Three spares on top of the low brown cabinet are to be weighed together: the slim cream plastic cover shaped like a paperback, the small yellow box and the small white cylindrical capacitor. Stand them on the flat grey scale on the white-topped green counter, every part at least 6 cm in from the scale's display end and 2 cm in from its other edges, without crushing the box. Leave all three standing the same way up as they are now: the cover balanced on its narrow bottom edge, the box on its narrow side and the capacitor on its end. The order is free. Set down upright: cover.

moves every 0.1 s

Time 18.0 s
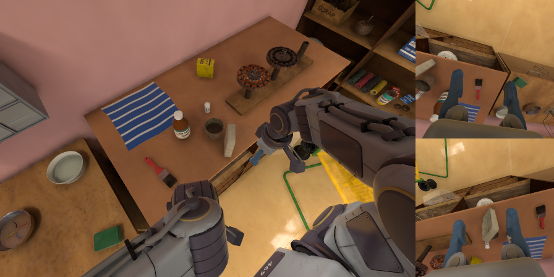C562 R542616300500600500422500437072e541522251 L496615260500600500422500437072e459538219

hold
B502497499
B508491498
B517482497
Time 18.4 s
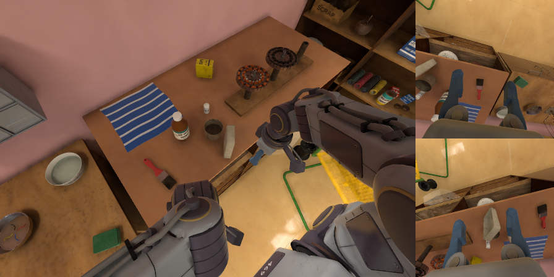C562 R542617300500600500422500437072e540522250 L496615259500600500422500437072e459538218

B525473495
B531465493
B536459492
B540455491
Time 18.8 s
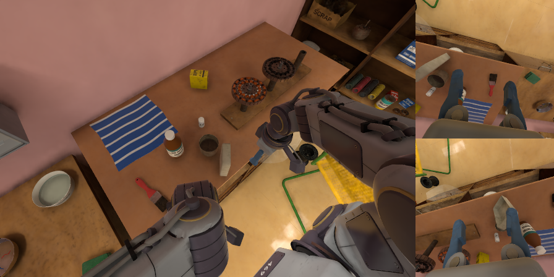C562 R542616300500600500422500437072e540522248 L496615259500600500422500437072e458538215

B543453491
B543452491
B541454491
B538457491
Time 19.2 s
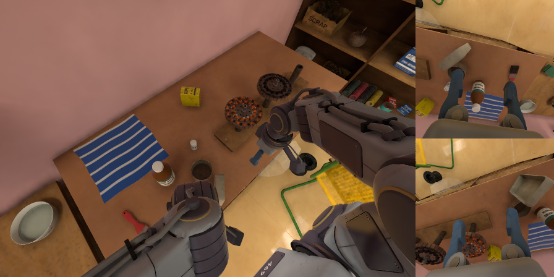C562 R542616300500600500422500437072e540522248 L496615260500600500422500437072e458538215

B533463493
B527470494
B520478495
B513486497
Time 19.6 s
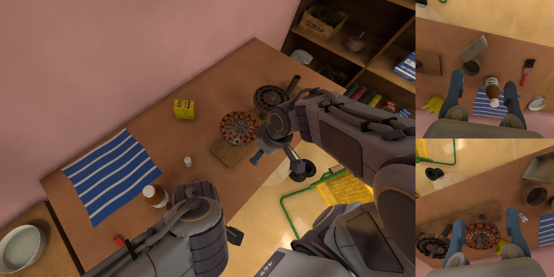C562 R542616300500600500422500437072e541522250 L496615260500600500422500437072e459538218

hold
hold
hold
hold
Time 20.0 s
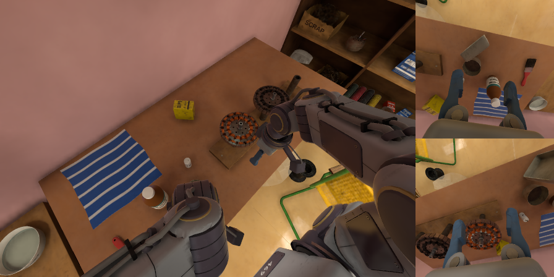C562 R542616300500600500422500437072e541522251 L496615260500600500422500437072e459538219

hold
hold
R488504501500500500484 L490500497500494500500
R474507502500499500500 L479500495500488500500
R458512504 L467500492500482500500
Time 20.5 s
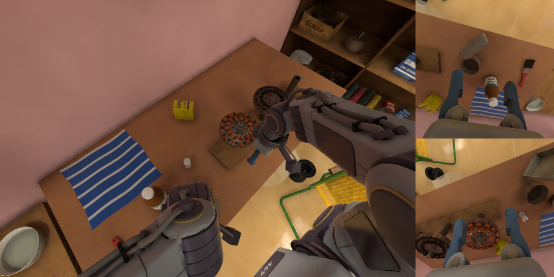C562 R539618301500600500422500437066e539523252 L493615259500600500426500433072e456538218

R447515505500498500500e485508516 L462500491500478500500
R441517506500498501500e491508524 L459500490500476500500
R438517505500497501500e492509527 L459500490500476500500
R438517505e486513526 L459500490500476500500
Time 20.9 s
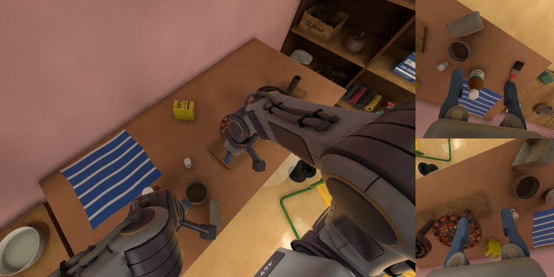C562 R520623303501600500424501435056e535526259 L479615256500600500447501415072e446538212

R438518505500498501500e483517526 L459500490500477500500
R439521505500498501500e478522526 L458500489499476500500
R442526506500498501500 L459500489499476501500
R449535505501498501500e473532525 L459500489499476501500
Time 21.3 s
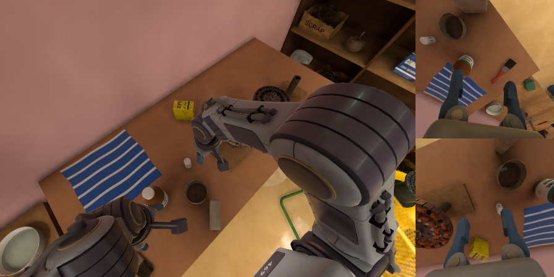C562 R499630305501600499426500433056e527533268 L464615252501600500474500403072e437540205

R457543504e474536526 L459500490500477501500
R470547502 L459500490500477500500
R481545502500499501500 L459500490500476500500
R490537501 L459500490500476500500
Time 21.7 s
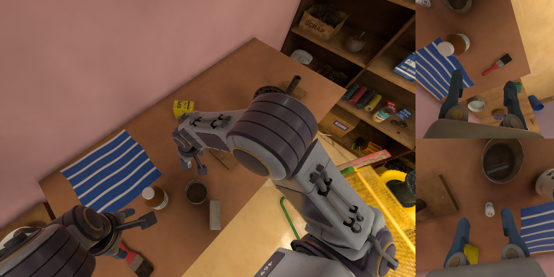C562 R487644306501600500427500432056e519546277 L452615249501600500499500400072e431542198

R496526501 L459500490500476501500
R499515500501500501500 L458500490500476501500e493500483
L459500490500477501500
R500502500 L460500490500477500500
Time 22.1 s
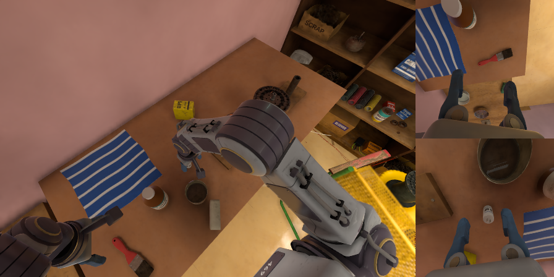C562 R486653306500600500427500432056e516551279 L435615245500600500531500405072e427543191

L463500490500478500500e499498488
L470500492500482501500
L478500495500488501500
L488500497500493501500
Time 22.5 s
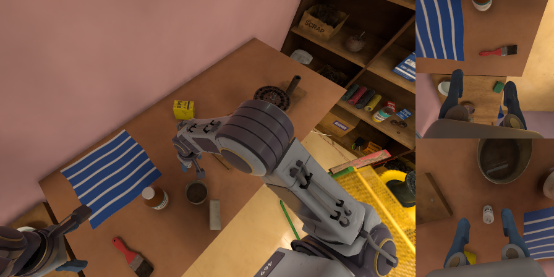C562 R486653306500600500427500432056e516550279 L424615243500600500552500414072e427542188

L494500499
hold
hold
hold
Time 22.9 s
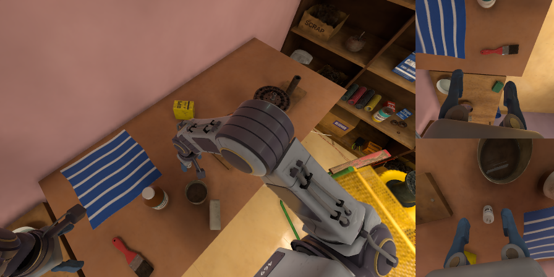C562 R486653306500600500427500432056e516550279 L423615242500600500554500416072e427542188

R495507505
R490514510
R487524514
R487529514
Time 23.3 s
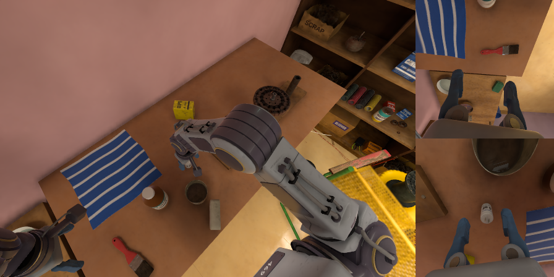C562 R483657309500600500427500432056e515556281 L423615242500600500554500416072e427542188

R490530510
R494526506
R497521502
R499516501
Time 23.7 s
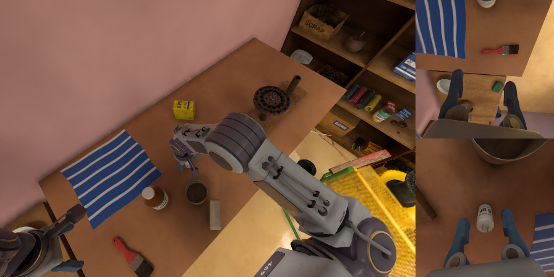C562 R480667312500600499427500432056e512565284 L423615242500600500554500416072e427542188

R500510500
hold
hold
R500500500500500500460
R500500500500500500460
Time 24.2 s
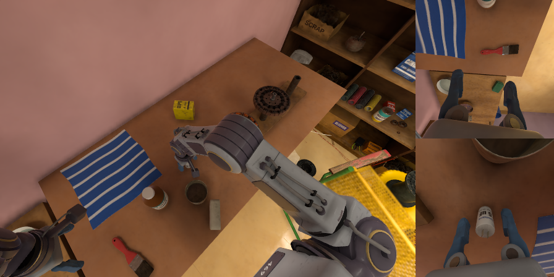C562 R480669312500600500427500432056e512567284 L423615242500600500554500416072e427542188

R500500500500500500460
hold
R500500500500500500463
hold
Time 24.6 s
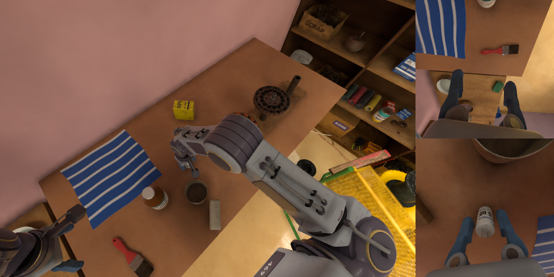C562 R480669312500600500427500432035e512567284 L423615242500600500554500416072e427542188

hold
hold
hold
hold
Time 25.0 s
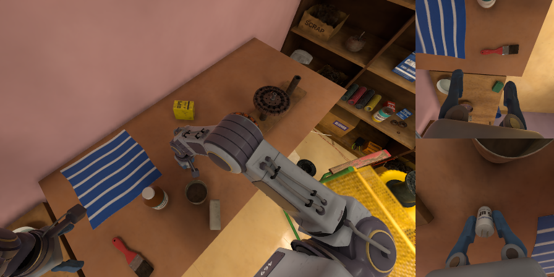C562 R480669312500600500427500432025e512567284 L423615242500600500554500416072e427542188

R500498500
R500488500
R501476500
R505460501
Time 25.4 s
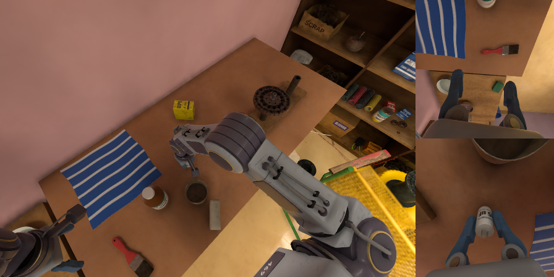C562 R480665312500600500427500432025e513564284 L423615242500600500554500416072e427542188

R511449500
R520444500
R529444500
R534445500
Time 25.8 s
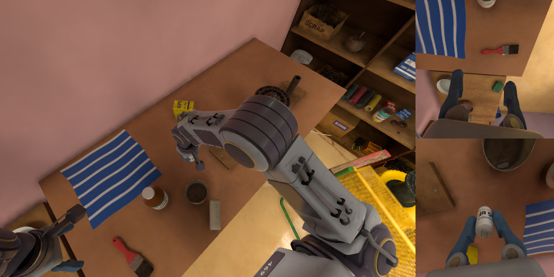C562 R486647312499600501427500432024e519548280 L423615242500600500554500416072e427542188

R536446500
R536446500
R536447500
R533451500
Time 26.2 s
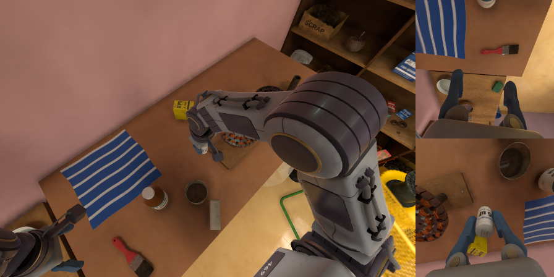C562 R499628312499600501427500432024e531533273 L423615242500600500554500416072e427542188

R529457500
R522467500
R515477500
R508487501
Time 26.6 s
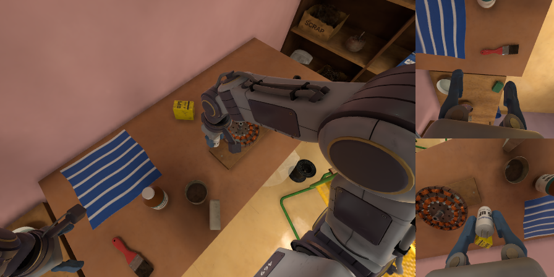C562 R507616312500600500427500432024e539527267 L423615242500600500554500416072e427542188

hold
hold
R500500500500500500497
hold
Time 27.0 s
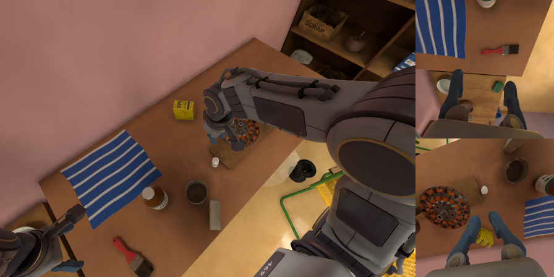C562 R508614312500600500427500432015e540526266 L423615242500600500554500416072e427542188

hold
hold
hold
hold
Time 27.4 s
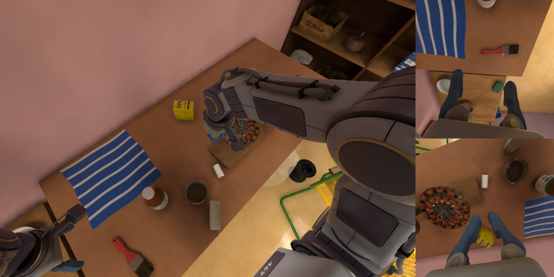C562 R508614312500600500427500432012e540526266 L423615242500600500554500416072e427542188

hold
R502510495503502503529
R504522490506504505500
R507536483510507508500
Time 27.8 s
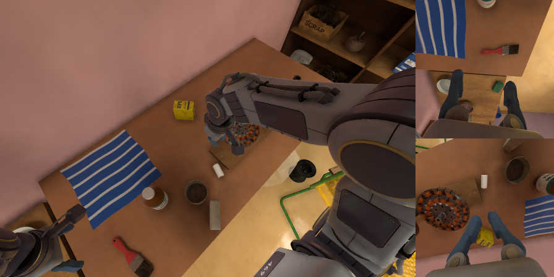C562 R509617310497600503425500433013e540526266 L423615242500600500554500416072e427542188

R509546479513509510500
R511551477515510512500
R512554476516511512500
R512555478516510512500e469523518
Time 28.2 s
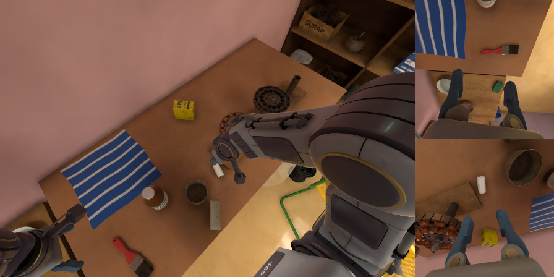C562 R512635303486597520418501443041e534528265 L423615242500600500554500416072e427542188

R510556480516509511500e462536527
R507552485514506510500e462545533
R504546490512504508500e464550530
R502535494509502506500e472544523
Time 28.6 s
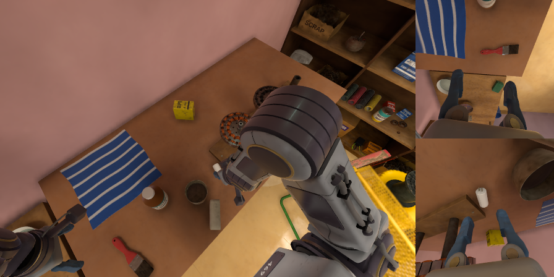C562 R515653298478590538413500450041e522542276 L423615242500600500554500416072e427542188

R500525497506500504500e480535514
R500514498e488521507
R500506500502500501500e494510503
Re498503501
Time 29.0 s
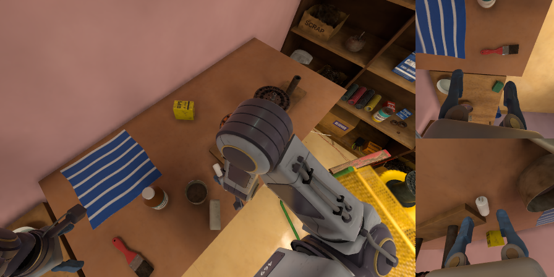C562 R515659297475587543413500450041e517551280 L423615242500600500554500416072e427542188

hold
hold
R498508505e504508512
R496516510e508516523
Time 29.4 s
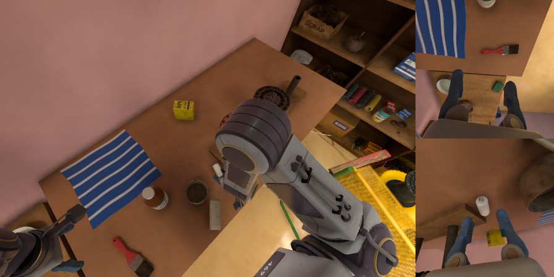C562 R515660297475587543413500450041e517552281 L423615242500600500554500416072e427542188

R495521513
R496520513
R496519511
R495518510
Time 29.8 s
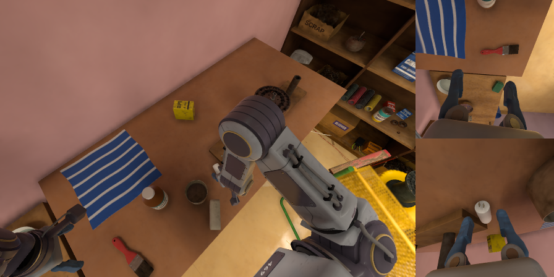C562 R513666301475587543413500450041e518559288 L423615242500600500554500416072e427542188

R495516508
R496513506
R498508504
hold
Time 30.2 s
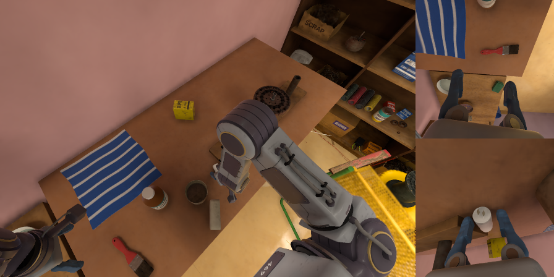C562 R512672304475587543413500450041e518563290 L423615242500600500554500416072e427542188

hold
R500500500500500500473
hold
hold
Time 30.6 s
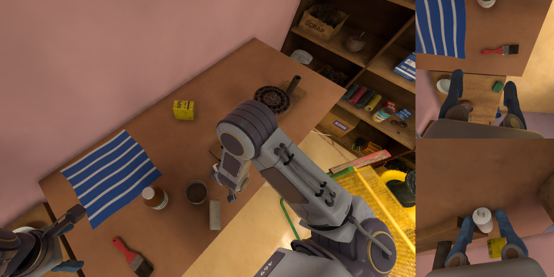C562 R511672304475587544413500450038e518564290 L423615242500600500554500416072e427542188

hold
hold
hold
hold
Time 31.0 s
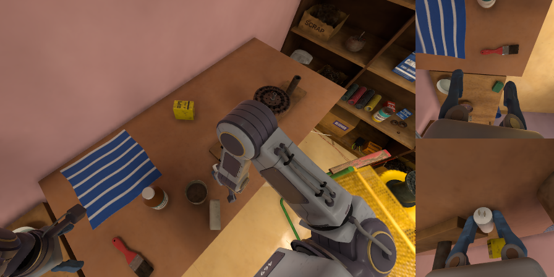C562 R511672304475587543413500450026e518564290 L423615242500600500554500416072e427542188

hold
R500498500
R500488500498500500500
R500476501496500499500
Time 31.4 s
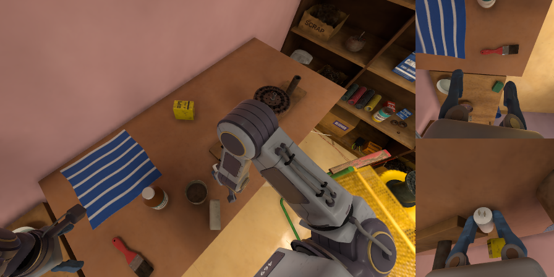C562 R511671304475587543413500450025e518562290 L423615242500600500554500416072e427542188

R500460502492500496500
R499448502488500493500
R498439502485500491500
R498435501484500490500
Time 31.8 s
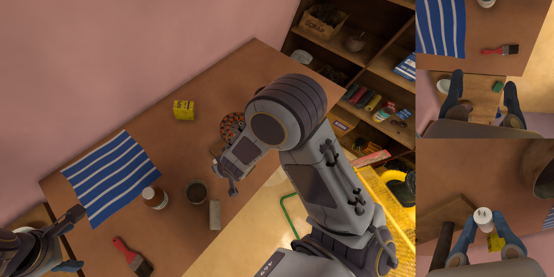C562 R511655305481593533413500451025e529543285 L423615242500600500554500416072e427542188

R497436500482502490500
R496441500482505490500
R494451500482509491500
R493462499482512492500
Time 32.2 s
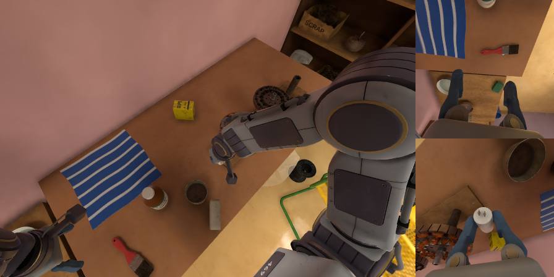C562 R510634305493599513411500455025e542530276 L423615242500600500554500416072e427542188

R491472499483515493500
R490478498483516493500
R489482498484517494500
R489486498484518495500
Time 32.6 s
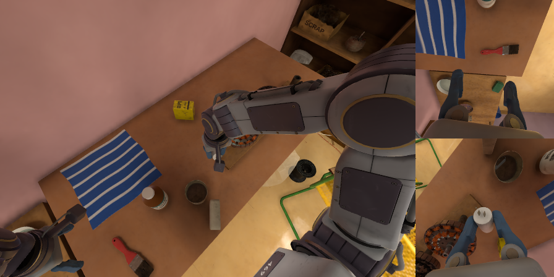C562 R507626304502600493404500473025e544530278 L423615242500600500554500416072e427542188

R489489498485519497500
R488491498486519498500
R488492498486519499500
R487493498486519500500
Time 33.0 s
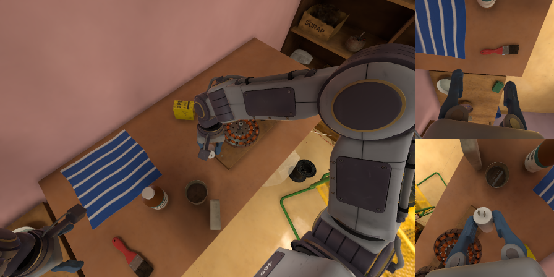C562 R503622304501597476400500496025e546533284 L423615242500600500554500416072e427542188

R487494498486519501500
R487494498486519501500
R487494498486519502500
R487494498486519503500
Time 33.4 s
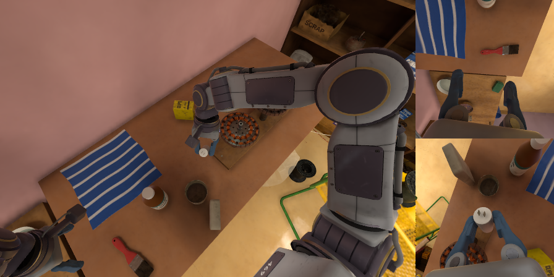C562 R499620303494592462401500516025e550538291 L423615242500600500554500416072e427542188

R487494498486519504500
R486494498487519505500
R486494498487519506500
R486494499488519506500
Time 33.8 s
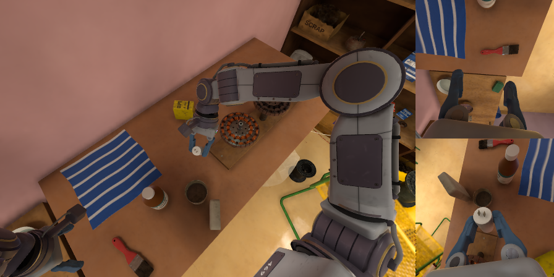C562 R493618302477583450409500541025e556544298 L423615242500600500554500416072e427542188

R486494499488519507500
R486494499488519507500
R486493499488519508500
R486493500489519509500
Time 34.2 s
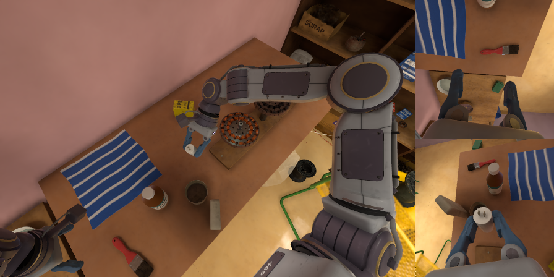C562 R489616302461575446419500558025e564551303 L423615242500600500554500416072e427542188

R486493500490520510500
R486494500490520511500
R486493500491519511500
R486494500492519511500
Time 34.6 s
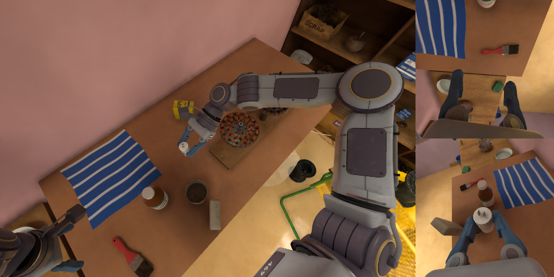C562 R483614302438561450437500578025e572558305 L423615242500600500554500416072e427542188

R488494500493516510500
R491496500495513508500
R494497500497508505500
hold
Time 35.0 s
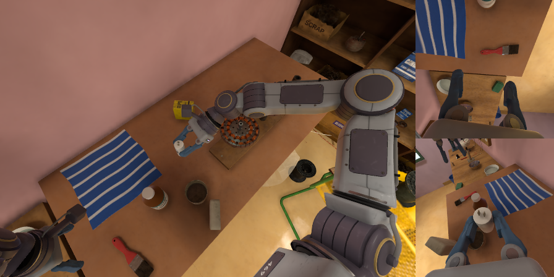C562 R479612302425551457451500587025e577562306 L423615242500600500554500416072e427542188

hold
R500500500
hold
B500499499
B503495493
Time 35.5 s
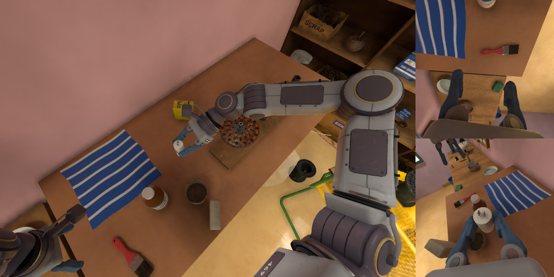C562 R479612302424550458452500587025e577562306 L423615242500600500554500416072e427542187

B507488482
B512479469
B516470457
B519462446
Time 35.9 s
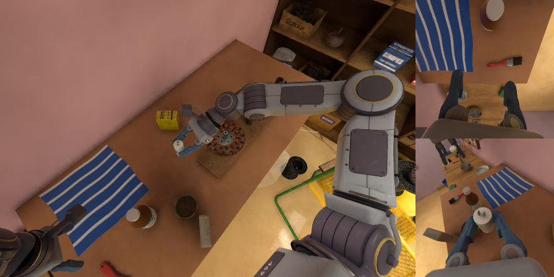C562 R479612302424550458452500588025e574562305 L423615242500600500554500416072e426542184

B522456437
B525451431
B526448427
B524447425
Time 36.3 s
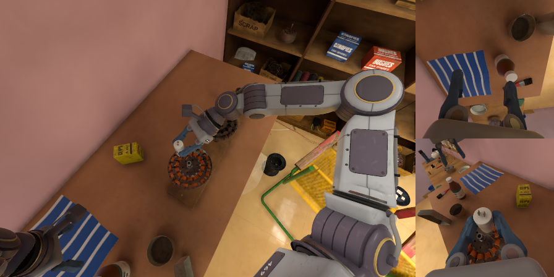C562 R479612302424550458452500587025e573562304 L423615242500600500554500416072e426542182

B523447425
B523449428
B522453434
B520459442
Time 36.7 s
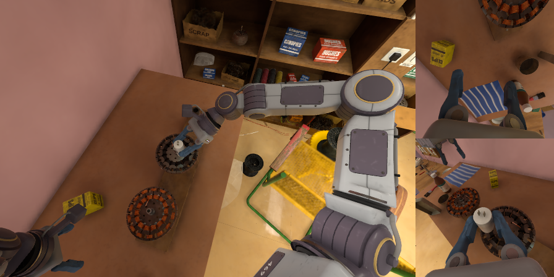C562 R479612302424550458452500587025e574562305 L423615242500600500554500416072e426542183

B518466451
B514473461
B510482473
B505491487
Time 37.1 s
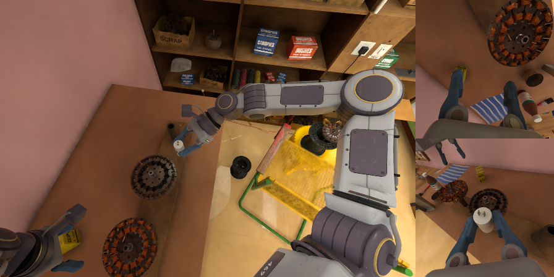C562 R479612302424550458451500587025e577562306 L423615242500600500554500416072e427542188

hold
hold
hold
hold
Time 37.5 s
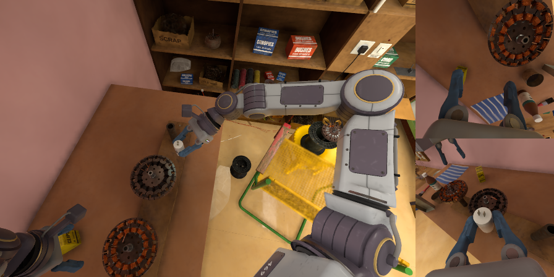C562 R479612302424550458451500587025e577562306 L423615242500600500554500416072e427542188

L498501500
L490507501
L480515502
L467524503
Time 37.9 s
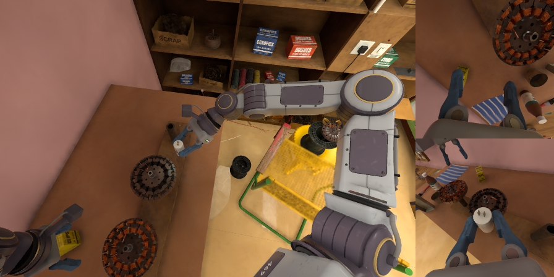C562 R479612302424550458452500587025e577562306 L418618243500600500554500416072e426544189

L458530504
L452534504
L450535504
L449536504
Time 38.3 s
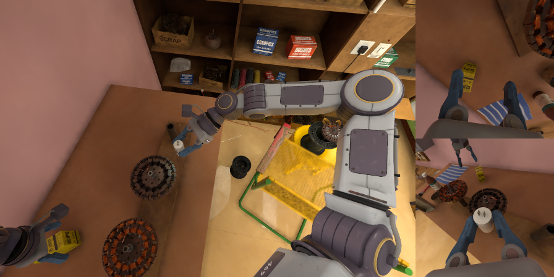C562 R479612302424550458452500587025e577562306 L402630245501600500554499416072e423551194

L451536503
L457535503
L466533503
L478528502
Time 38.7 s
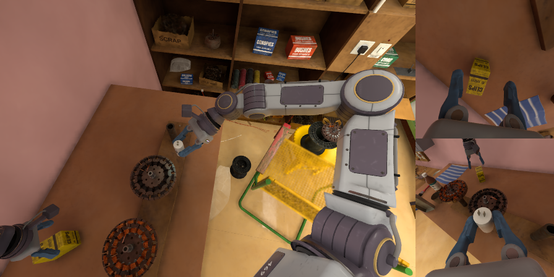C562 R479612302424550458452500587025e577562306 L389640246501600500554499416072e421561202

L488522501
L495513500
hold
hold
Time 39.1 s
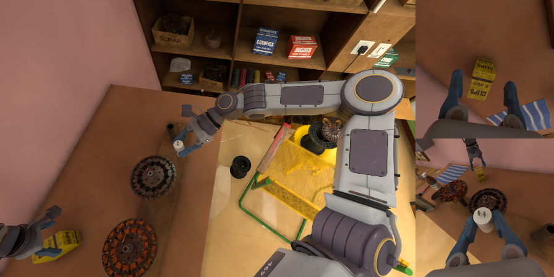C562 R479612302424550458451500587025e577562306 L386646246500600500554500416072e420565204

hold
L490505494
L480512487
L475524482500501500500
L476533483
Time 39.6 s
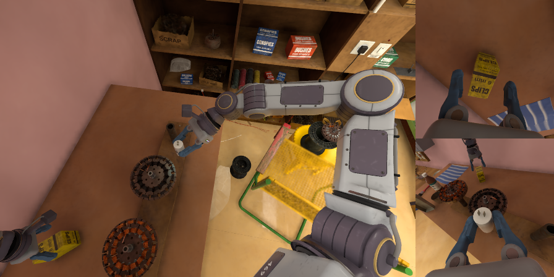C562 R479612302424550458452500587025e577562306 L382649243500600500554500416072e419568204

L484537488
L492536494
L497529498
L499522500
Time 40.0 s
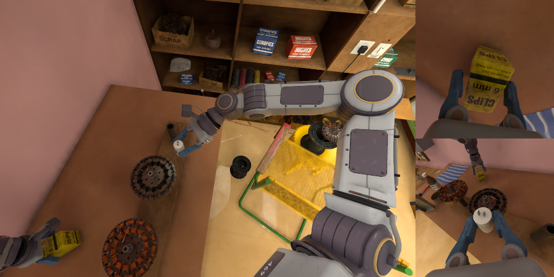C562 R479612302424550458452500587025e577562306 L377661239501600500553500415072e417577205

L500513501
hold
hold
L500500500500500500481
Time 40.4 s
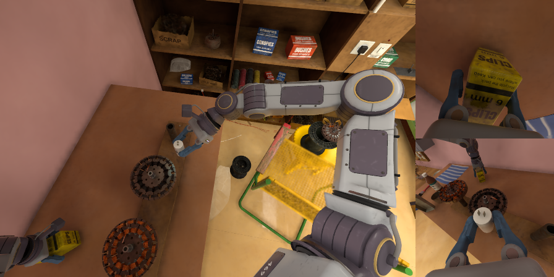C562 R479612302424550458451500587025e577562306 L377665240500600500553500415072e417580206

hold
hold
hold
hold
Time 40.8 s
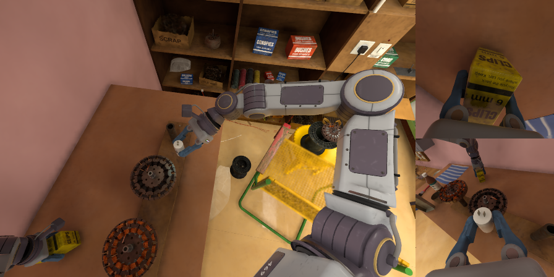C562 R479612302424550458451500587025e577562306 L377665239500600500553500415058e417580206

hold
L500498500
L500488500
L501475500500501500496
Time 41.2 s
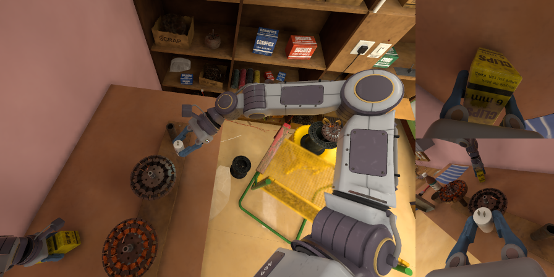C562 R479612302424550458451500587025e577562306 L377664239500600500553500415056e417579205

L506461501500504500500
L514453501500508500500
L524454502499514500500
L533458502499519500500
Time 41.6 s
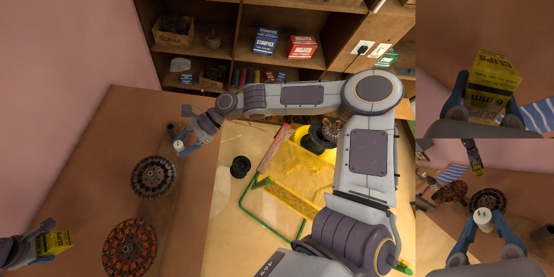C562 R479612302424550458451500587025e577562306 L381650240499600501546501411055e418566201

L538461502499522499500
L540462502499523499500
L540463502499523499500
L541463503499523499500
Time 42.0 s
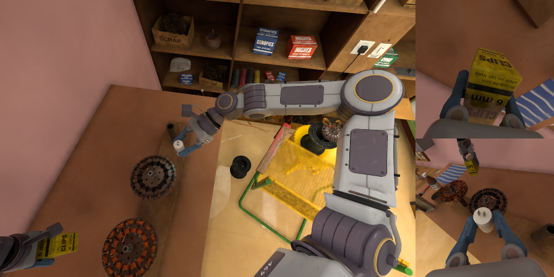C562 R479612302424550458451500587025e577562306 L394636241499600500521501402055e421553195

L541463503499523499500e513473488
L541463503499523499500e515475488
L540463503499523499500
L540463503499523499500
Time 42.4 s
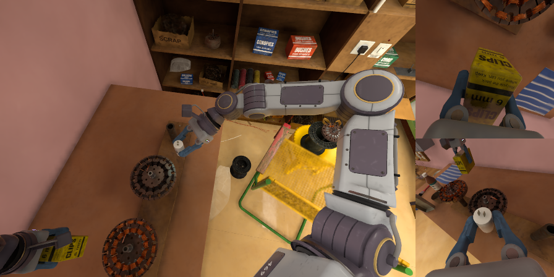C562 R479612302424550458451500587025e577562306 L408623242499600500493500400055e427544191

L537465502499522499500
L533469502500520499500
L526476502500515499500
L519484501499511499500
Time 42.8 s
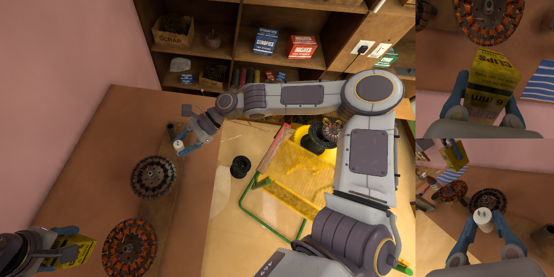C562 R479612302424550458451500587025e577562306 L419613242499600500471500404055e432536188

L511491501
hold
hold
hold
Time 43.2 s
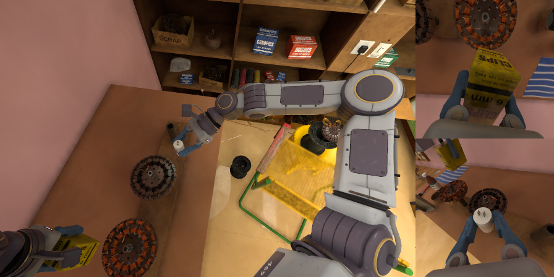C562 R479612302424550458451500587025e577562306 L423610243500600499465499407055e434535188

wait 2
B502497497
B504493492
B507490488
B509487484
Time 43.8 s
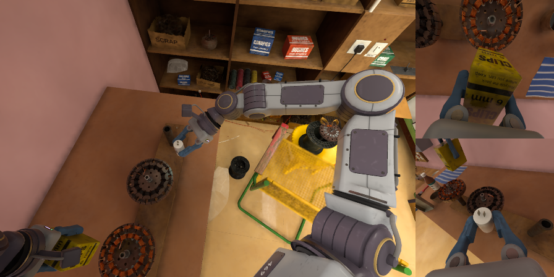C562 R479612302424550458452500587025e577562306 L423610243500600499465499407055e434535188

B512483481
B514479477
B516476473
B517473469
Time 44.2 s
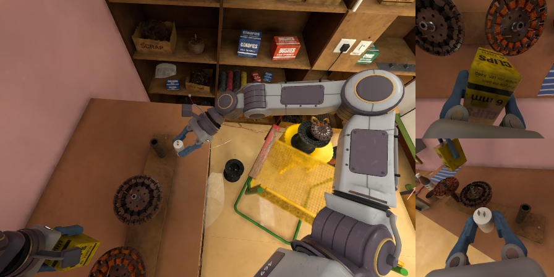C562 R479612302424550458452500587025e579562307 L423610243500600499465499407055e434535191

B519470465
B521466462
B523463459
B525461456
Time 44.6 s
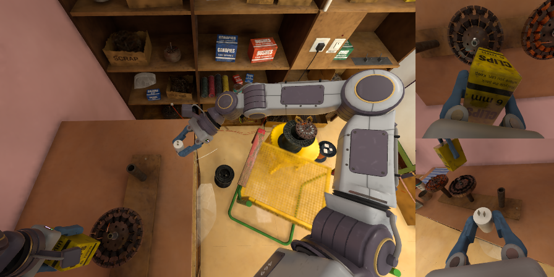C562 R479612302424550458452500587025e577562306 L423610243500600499465499407055e434535188

B527458453
B528455450
B529452447
B530450444
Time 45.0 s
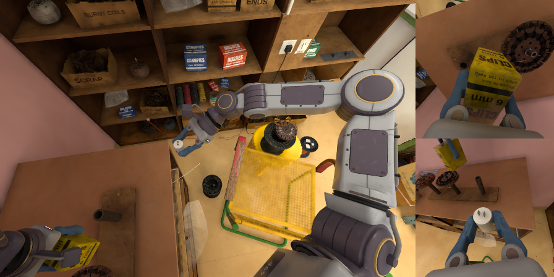C562 R479612302424550458452500587025e577562306 L423610243500600499465499407055e434535188

B532448441
B533446439
B534444438
L500500500501500500500 B535442436
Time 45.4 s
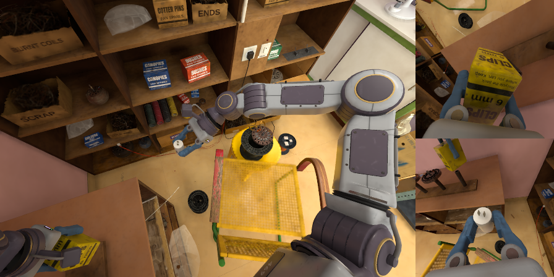C562 R479612302424550458452500587025e581562308 L423610243500600499465499406055e435535194

B536441434
B536439432
B537438431
B538437431
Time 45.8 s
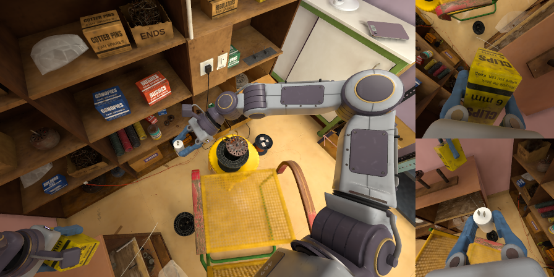C562 R479612302424550458452500587025e581562308 L422610243500600500465500406055e435535194

B538437430
B538436429
B538436428
L501500500 B538435428
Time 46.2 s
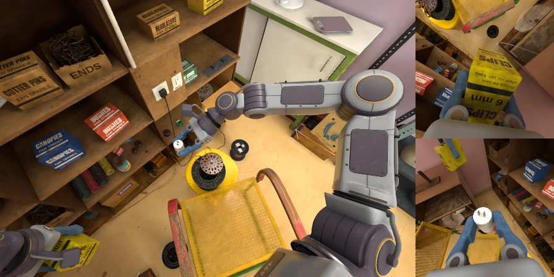C562 R479612302424550458452500587025e577562306 L422610243500600500465500406055e434535188

B538435428
B538436429
B538437430
B538437430
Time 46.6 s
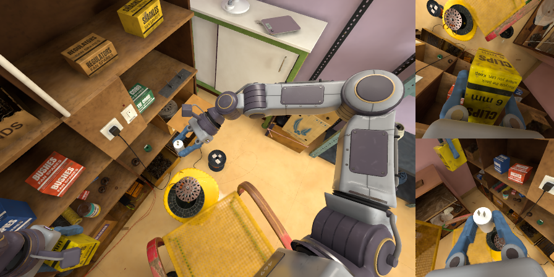C562 R479612302424550458452500587025e577562306 L423610243500600500465500406055e434535188

B538438431
B537439432
B536440434
B535442435
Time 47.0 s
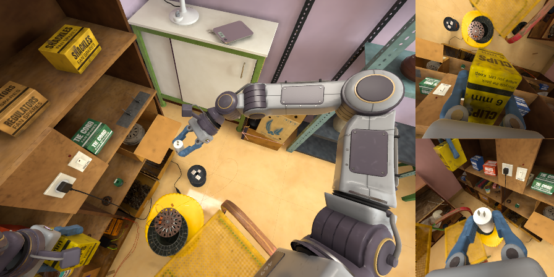C562 R479612302424550458452500587025e581562308 L423610243500600500465500406055e435535194

B534444437
B533446439
B532447442
B531450444
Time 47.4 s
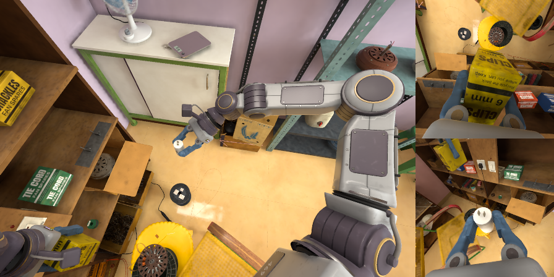C562 R479612302424550458452500587025e577562306 L423610243500600500465500406055e434535188

B529452446
B528455449
B527457452
B525460455
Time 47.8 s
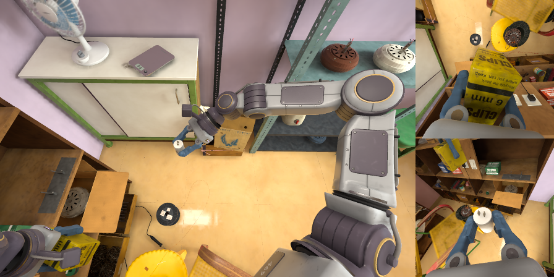C562 R479612302424550458452500587025e577562306 L423610243500600500465500406055e434535188

B523463458
B522466462
B520469465
B518473469
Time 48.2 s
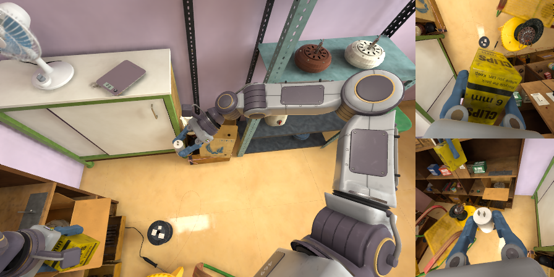C562 R479612302424550458452500587025e577562306 L423610243500600500465500406055e434535188

B516476472
B514479476
B512482480
B509486484
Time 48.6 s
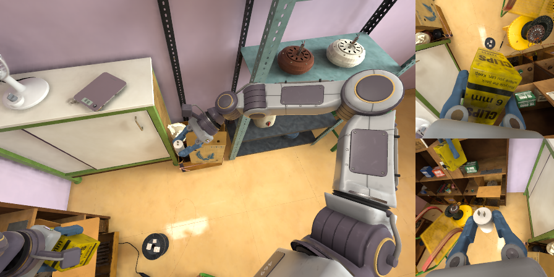C562 R479612302424550458451500587025e577562306 L423610243500600500465500406055e434535188

B507489488
B505493491
B503496495
hold
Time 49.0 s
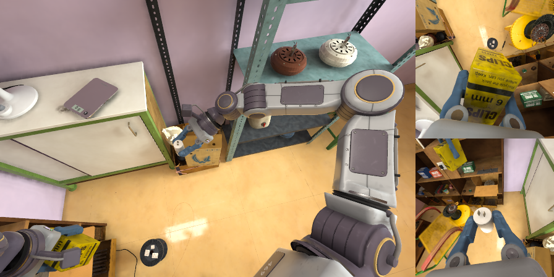C562 R479612302424550458451500587025e577562306 L423610243500600500465500406055e434535188

hold
hold
hold
hold
B502500501
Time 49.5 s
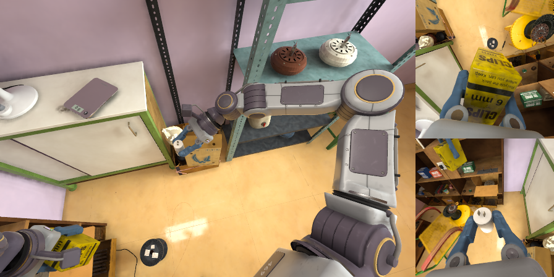C562 R479612302424550458451500587025e577562306 L423610243500600500465500406055e434535188

B509499503
B518498505
B528497508
B537497512
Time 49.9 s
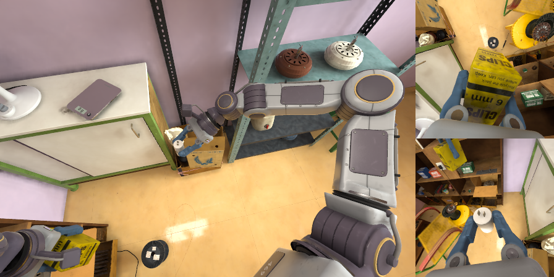C562 R479612302424550458452500587025e577562306 L423610243500600500465500406055e434535188

B545496514
B552495516
B558495518
B562495520
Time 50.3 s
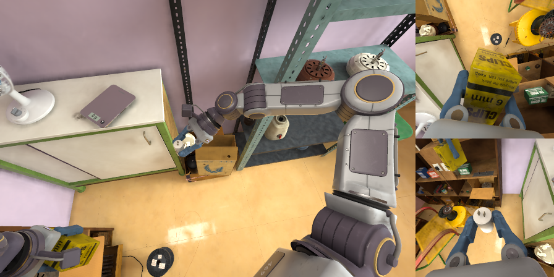C562 R479612302424550458451500587025e577562306 L423610243500600500465500406055e434535187

B565494520
B567494521
B568494521
B567495521
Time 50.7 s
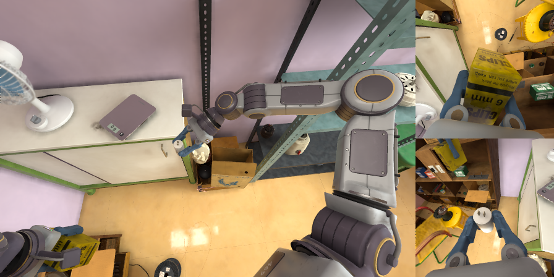C562 R479612302424550458451500587025e574562310 L423610243500600500465500406055e432535190

B565495520
B561495519
B556495518
B550495516
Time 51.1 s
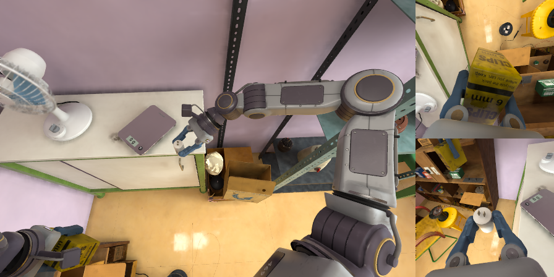C562 R479612302424550458451500587025e575562309 L423610243500600500465500406055e432535189

B543496513
B534497510
B525498508
B516498506
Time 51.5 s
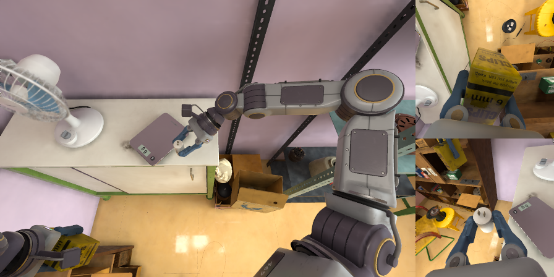C562 R479612302424550458451500587025e577562306 L423610243500600500465500406055e434535187

B507499502
hold
hold
hold
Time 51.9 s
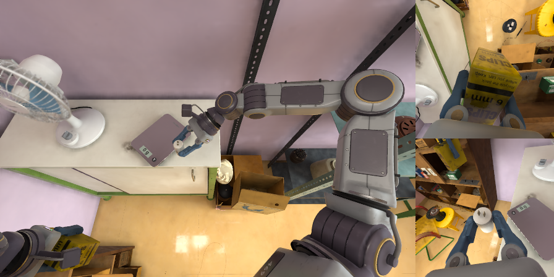C562 R479612302424550458451500587025e577562306 L423610243500600500465500406055e434535188

hold
hold
R496505510500505500500 L500500500500507500500
R492511522500510500500 L500500500500514500500
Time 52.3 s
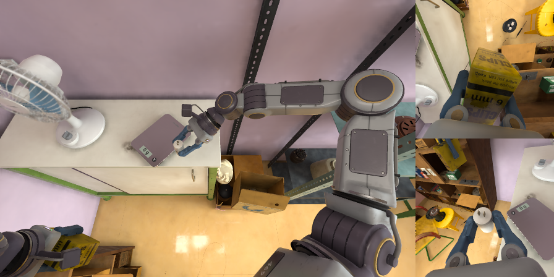C562 R479612303424550459453500588025e577562306 L423610243500600500463500407055e434535188

R487518535500516500500 L500500500500519500500
R484522544500521500500 L500500500500521500500
R482524548500524500500 L500499500500522500500
R482525550500525500500 L500499500500523500500
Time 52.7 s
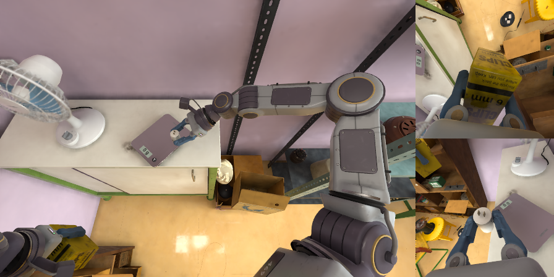C562 R474619316417550476472501596025e573566308 L423610243500600500441500419055e435534188

R482526551501524500500 L500499500500523500500
R482526551501524500500 L500500500500523500500
R482528551501525500500 L500500500500522500500
R483531549500525500500 L500500500500522500500
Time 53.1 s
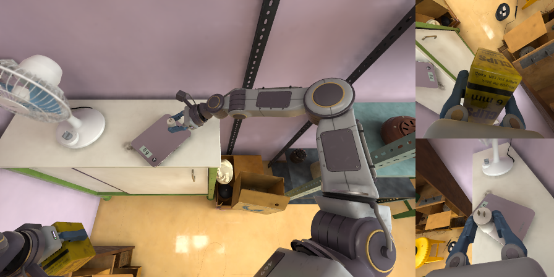C562 R467628334414550500500501600025e565572310 L423610243500600500421500438055e437533188

R485538545501522501500 L500500500500522500500
R488545538501519500500 L500500500500523500500
R492551527501514500500 L500500500500523500500
R495551516500509500500 L500499500500523500500
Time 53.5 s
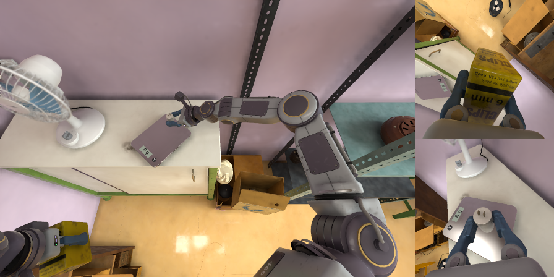C562 R463640347415550518521500598025e554583311 L423610243500600500409500459055e438532188

R498544507 L500499500500522500500
R500534503 L500500500500522500500
R500524501 L499500500500519500500
R501517500501501500523 L500500500500515500500
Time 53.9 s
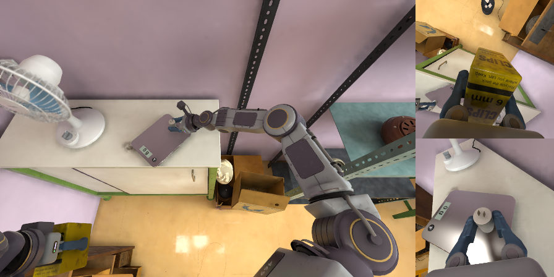C562 R462656350416550522526501597025e550592310 L423610243500600500401500488055e439531189

R500510500 L500499500500509500500
hold
R500502500500500500500
hold
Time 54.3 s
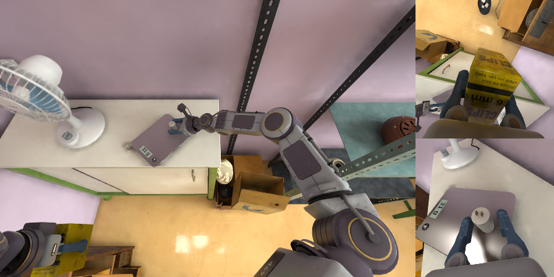C562 R462658350416550523527500596042e549594309 L423610243500600500400500496055e440531189

hold
R500498500
R500487500
R500475500
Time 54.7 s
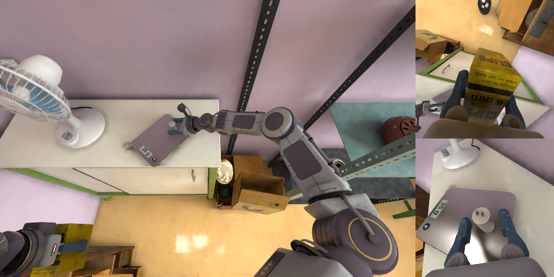C562 R462658349416550523527500596048e550593310 L423610243500600500400500496055e440531189

R501461499500499499500
R503454497499498498500
R510455491498494493500
R518462484497491488500
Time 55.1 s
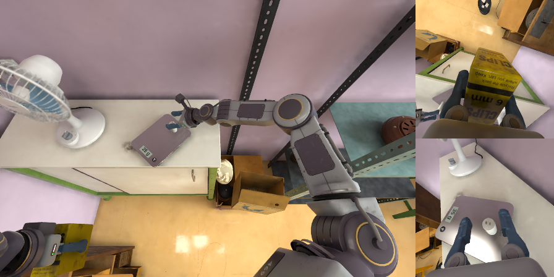C562 R464643348417552521525500597048e555582311 L423610243500600500400500496055e440531189

R524472479497488484500
R526479476497486482500
R527484476497486481500
R527486476498486481500
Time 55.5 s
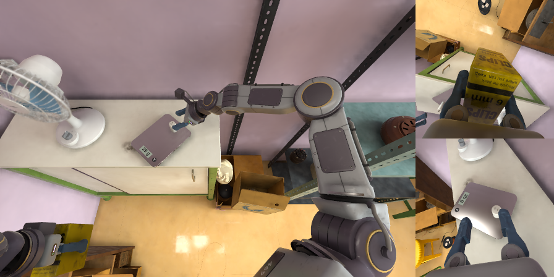C562 R472634341427568508510499600048e560568310 L423610243500600500400500496055e440531189

R528486476499486480500
R528486476500486480500
R528485477500486480500
R529485477501486481500
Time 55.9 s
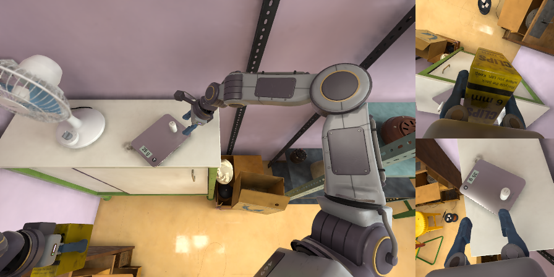C562 R482629332444583497493499600048e561558306 L423610243500600500400500496055e440531189

R529485477502486481500
R529485477503486481500
R529486477504486480500
R529485477504486480500
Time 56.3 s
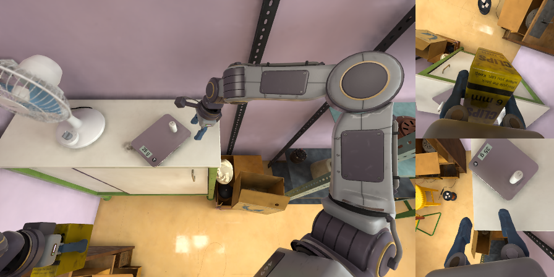C562 R491625325461592493479499598048e561547300 L423610243500600500400500496055e440531189

R528485477505486481500
R528485478506486481500
R528485479506486482500
R526486481506487483500
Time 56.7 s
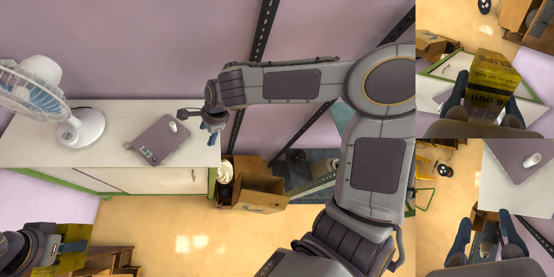C562 R502619316486599495461499592048e558538292 L423610243500600500400500496055e440531189

R521488485505490487500
R516491489504493490500
R510495494503496494500
R505498497
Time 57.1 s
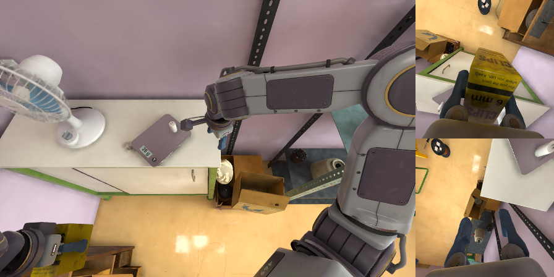C562 R508615312498600499452500588048e557533286 L423610243500600500400500496055e440531189

hold
hold
hold
B500500494
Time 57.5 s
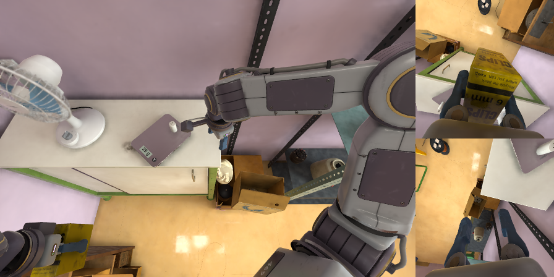C562 R508615312500600500452500587048e557532286 L423610243500600500400500496055e440531189

B500500484
B500500472
B500500461
L500500500 B500500451
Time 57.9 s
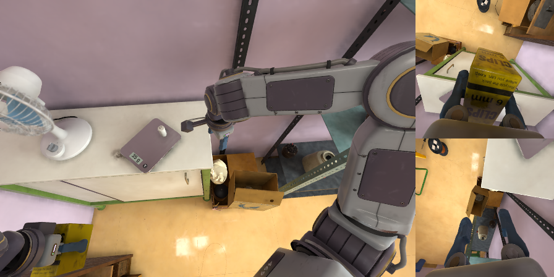C562 R508615312500600500452500588048e555532286 L423610243500600500400500496055e440531187

B501500443
B501500436
B501500430
B501500425
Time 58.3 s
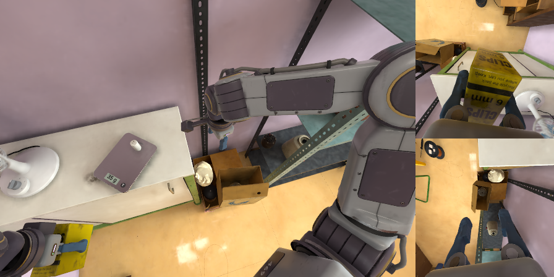C562 R508615312500600500452500588048e555532287 L423610243500600500400500496055e441531186

B501500423
B501500423
B501501424
B501501427
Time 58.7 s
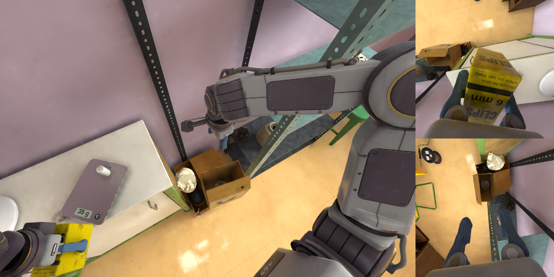C562 R508615312500600500452499588048e557532286 L423610243500600500400500496055e440531189

B500500431
B500500438
B501500446
B501500455
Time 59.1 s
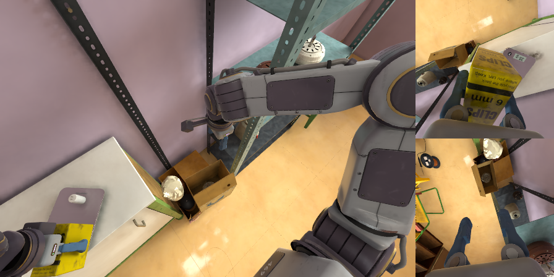C562 R508615312499600500452500588048e556532286 L423610243500600500400500496055e440531187

B501500464
B500500475
B500500487
hold
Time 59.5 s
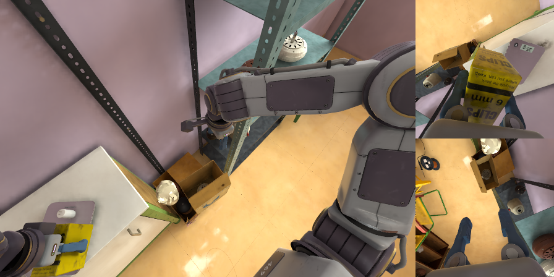C562 R508615312500600500452500588048e557532286 L423610243500600500400500496055e440531189

hold
hold
hold
L488503501
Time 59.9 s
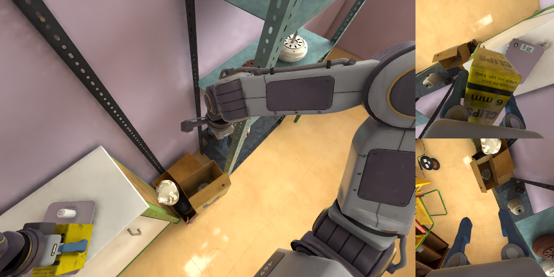C562 R508615312500600500452500588048e557532286 L423610243500600500400500496055e440531189

L475507502
L459512504
L448516504
L442518504
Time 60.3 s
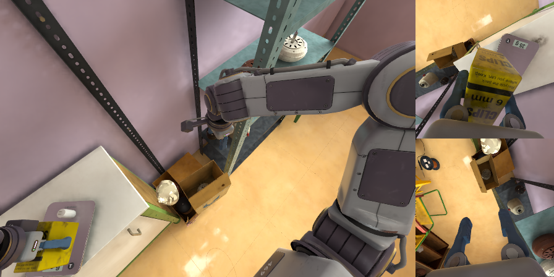C562 R508615312500600500452500588048e557532286 L408614244501600500400501496055e437534193

L439518505
L439518505501501502500
L439518505
L439520504
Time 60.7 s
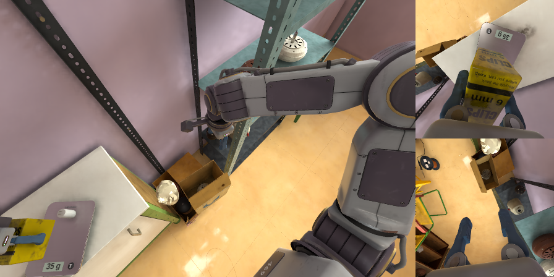C562 R508615312500600500452499588048e557532286 L390620246501600500400501497055e431545203

L442523504
L451530504
L463537503
L478544502500500501500
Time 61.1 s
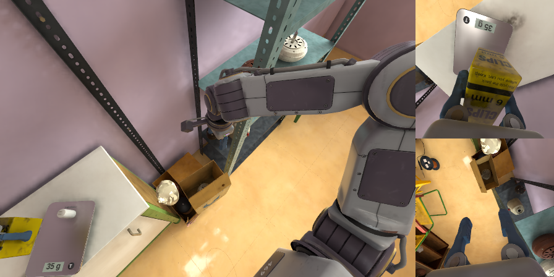C562 R508615312500600500452499588048e557532286 L372629247501600500400501497055e425562211

L488547501
L495547501
L498545500
L500537500
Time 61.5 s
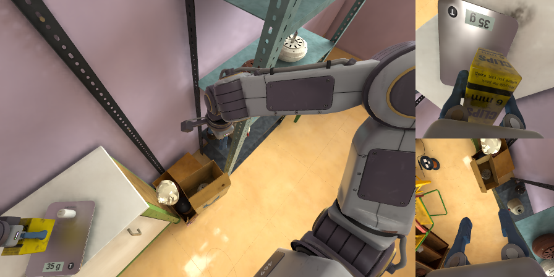C562 R508615312500600500452500588048e557532286 L369647248500600499400500497055e422575213

L500529500
L500520500
L500515500500500500517
L500509500
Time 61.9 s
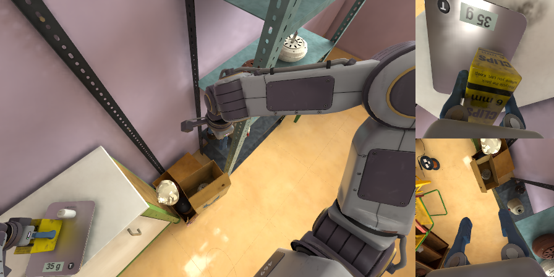C562 R508615312500600500452500588048e557532286 L369654248500600500400500497055e422581213

hold
hold
hold
hold
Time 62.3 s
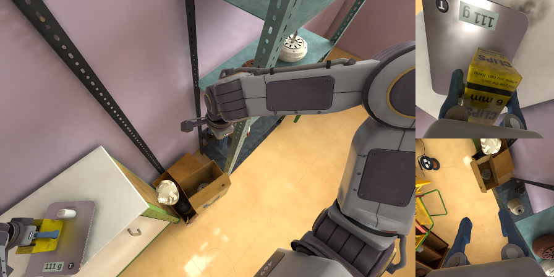C562 R508615312500600500452500588048e557532286 L369655248500600500400500497072e422582213

L500498500
L499488500
L499477500
L500467500
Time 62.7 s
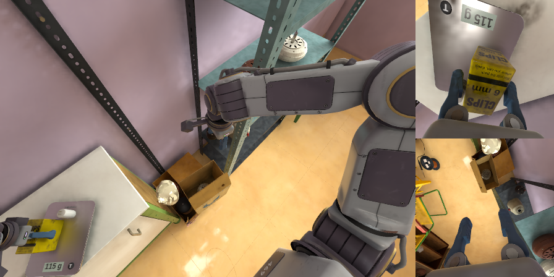C562 R508615312500600500452500588048e557532286 L369650248500600500400500497072e422579213

L501461500
L504455500500500500500
L510453499
L524458498
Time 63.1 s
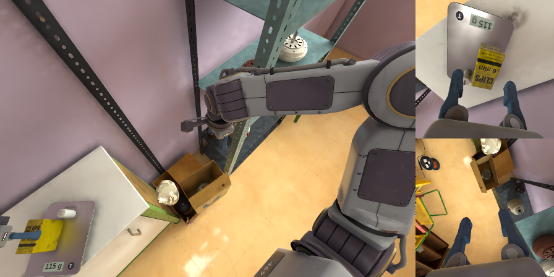C562 R508615312500600500452500588048e557532286 L371635247499600500400499497072e423567211

L539466496e513448483
L551474495
L558478495
L561480494
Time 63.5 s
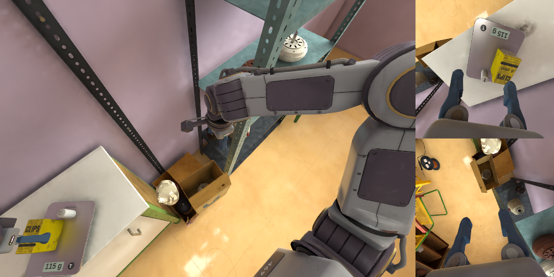C562 R508615312500600500452500588048e557532286 L386627246499600501400499497072e428549204

L563481494
L562481494
L561481495
L556483495
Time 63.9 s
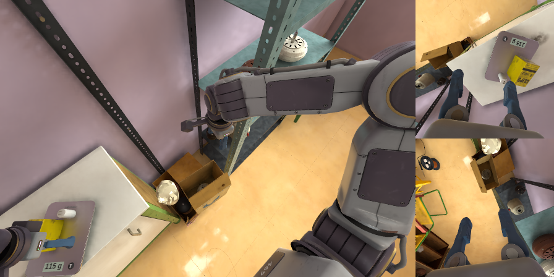C562 R508615312500600500452500588048e557532286 L409619244499600501400499497072e434537195

L549485495
L537489496
L526492498
L515496499
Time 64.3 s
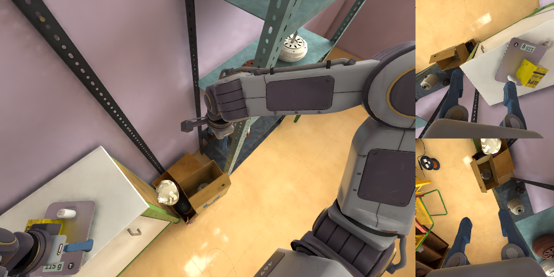C562 R508615312500600500452500588048e557532286 L421615242499600500400499497072e438533190

hold
hold
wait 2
B500499499
B500496497
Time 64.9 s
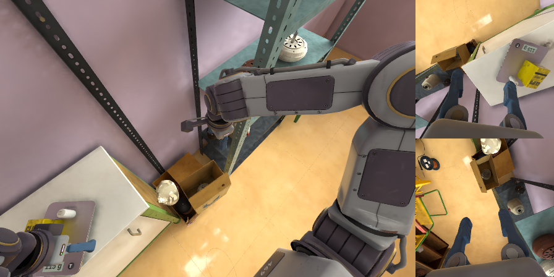C562 R508615312500600500452500588048e557532286 L423615242500600500400500497072e438532190

B499493494
B498488491
B498484487
B497480484
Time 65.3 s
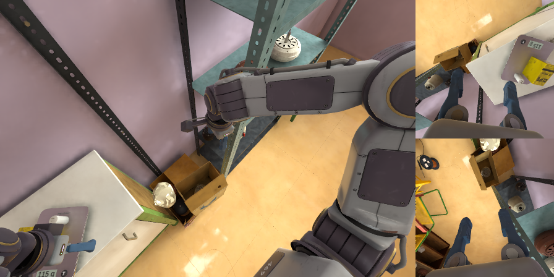C562 R508615312500600500452500588048e558532286 L423615242500600500400500497072e439532191

B497477480
B496473477
B496469474
B495465472
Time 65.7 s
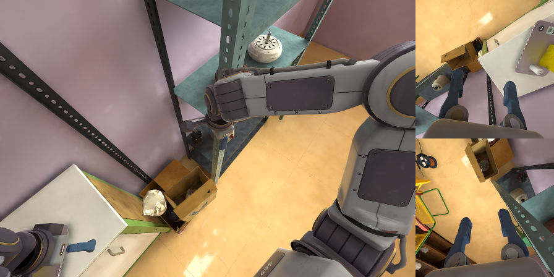C562 R508615312500600500452500588048e557532286 L423615242500600500400500497072e438532190

B494461469
B493458465
B493455462
B493453460
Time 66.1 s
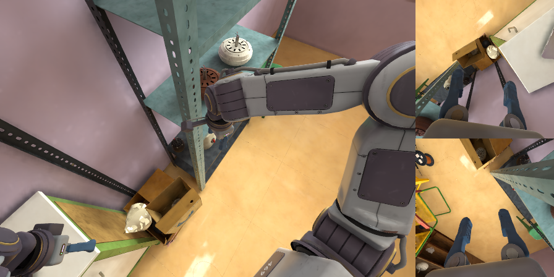C562 R508615312500600500452500588048e557532286 L423615242500600500400500497072e438532190

B492449458
B491446456
B491444453
B490441451
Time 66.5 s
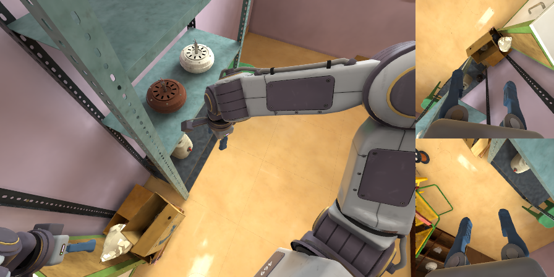C562 R508615312500600500452500588048e557532286 L423615242500600500400500497072e438532190

B490439449
B489436447
B489435446
B488433444
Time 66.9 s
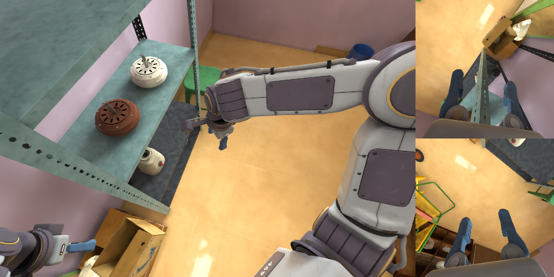C562 R508615312500600500452500588048e557532286 L423615242500600500400500497072e438532190

B488431443
B488430442
B488429441
B487428440
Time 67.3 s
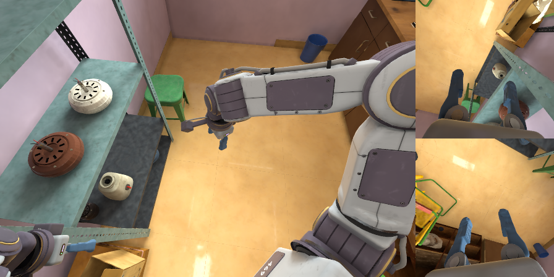C562 R508615312500600500452499588048e557532286 L423615242500600500400500497072e438532190

B487426439
B487426438
B487426438
B487426438
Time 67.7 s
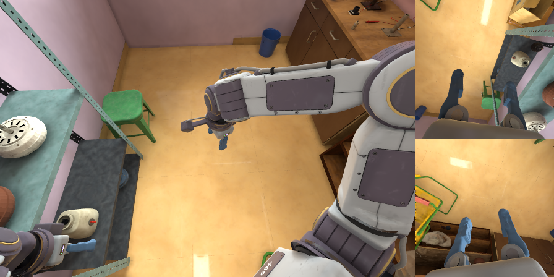C562 R508615312500600500452499588048e563532287 L423615242500600500400500497072e441532194

B487426439
B487426439
B487427439
B487428440
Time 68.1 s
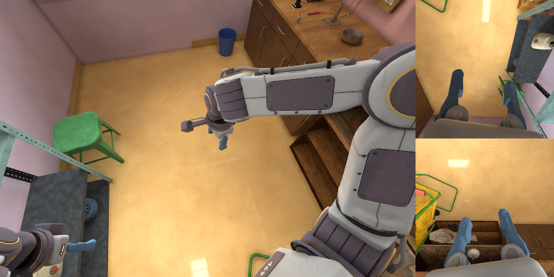C562 R508615312500600500452500588048e557532286 L423615242500600500400500497072e438532190

B487429441
B487430441
B488431442
B489432444
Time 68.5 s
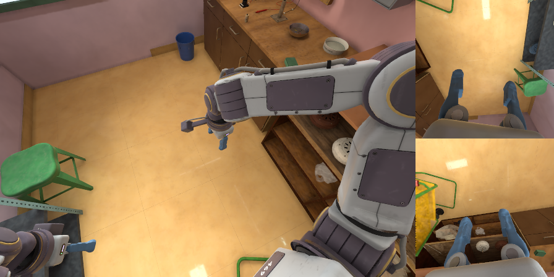C562 R508615312500600500452500588048e562532287 L423615242500600500400500497072e441532194

L500500500 B489434446
B489436447
B490439449
B490441451
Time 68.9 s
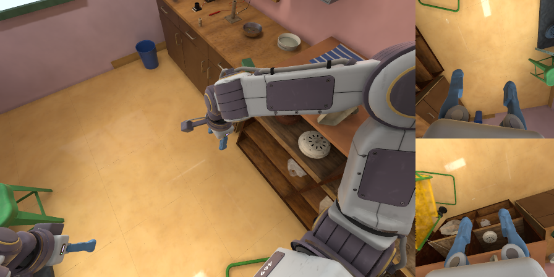C562 R508615312500600500452500588048e561532287 L423615242500600500400500497072e441532193

B491443453
B491446455
B492449457
B492452460
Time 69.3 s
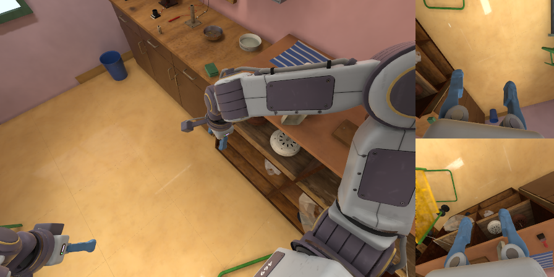C562 R508615312500600500452500588048e557532286 L423615242500600500400500497072e438532190

B493455463
B494458465
B495462468
B495465471
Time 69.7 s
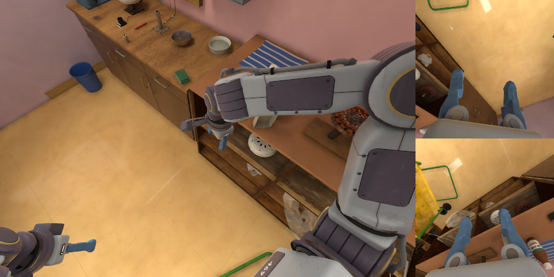C562 R508615312500600500452500588048e557532286 L423615242500600500400500497072e438532190

B495469474
B496473477
B497476481
B497480484
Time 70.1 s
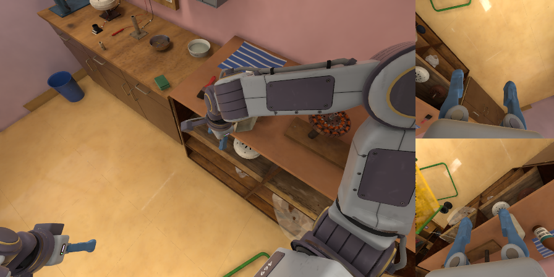C562 R508615312500600500452500588048e557532286 L423615242500600500400500497072e438532190

B498484487
B499488490
B499492493
B499496496
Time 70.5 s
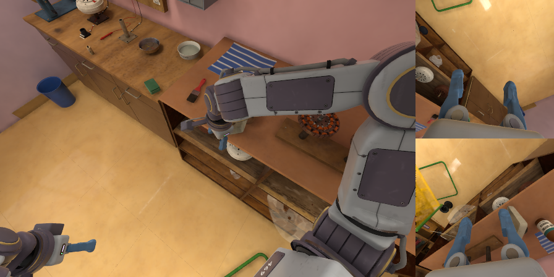C562 R508615312500600500452500588048e557532286 L423615242500600500400500497072e438532190

hold
hold
hold
hold
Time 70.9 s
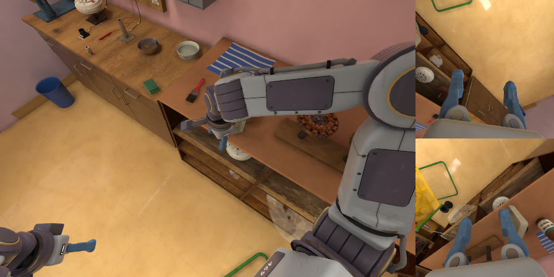C562 R508615312500600500452500588048e557532286 L423615242500600500400500497072e438532190

R503502510500502500510
R506505521500505500500
R511509535500508500500
R514511544500510500500
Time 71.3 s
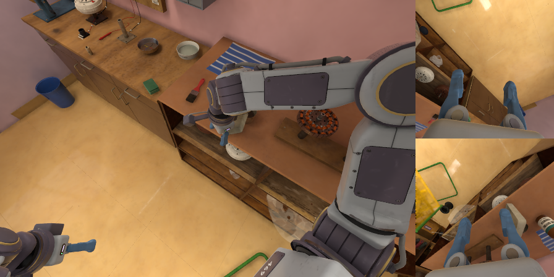C562 R509616316500600500455500589051e556534288 L423615242500600500400500497072e438532190

R516512551500512500500
R517513554500512500500
R517514554501512500500
R517514552501512500500
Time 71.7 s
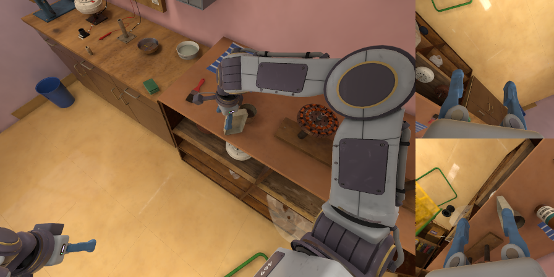C562 R516621336500600499469501595058e554541294 L423615242500600500400500497072e438532190

R514516545501511500500
R511518536501508500500
R507519523501505500500
R504517512501503500500
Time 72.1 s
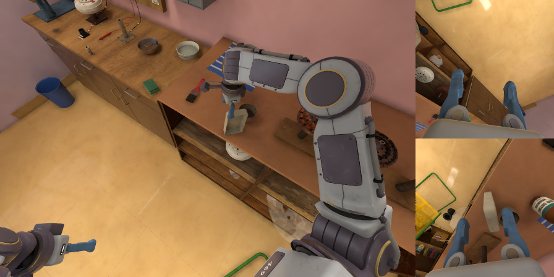C562 R520627349500600499479501598058e550549300 L423615242500600500400500497072e438532190

R502511505
hold
hold
hold
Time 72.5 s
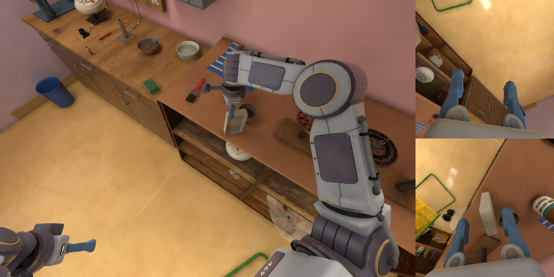C562 R521630350500600500481500598058e550550301 L423615242500600500400500497072e438532190

R512506503
R523513506
R528520508
R524524507
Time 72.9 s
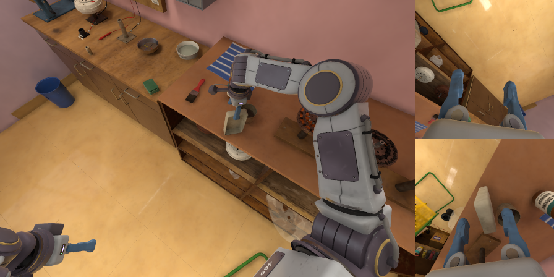C562 R528634352500600500481500598058e554552302 L423615242500600500400500497072e438532190

R516524504
R508520501
R502512500
R500506500
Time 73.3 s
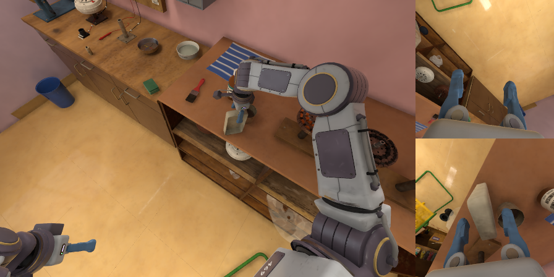C562 R531641353500600500481500598058e556555304 L423615242500600500400500497072e438532190

hold
R500500500500501500460
hold
hold
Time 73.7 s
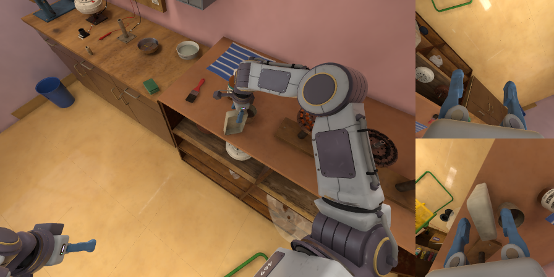C562 R531641353500600500481500598051e556555305 L423615242500600500400500497072e438532190

hold
hold
hold
hold
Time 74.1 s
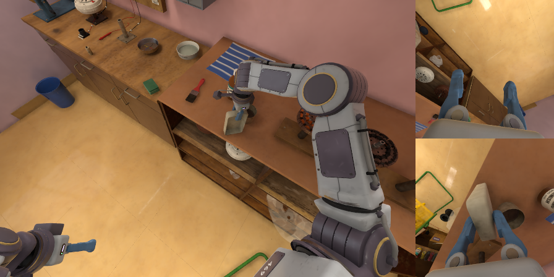C562 R531641353500600500481500598027e556555305 L423615242500600500400500497072e438532190

hold
hold
hold
R500498500
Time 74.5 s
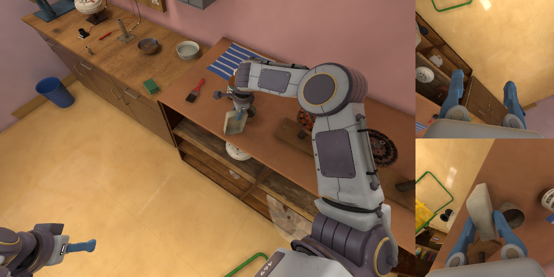C562 R531641353500600500481500598027e556555305 L423615242500600500400500497072e438532190

R500489500
R500477500500499500500
R498464497500495500500
R495458492500490500500
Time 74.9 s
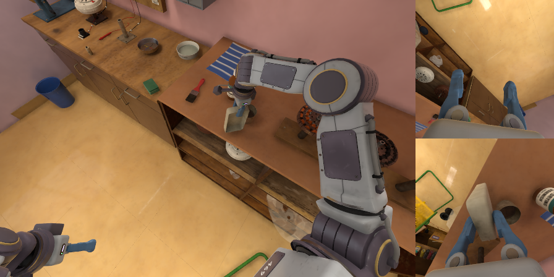C562 R530632352500600500478500598027e556552303 L423615242500600500400500497072e438532190

R493462487500485499500
R491469483500481499500
R490476481500479500500
R489478480500478500500
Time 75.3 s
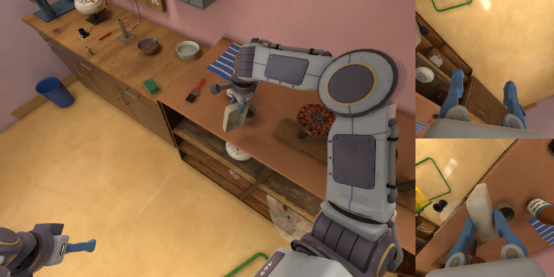C562 R527622346500600501457499590027e556543297 L423615242500600500400500497072e438532190

R489479480500478500500
R489479480499478500500
R490479480499477500500
R490479481500477500500
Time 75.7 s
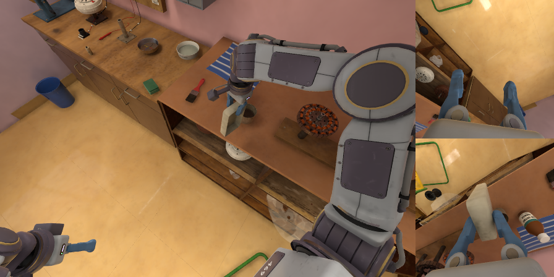C562 R523614339500600500434500575027e556537291 L423615242500600500400500497072e438532190

R489480480500477500500
R489480480500478500500
R489479480499478500500
R490479481499478500500
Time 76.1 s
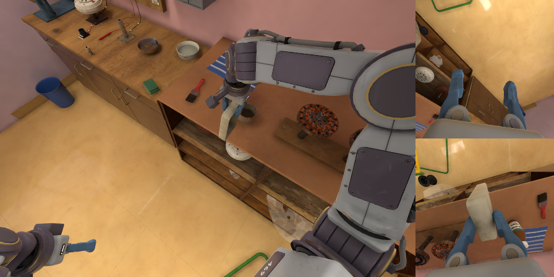C562 R520608333500600500418500558027e556532285 L423615242500600500400500497072e438532190

R490479481500478500500
R489480480500478500500
R489480480500478500500
R489480480500477500500
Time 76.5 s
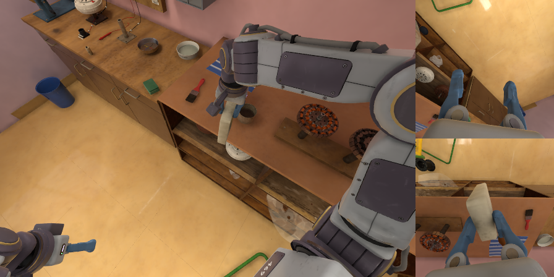C562 R516600326500600500405500531027e555528279 L423615242500600500400500497072e438532190

R489479481500477500500
R490479481500478500500
R490479481500478500500
R490479480500478500500
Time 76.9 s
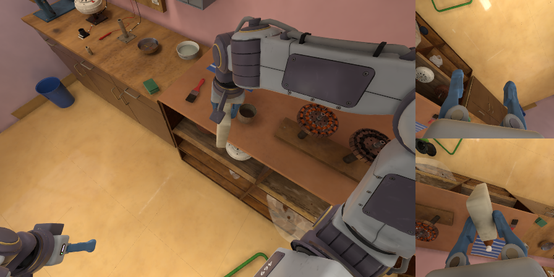C562 R512593319500600501400500503027e555524272 L423615242500600500400500497072e438532190

R490480480499478499500
R490481482499480499500
R492485485500483500500
R494488489500487500500
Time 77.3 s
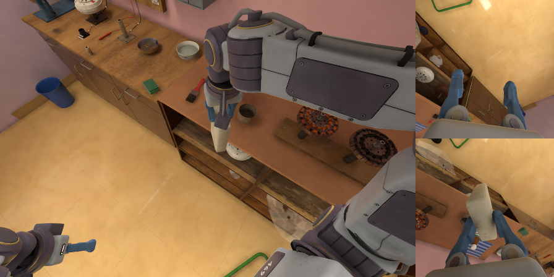C562 R509587313500600500402500480027e554522266 L423615242500600500400500497072e438532190

hold
R498497498
hold
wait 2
B500503504
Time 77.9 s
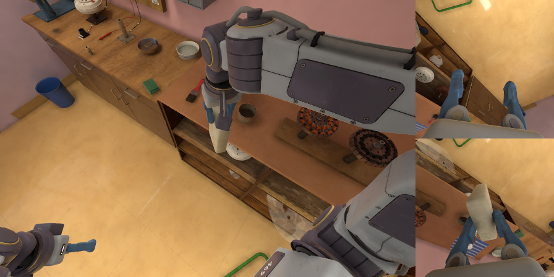C562 R508586312501600500403501476027e554522265 L423615242500600500400500497072e438532190

B500508510
B499513518
B499518525
B498523532
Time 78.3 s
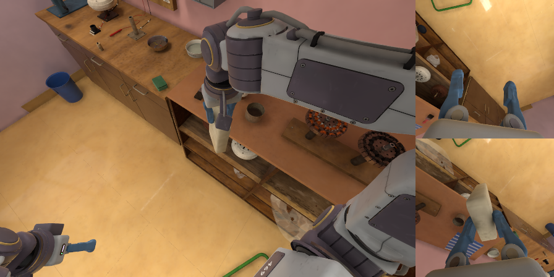C562 R508586312501600500403501476027e554522265 L423615242500600500400500497072e438532190

B498528539
B498532546
B497537552
B496541557
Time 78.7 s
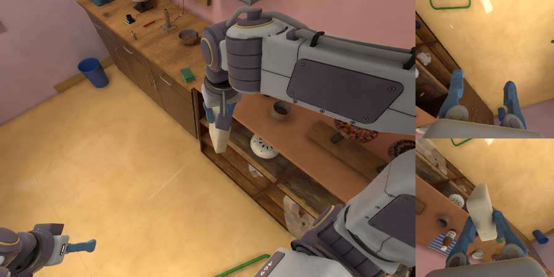C562 R508586312501600500403501476027e554522265 L423615242500600500400500497072e438532189

B496545562
B496548567
B495550571
B494553575
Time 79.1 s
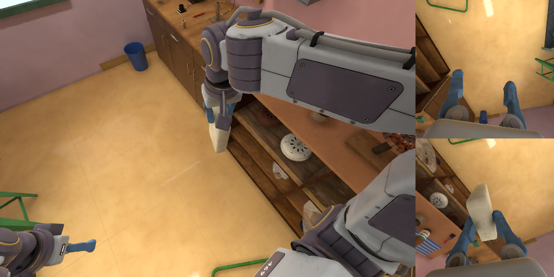C562 R508586312501600500403501476027e554522265 L423615242500600500400500497072e438532190

B494555578
B494557580
B493558582
B493559583
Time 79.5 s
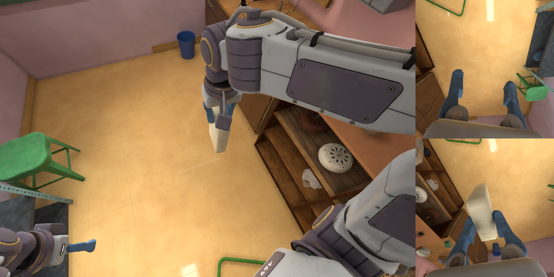C562 R508586312501600500403501476027e554522265 L423615242500600500400500497072e438532189

B493559583
B493559583
B494558582
B494557580
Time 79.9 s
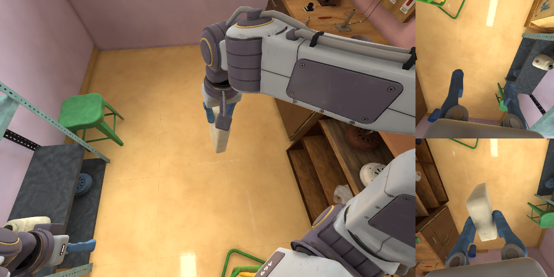C562 R508586312501600500403501476027e549522264 L423615242500600500400500497072e436532185

B494556578
B494554575
B495551572
B495547568
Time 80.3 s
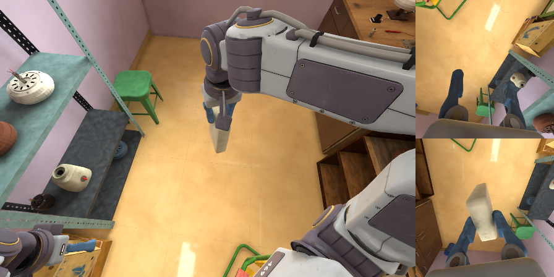C562 R508586312501600500403501476027e554522265 L423615242500600500400500497072e438532190

B496544563
B497541557
B497537552
B497533546
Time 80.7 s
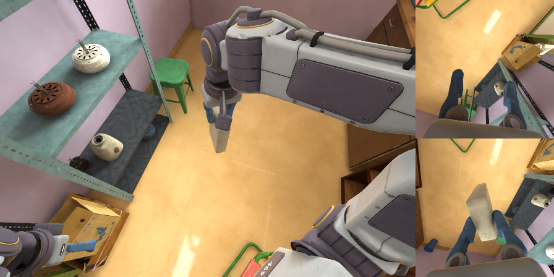C562 R508586312501600500403501476027e554522265 L423615242500600500400500497072e438532190

B498528539
B499523532
B499518526
B499513519
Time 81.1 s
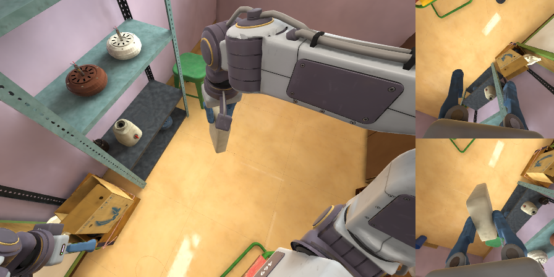C562 R508586312501600500403501476027e553522265 L423615242500600500400500497072e438532188

B500508511
B500503505
B503501505
B508501510
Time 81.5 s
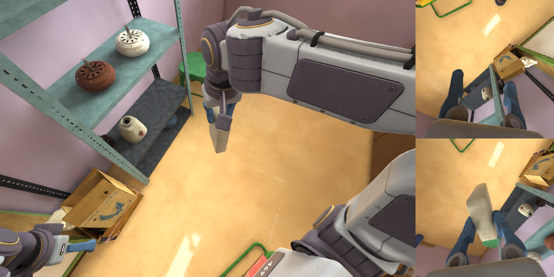C562 R508586312501600500403501476027e554522265 L423615242500600500400500497072e438532190

B513503518
B518504526
B523505533
B528506540
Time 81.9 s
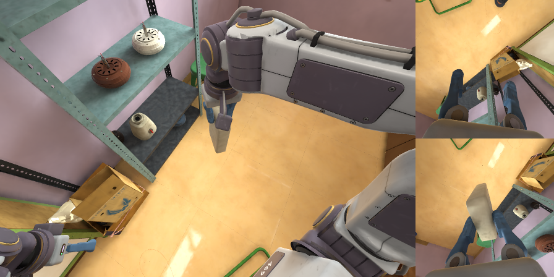C562 R508586312501600500403501476027e554522265 L423615242500600500400500497072e438532190

B533507546
B537508552
B540509558
B544510563
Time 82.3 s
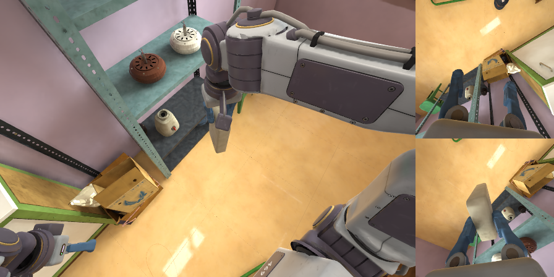C562 R508586312501600500403501476027e554522265 L423615242500600500400500497072e438532190

B547511567
B550512571
B552513575
B554513578
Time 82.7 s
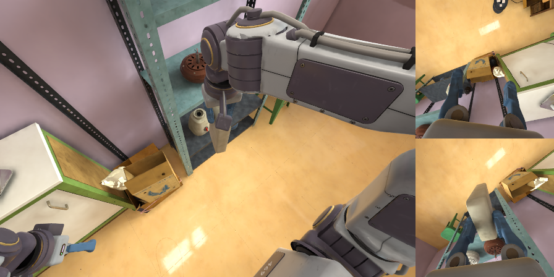C562 R508586312501600500403501476027e554522265 L423615242500600500400500497072e438532190

B556514580
B557514582
B558514583
B558514584
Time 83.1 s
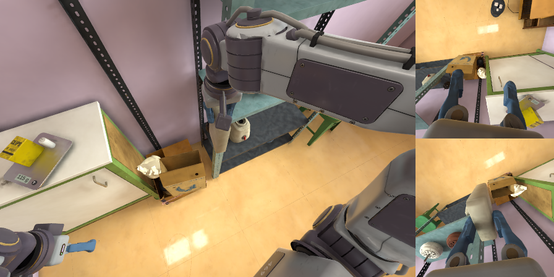C562 R508586312501600500403501476027e554522265 L423615242500600500400500497072e438532190

B557515583
B557515582
B556514580
B554513578
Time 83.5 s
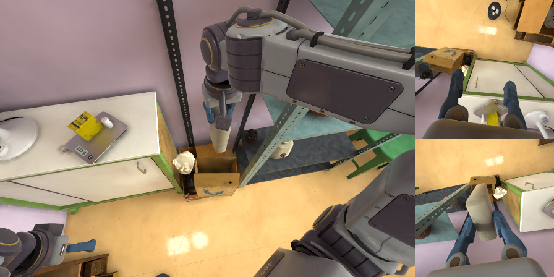C562 R508586312501600500403501476027e554522265 L423615242500600500400500497072e438532189

B552512575
B550512571
B547511567
B543510563
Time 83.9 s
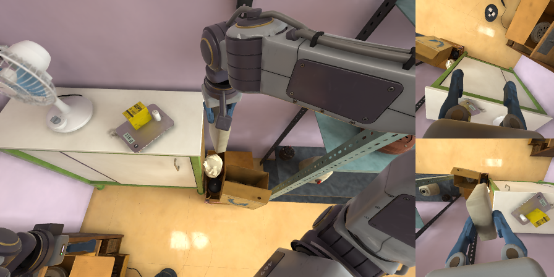C562 R508586312501600500403501476027e550522267 L423615242500600500400500497072e437532189

B540509558
B536508552
B532507545
B528506539
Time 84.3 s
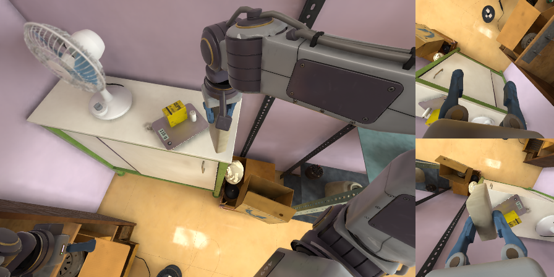C562 R508586312501600500403501476027e552522266 L423615242500600500400500497072e437532189

B523504533
B518503526
B512504518
B506504511
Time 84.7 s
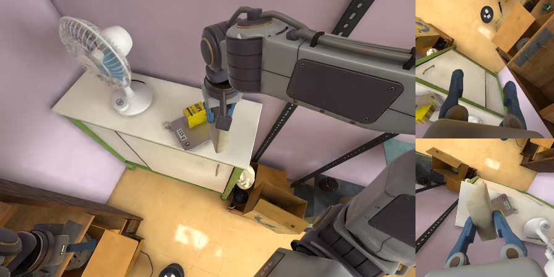C562 R508586312501600500403501476027e554522265 L423615242500600500400500497072e438532190

hold
hold
hold
hold
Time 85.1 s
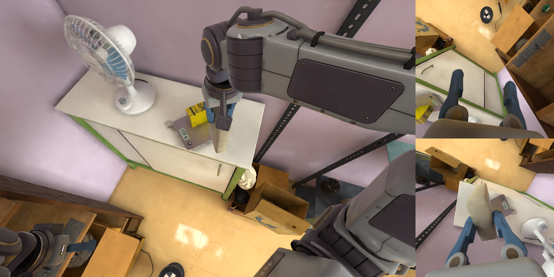C562 R508586312501600500403501476027e554522265 L423615242500600500400500497072e438532190

R500500501500501500500
R499501506500507500500
R497503512500513501500
R495505518500518501500
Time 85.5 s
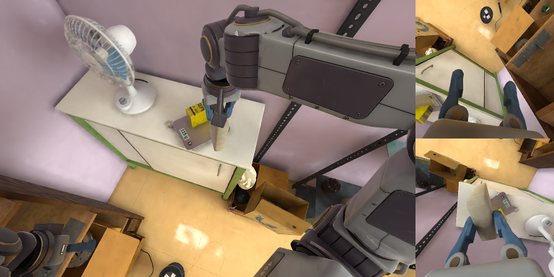C562 R508586313500600500401500483027e553523266 L423615242500600500400500497072e438532190

R495506520500521500500
R495507521500523500500
R495507522500523500500
R495507522500523500500
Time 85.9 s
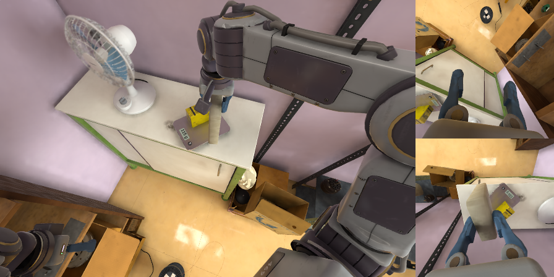C562 R506589322500600499401500513027e549526272 L423615242500600500400500497072e438532190

R494506522501523500500
R494506521501523500500
R495506521501523500500
R495507522500523500500
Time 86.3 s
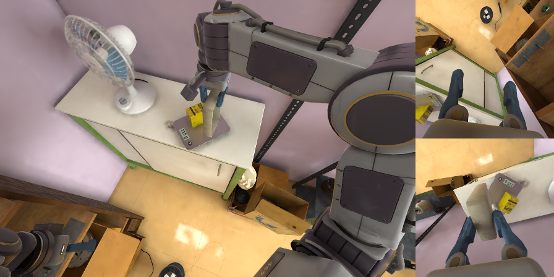C562 R504591329500600500408500540027e545529278 L423615242500600500400500497072e438532190

R495507522500523500500
R495507522500523500500
R495506521501523500500
R495507522501523500500
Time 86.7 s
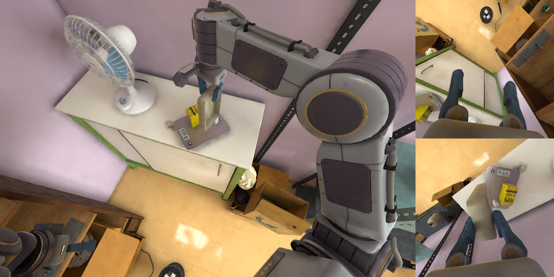C562 R502594337500600500423500564027e540535283 L423615242500600500400500497072e438532190

R494507522501523500500
R494511522500523500500
R495516521500522500500
R496527517500518500500
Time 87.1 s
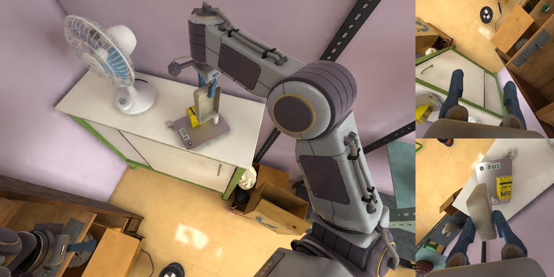C562 R501597344500600499441501581027e535543288 L423615242500600500400500497072e438532190

R497538513501514500500
R498546508
R499550503
R500550500
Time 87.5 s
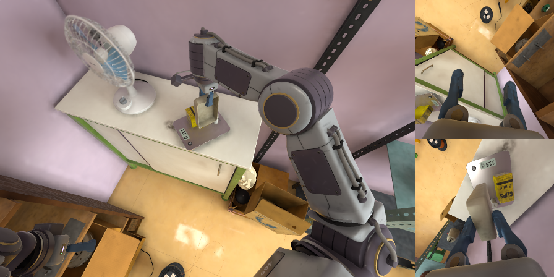C562 R500612347501600500452500588027e534549294 L423615242500600500400500497072e438532190

R500548499
R500540500
R500531500
R500522500
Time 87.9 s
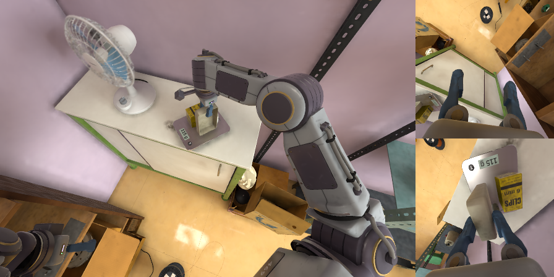C562 R500627347500600500452500588027e535555298 L423615242500600500400500497072e438532190

R500515500500500500525
R500509500
hold
hold
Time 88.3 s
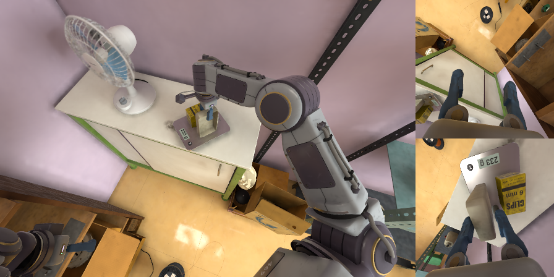C562 R500631347500600500452500588036e535557299 L423615242500600500400500497072e438532190

hold
hold
R500498499
R500488500
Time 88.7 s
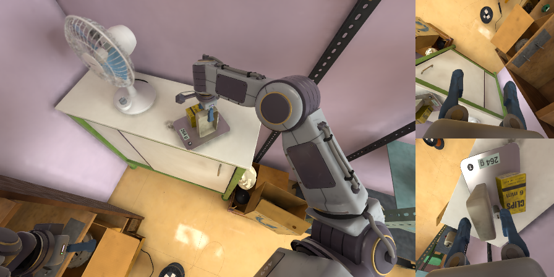C562 R500630347500600500452500588052e535557299 L423615242500600500400500497072e438532190

R500475499
R501462496
R502457488500500500520
R505463473
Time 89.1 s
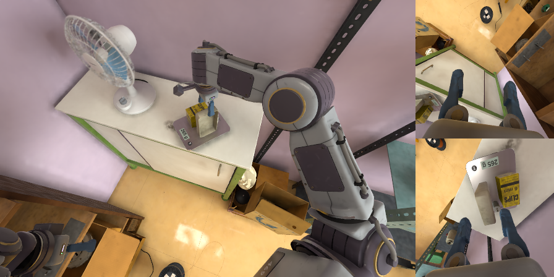C562 R500618345500600501452500588052e536550296 L423615242500600500400500497072e438532190

R508473458
R510483449
R510489449
R508492459
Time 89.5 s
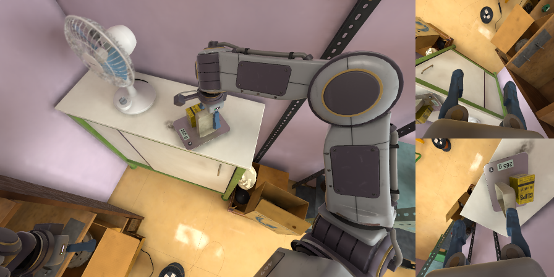C562 R503612328500600501452499588072e547539291 L423615242500600500400500497072e438532190

R505495470
R503497483
hold
hold
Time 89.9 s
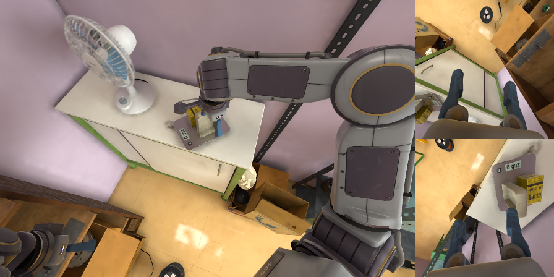C562 R504611322500600500452500588072e551536289 L423615242500600500400500497072e438532190

hold
hold
hold
hold
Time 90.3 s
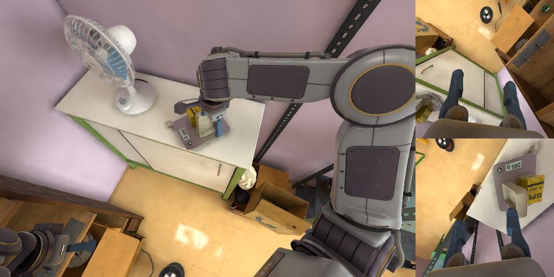C562 R504611322500600500452500588072e551536289 L423615242500600500400500497072e438532190

hold
hold
hold
hold
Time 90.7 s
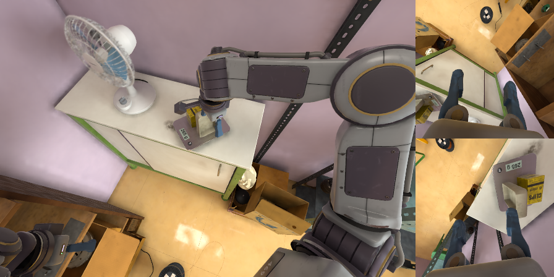C562 R504611322500600500452500588072e551536289 L423615242500600500400500497072e438532190

done
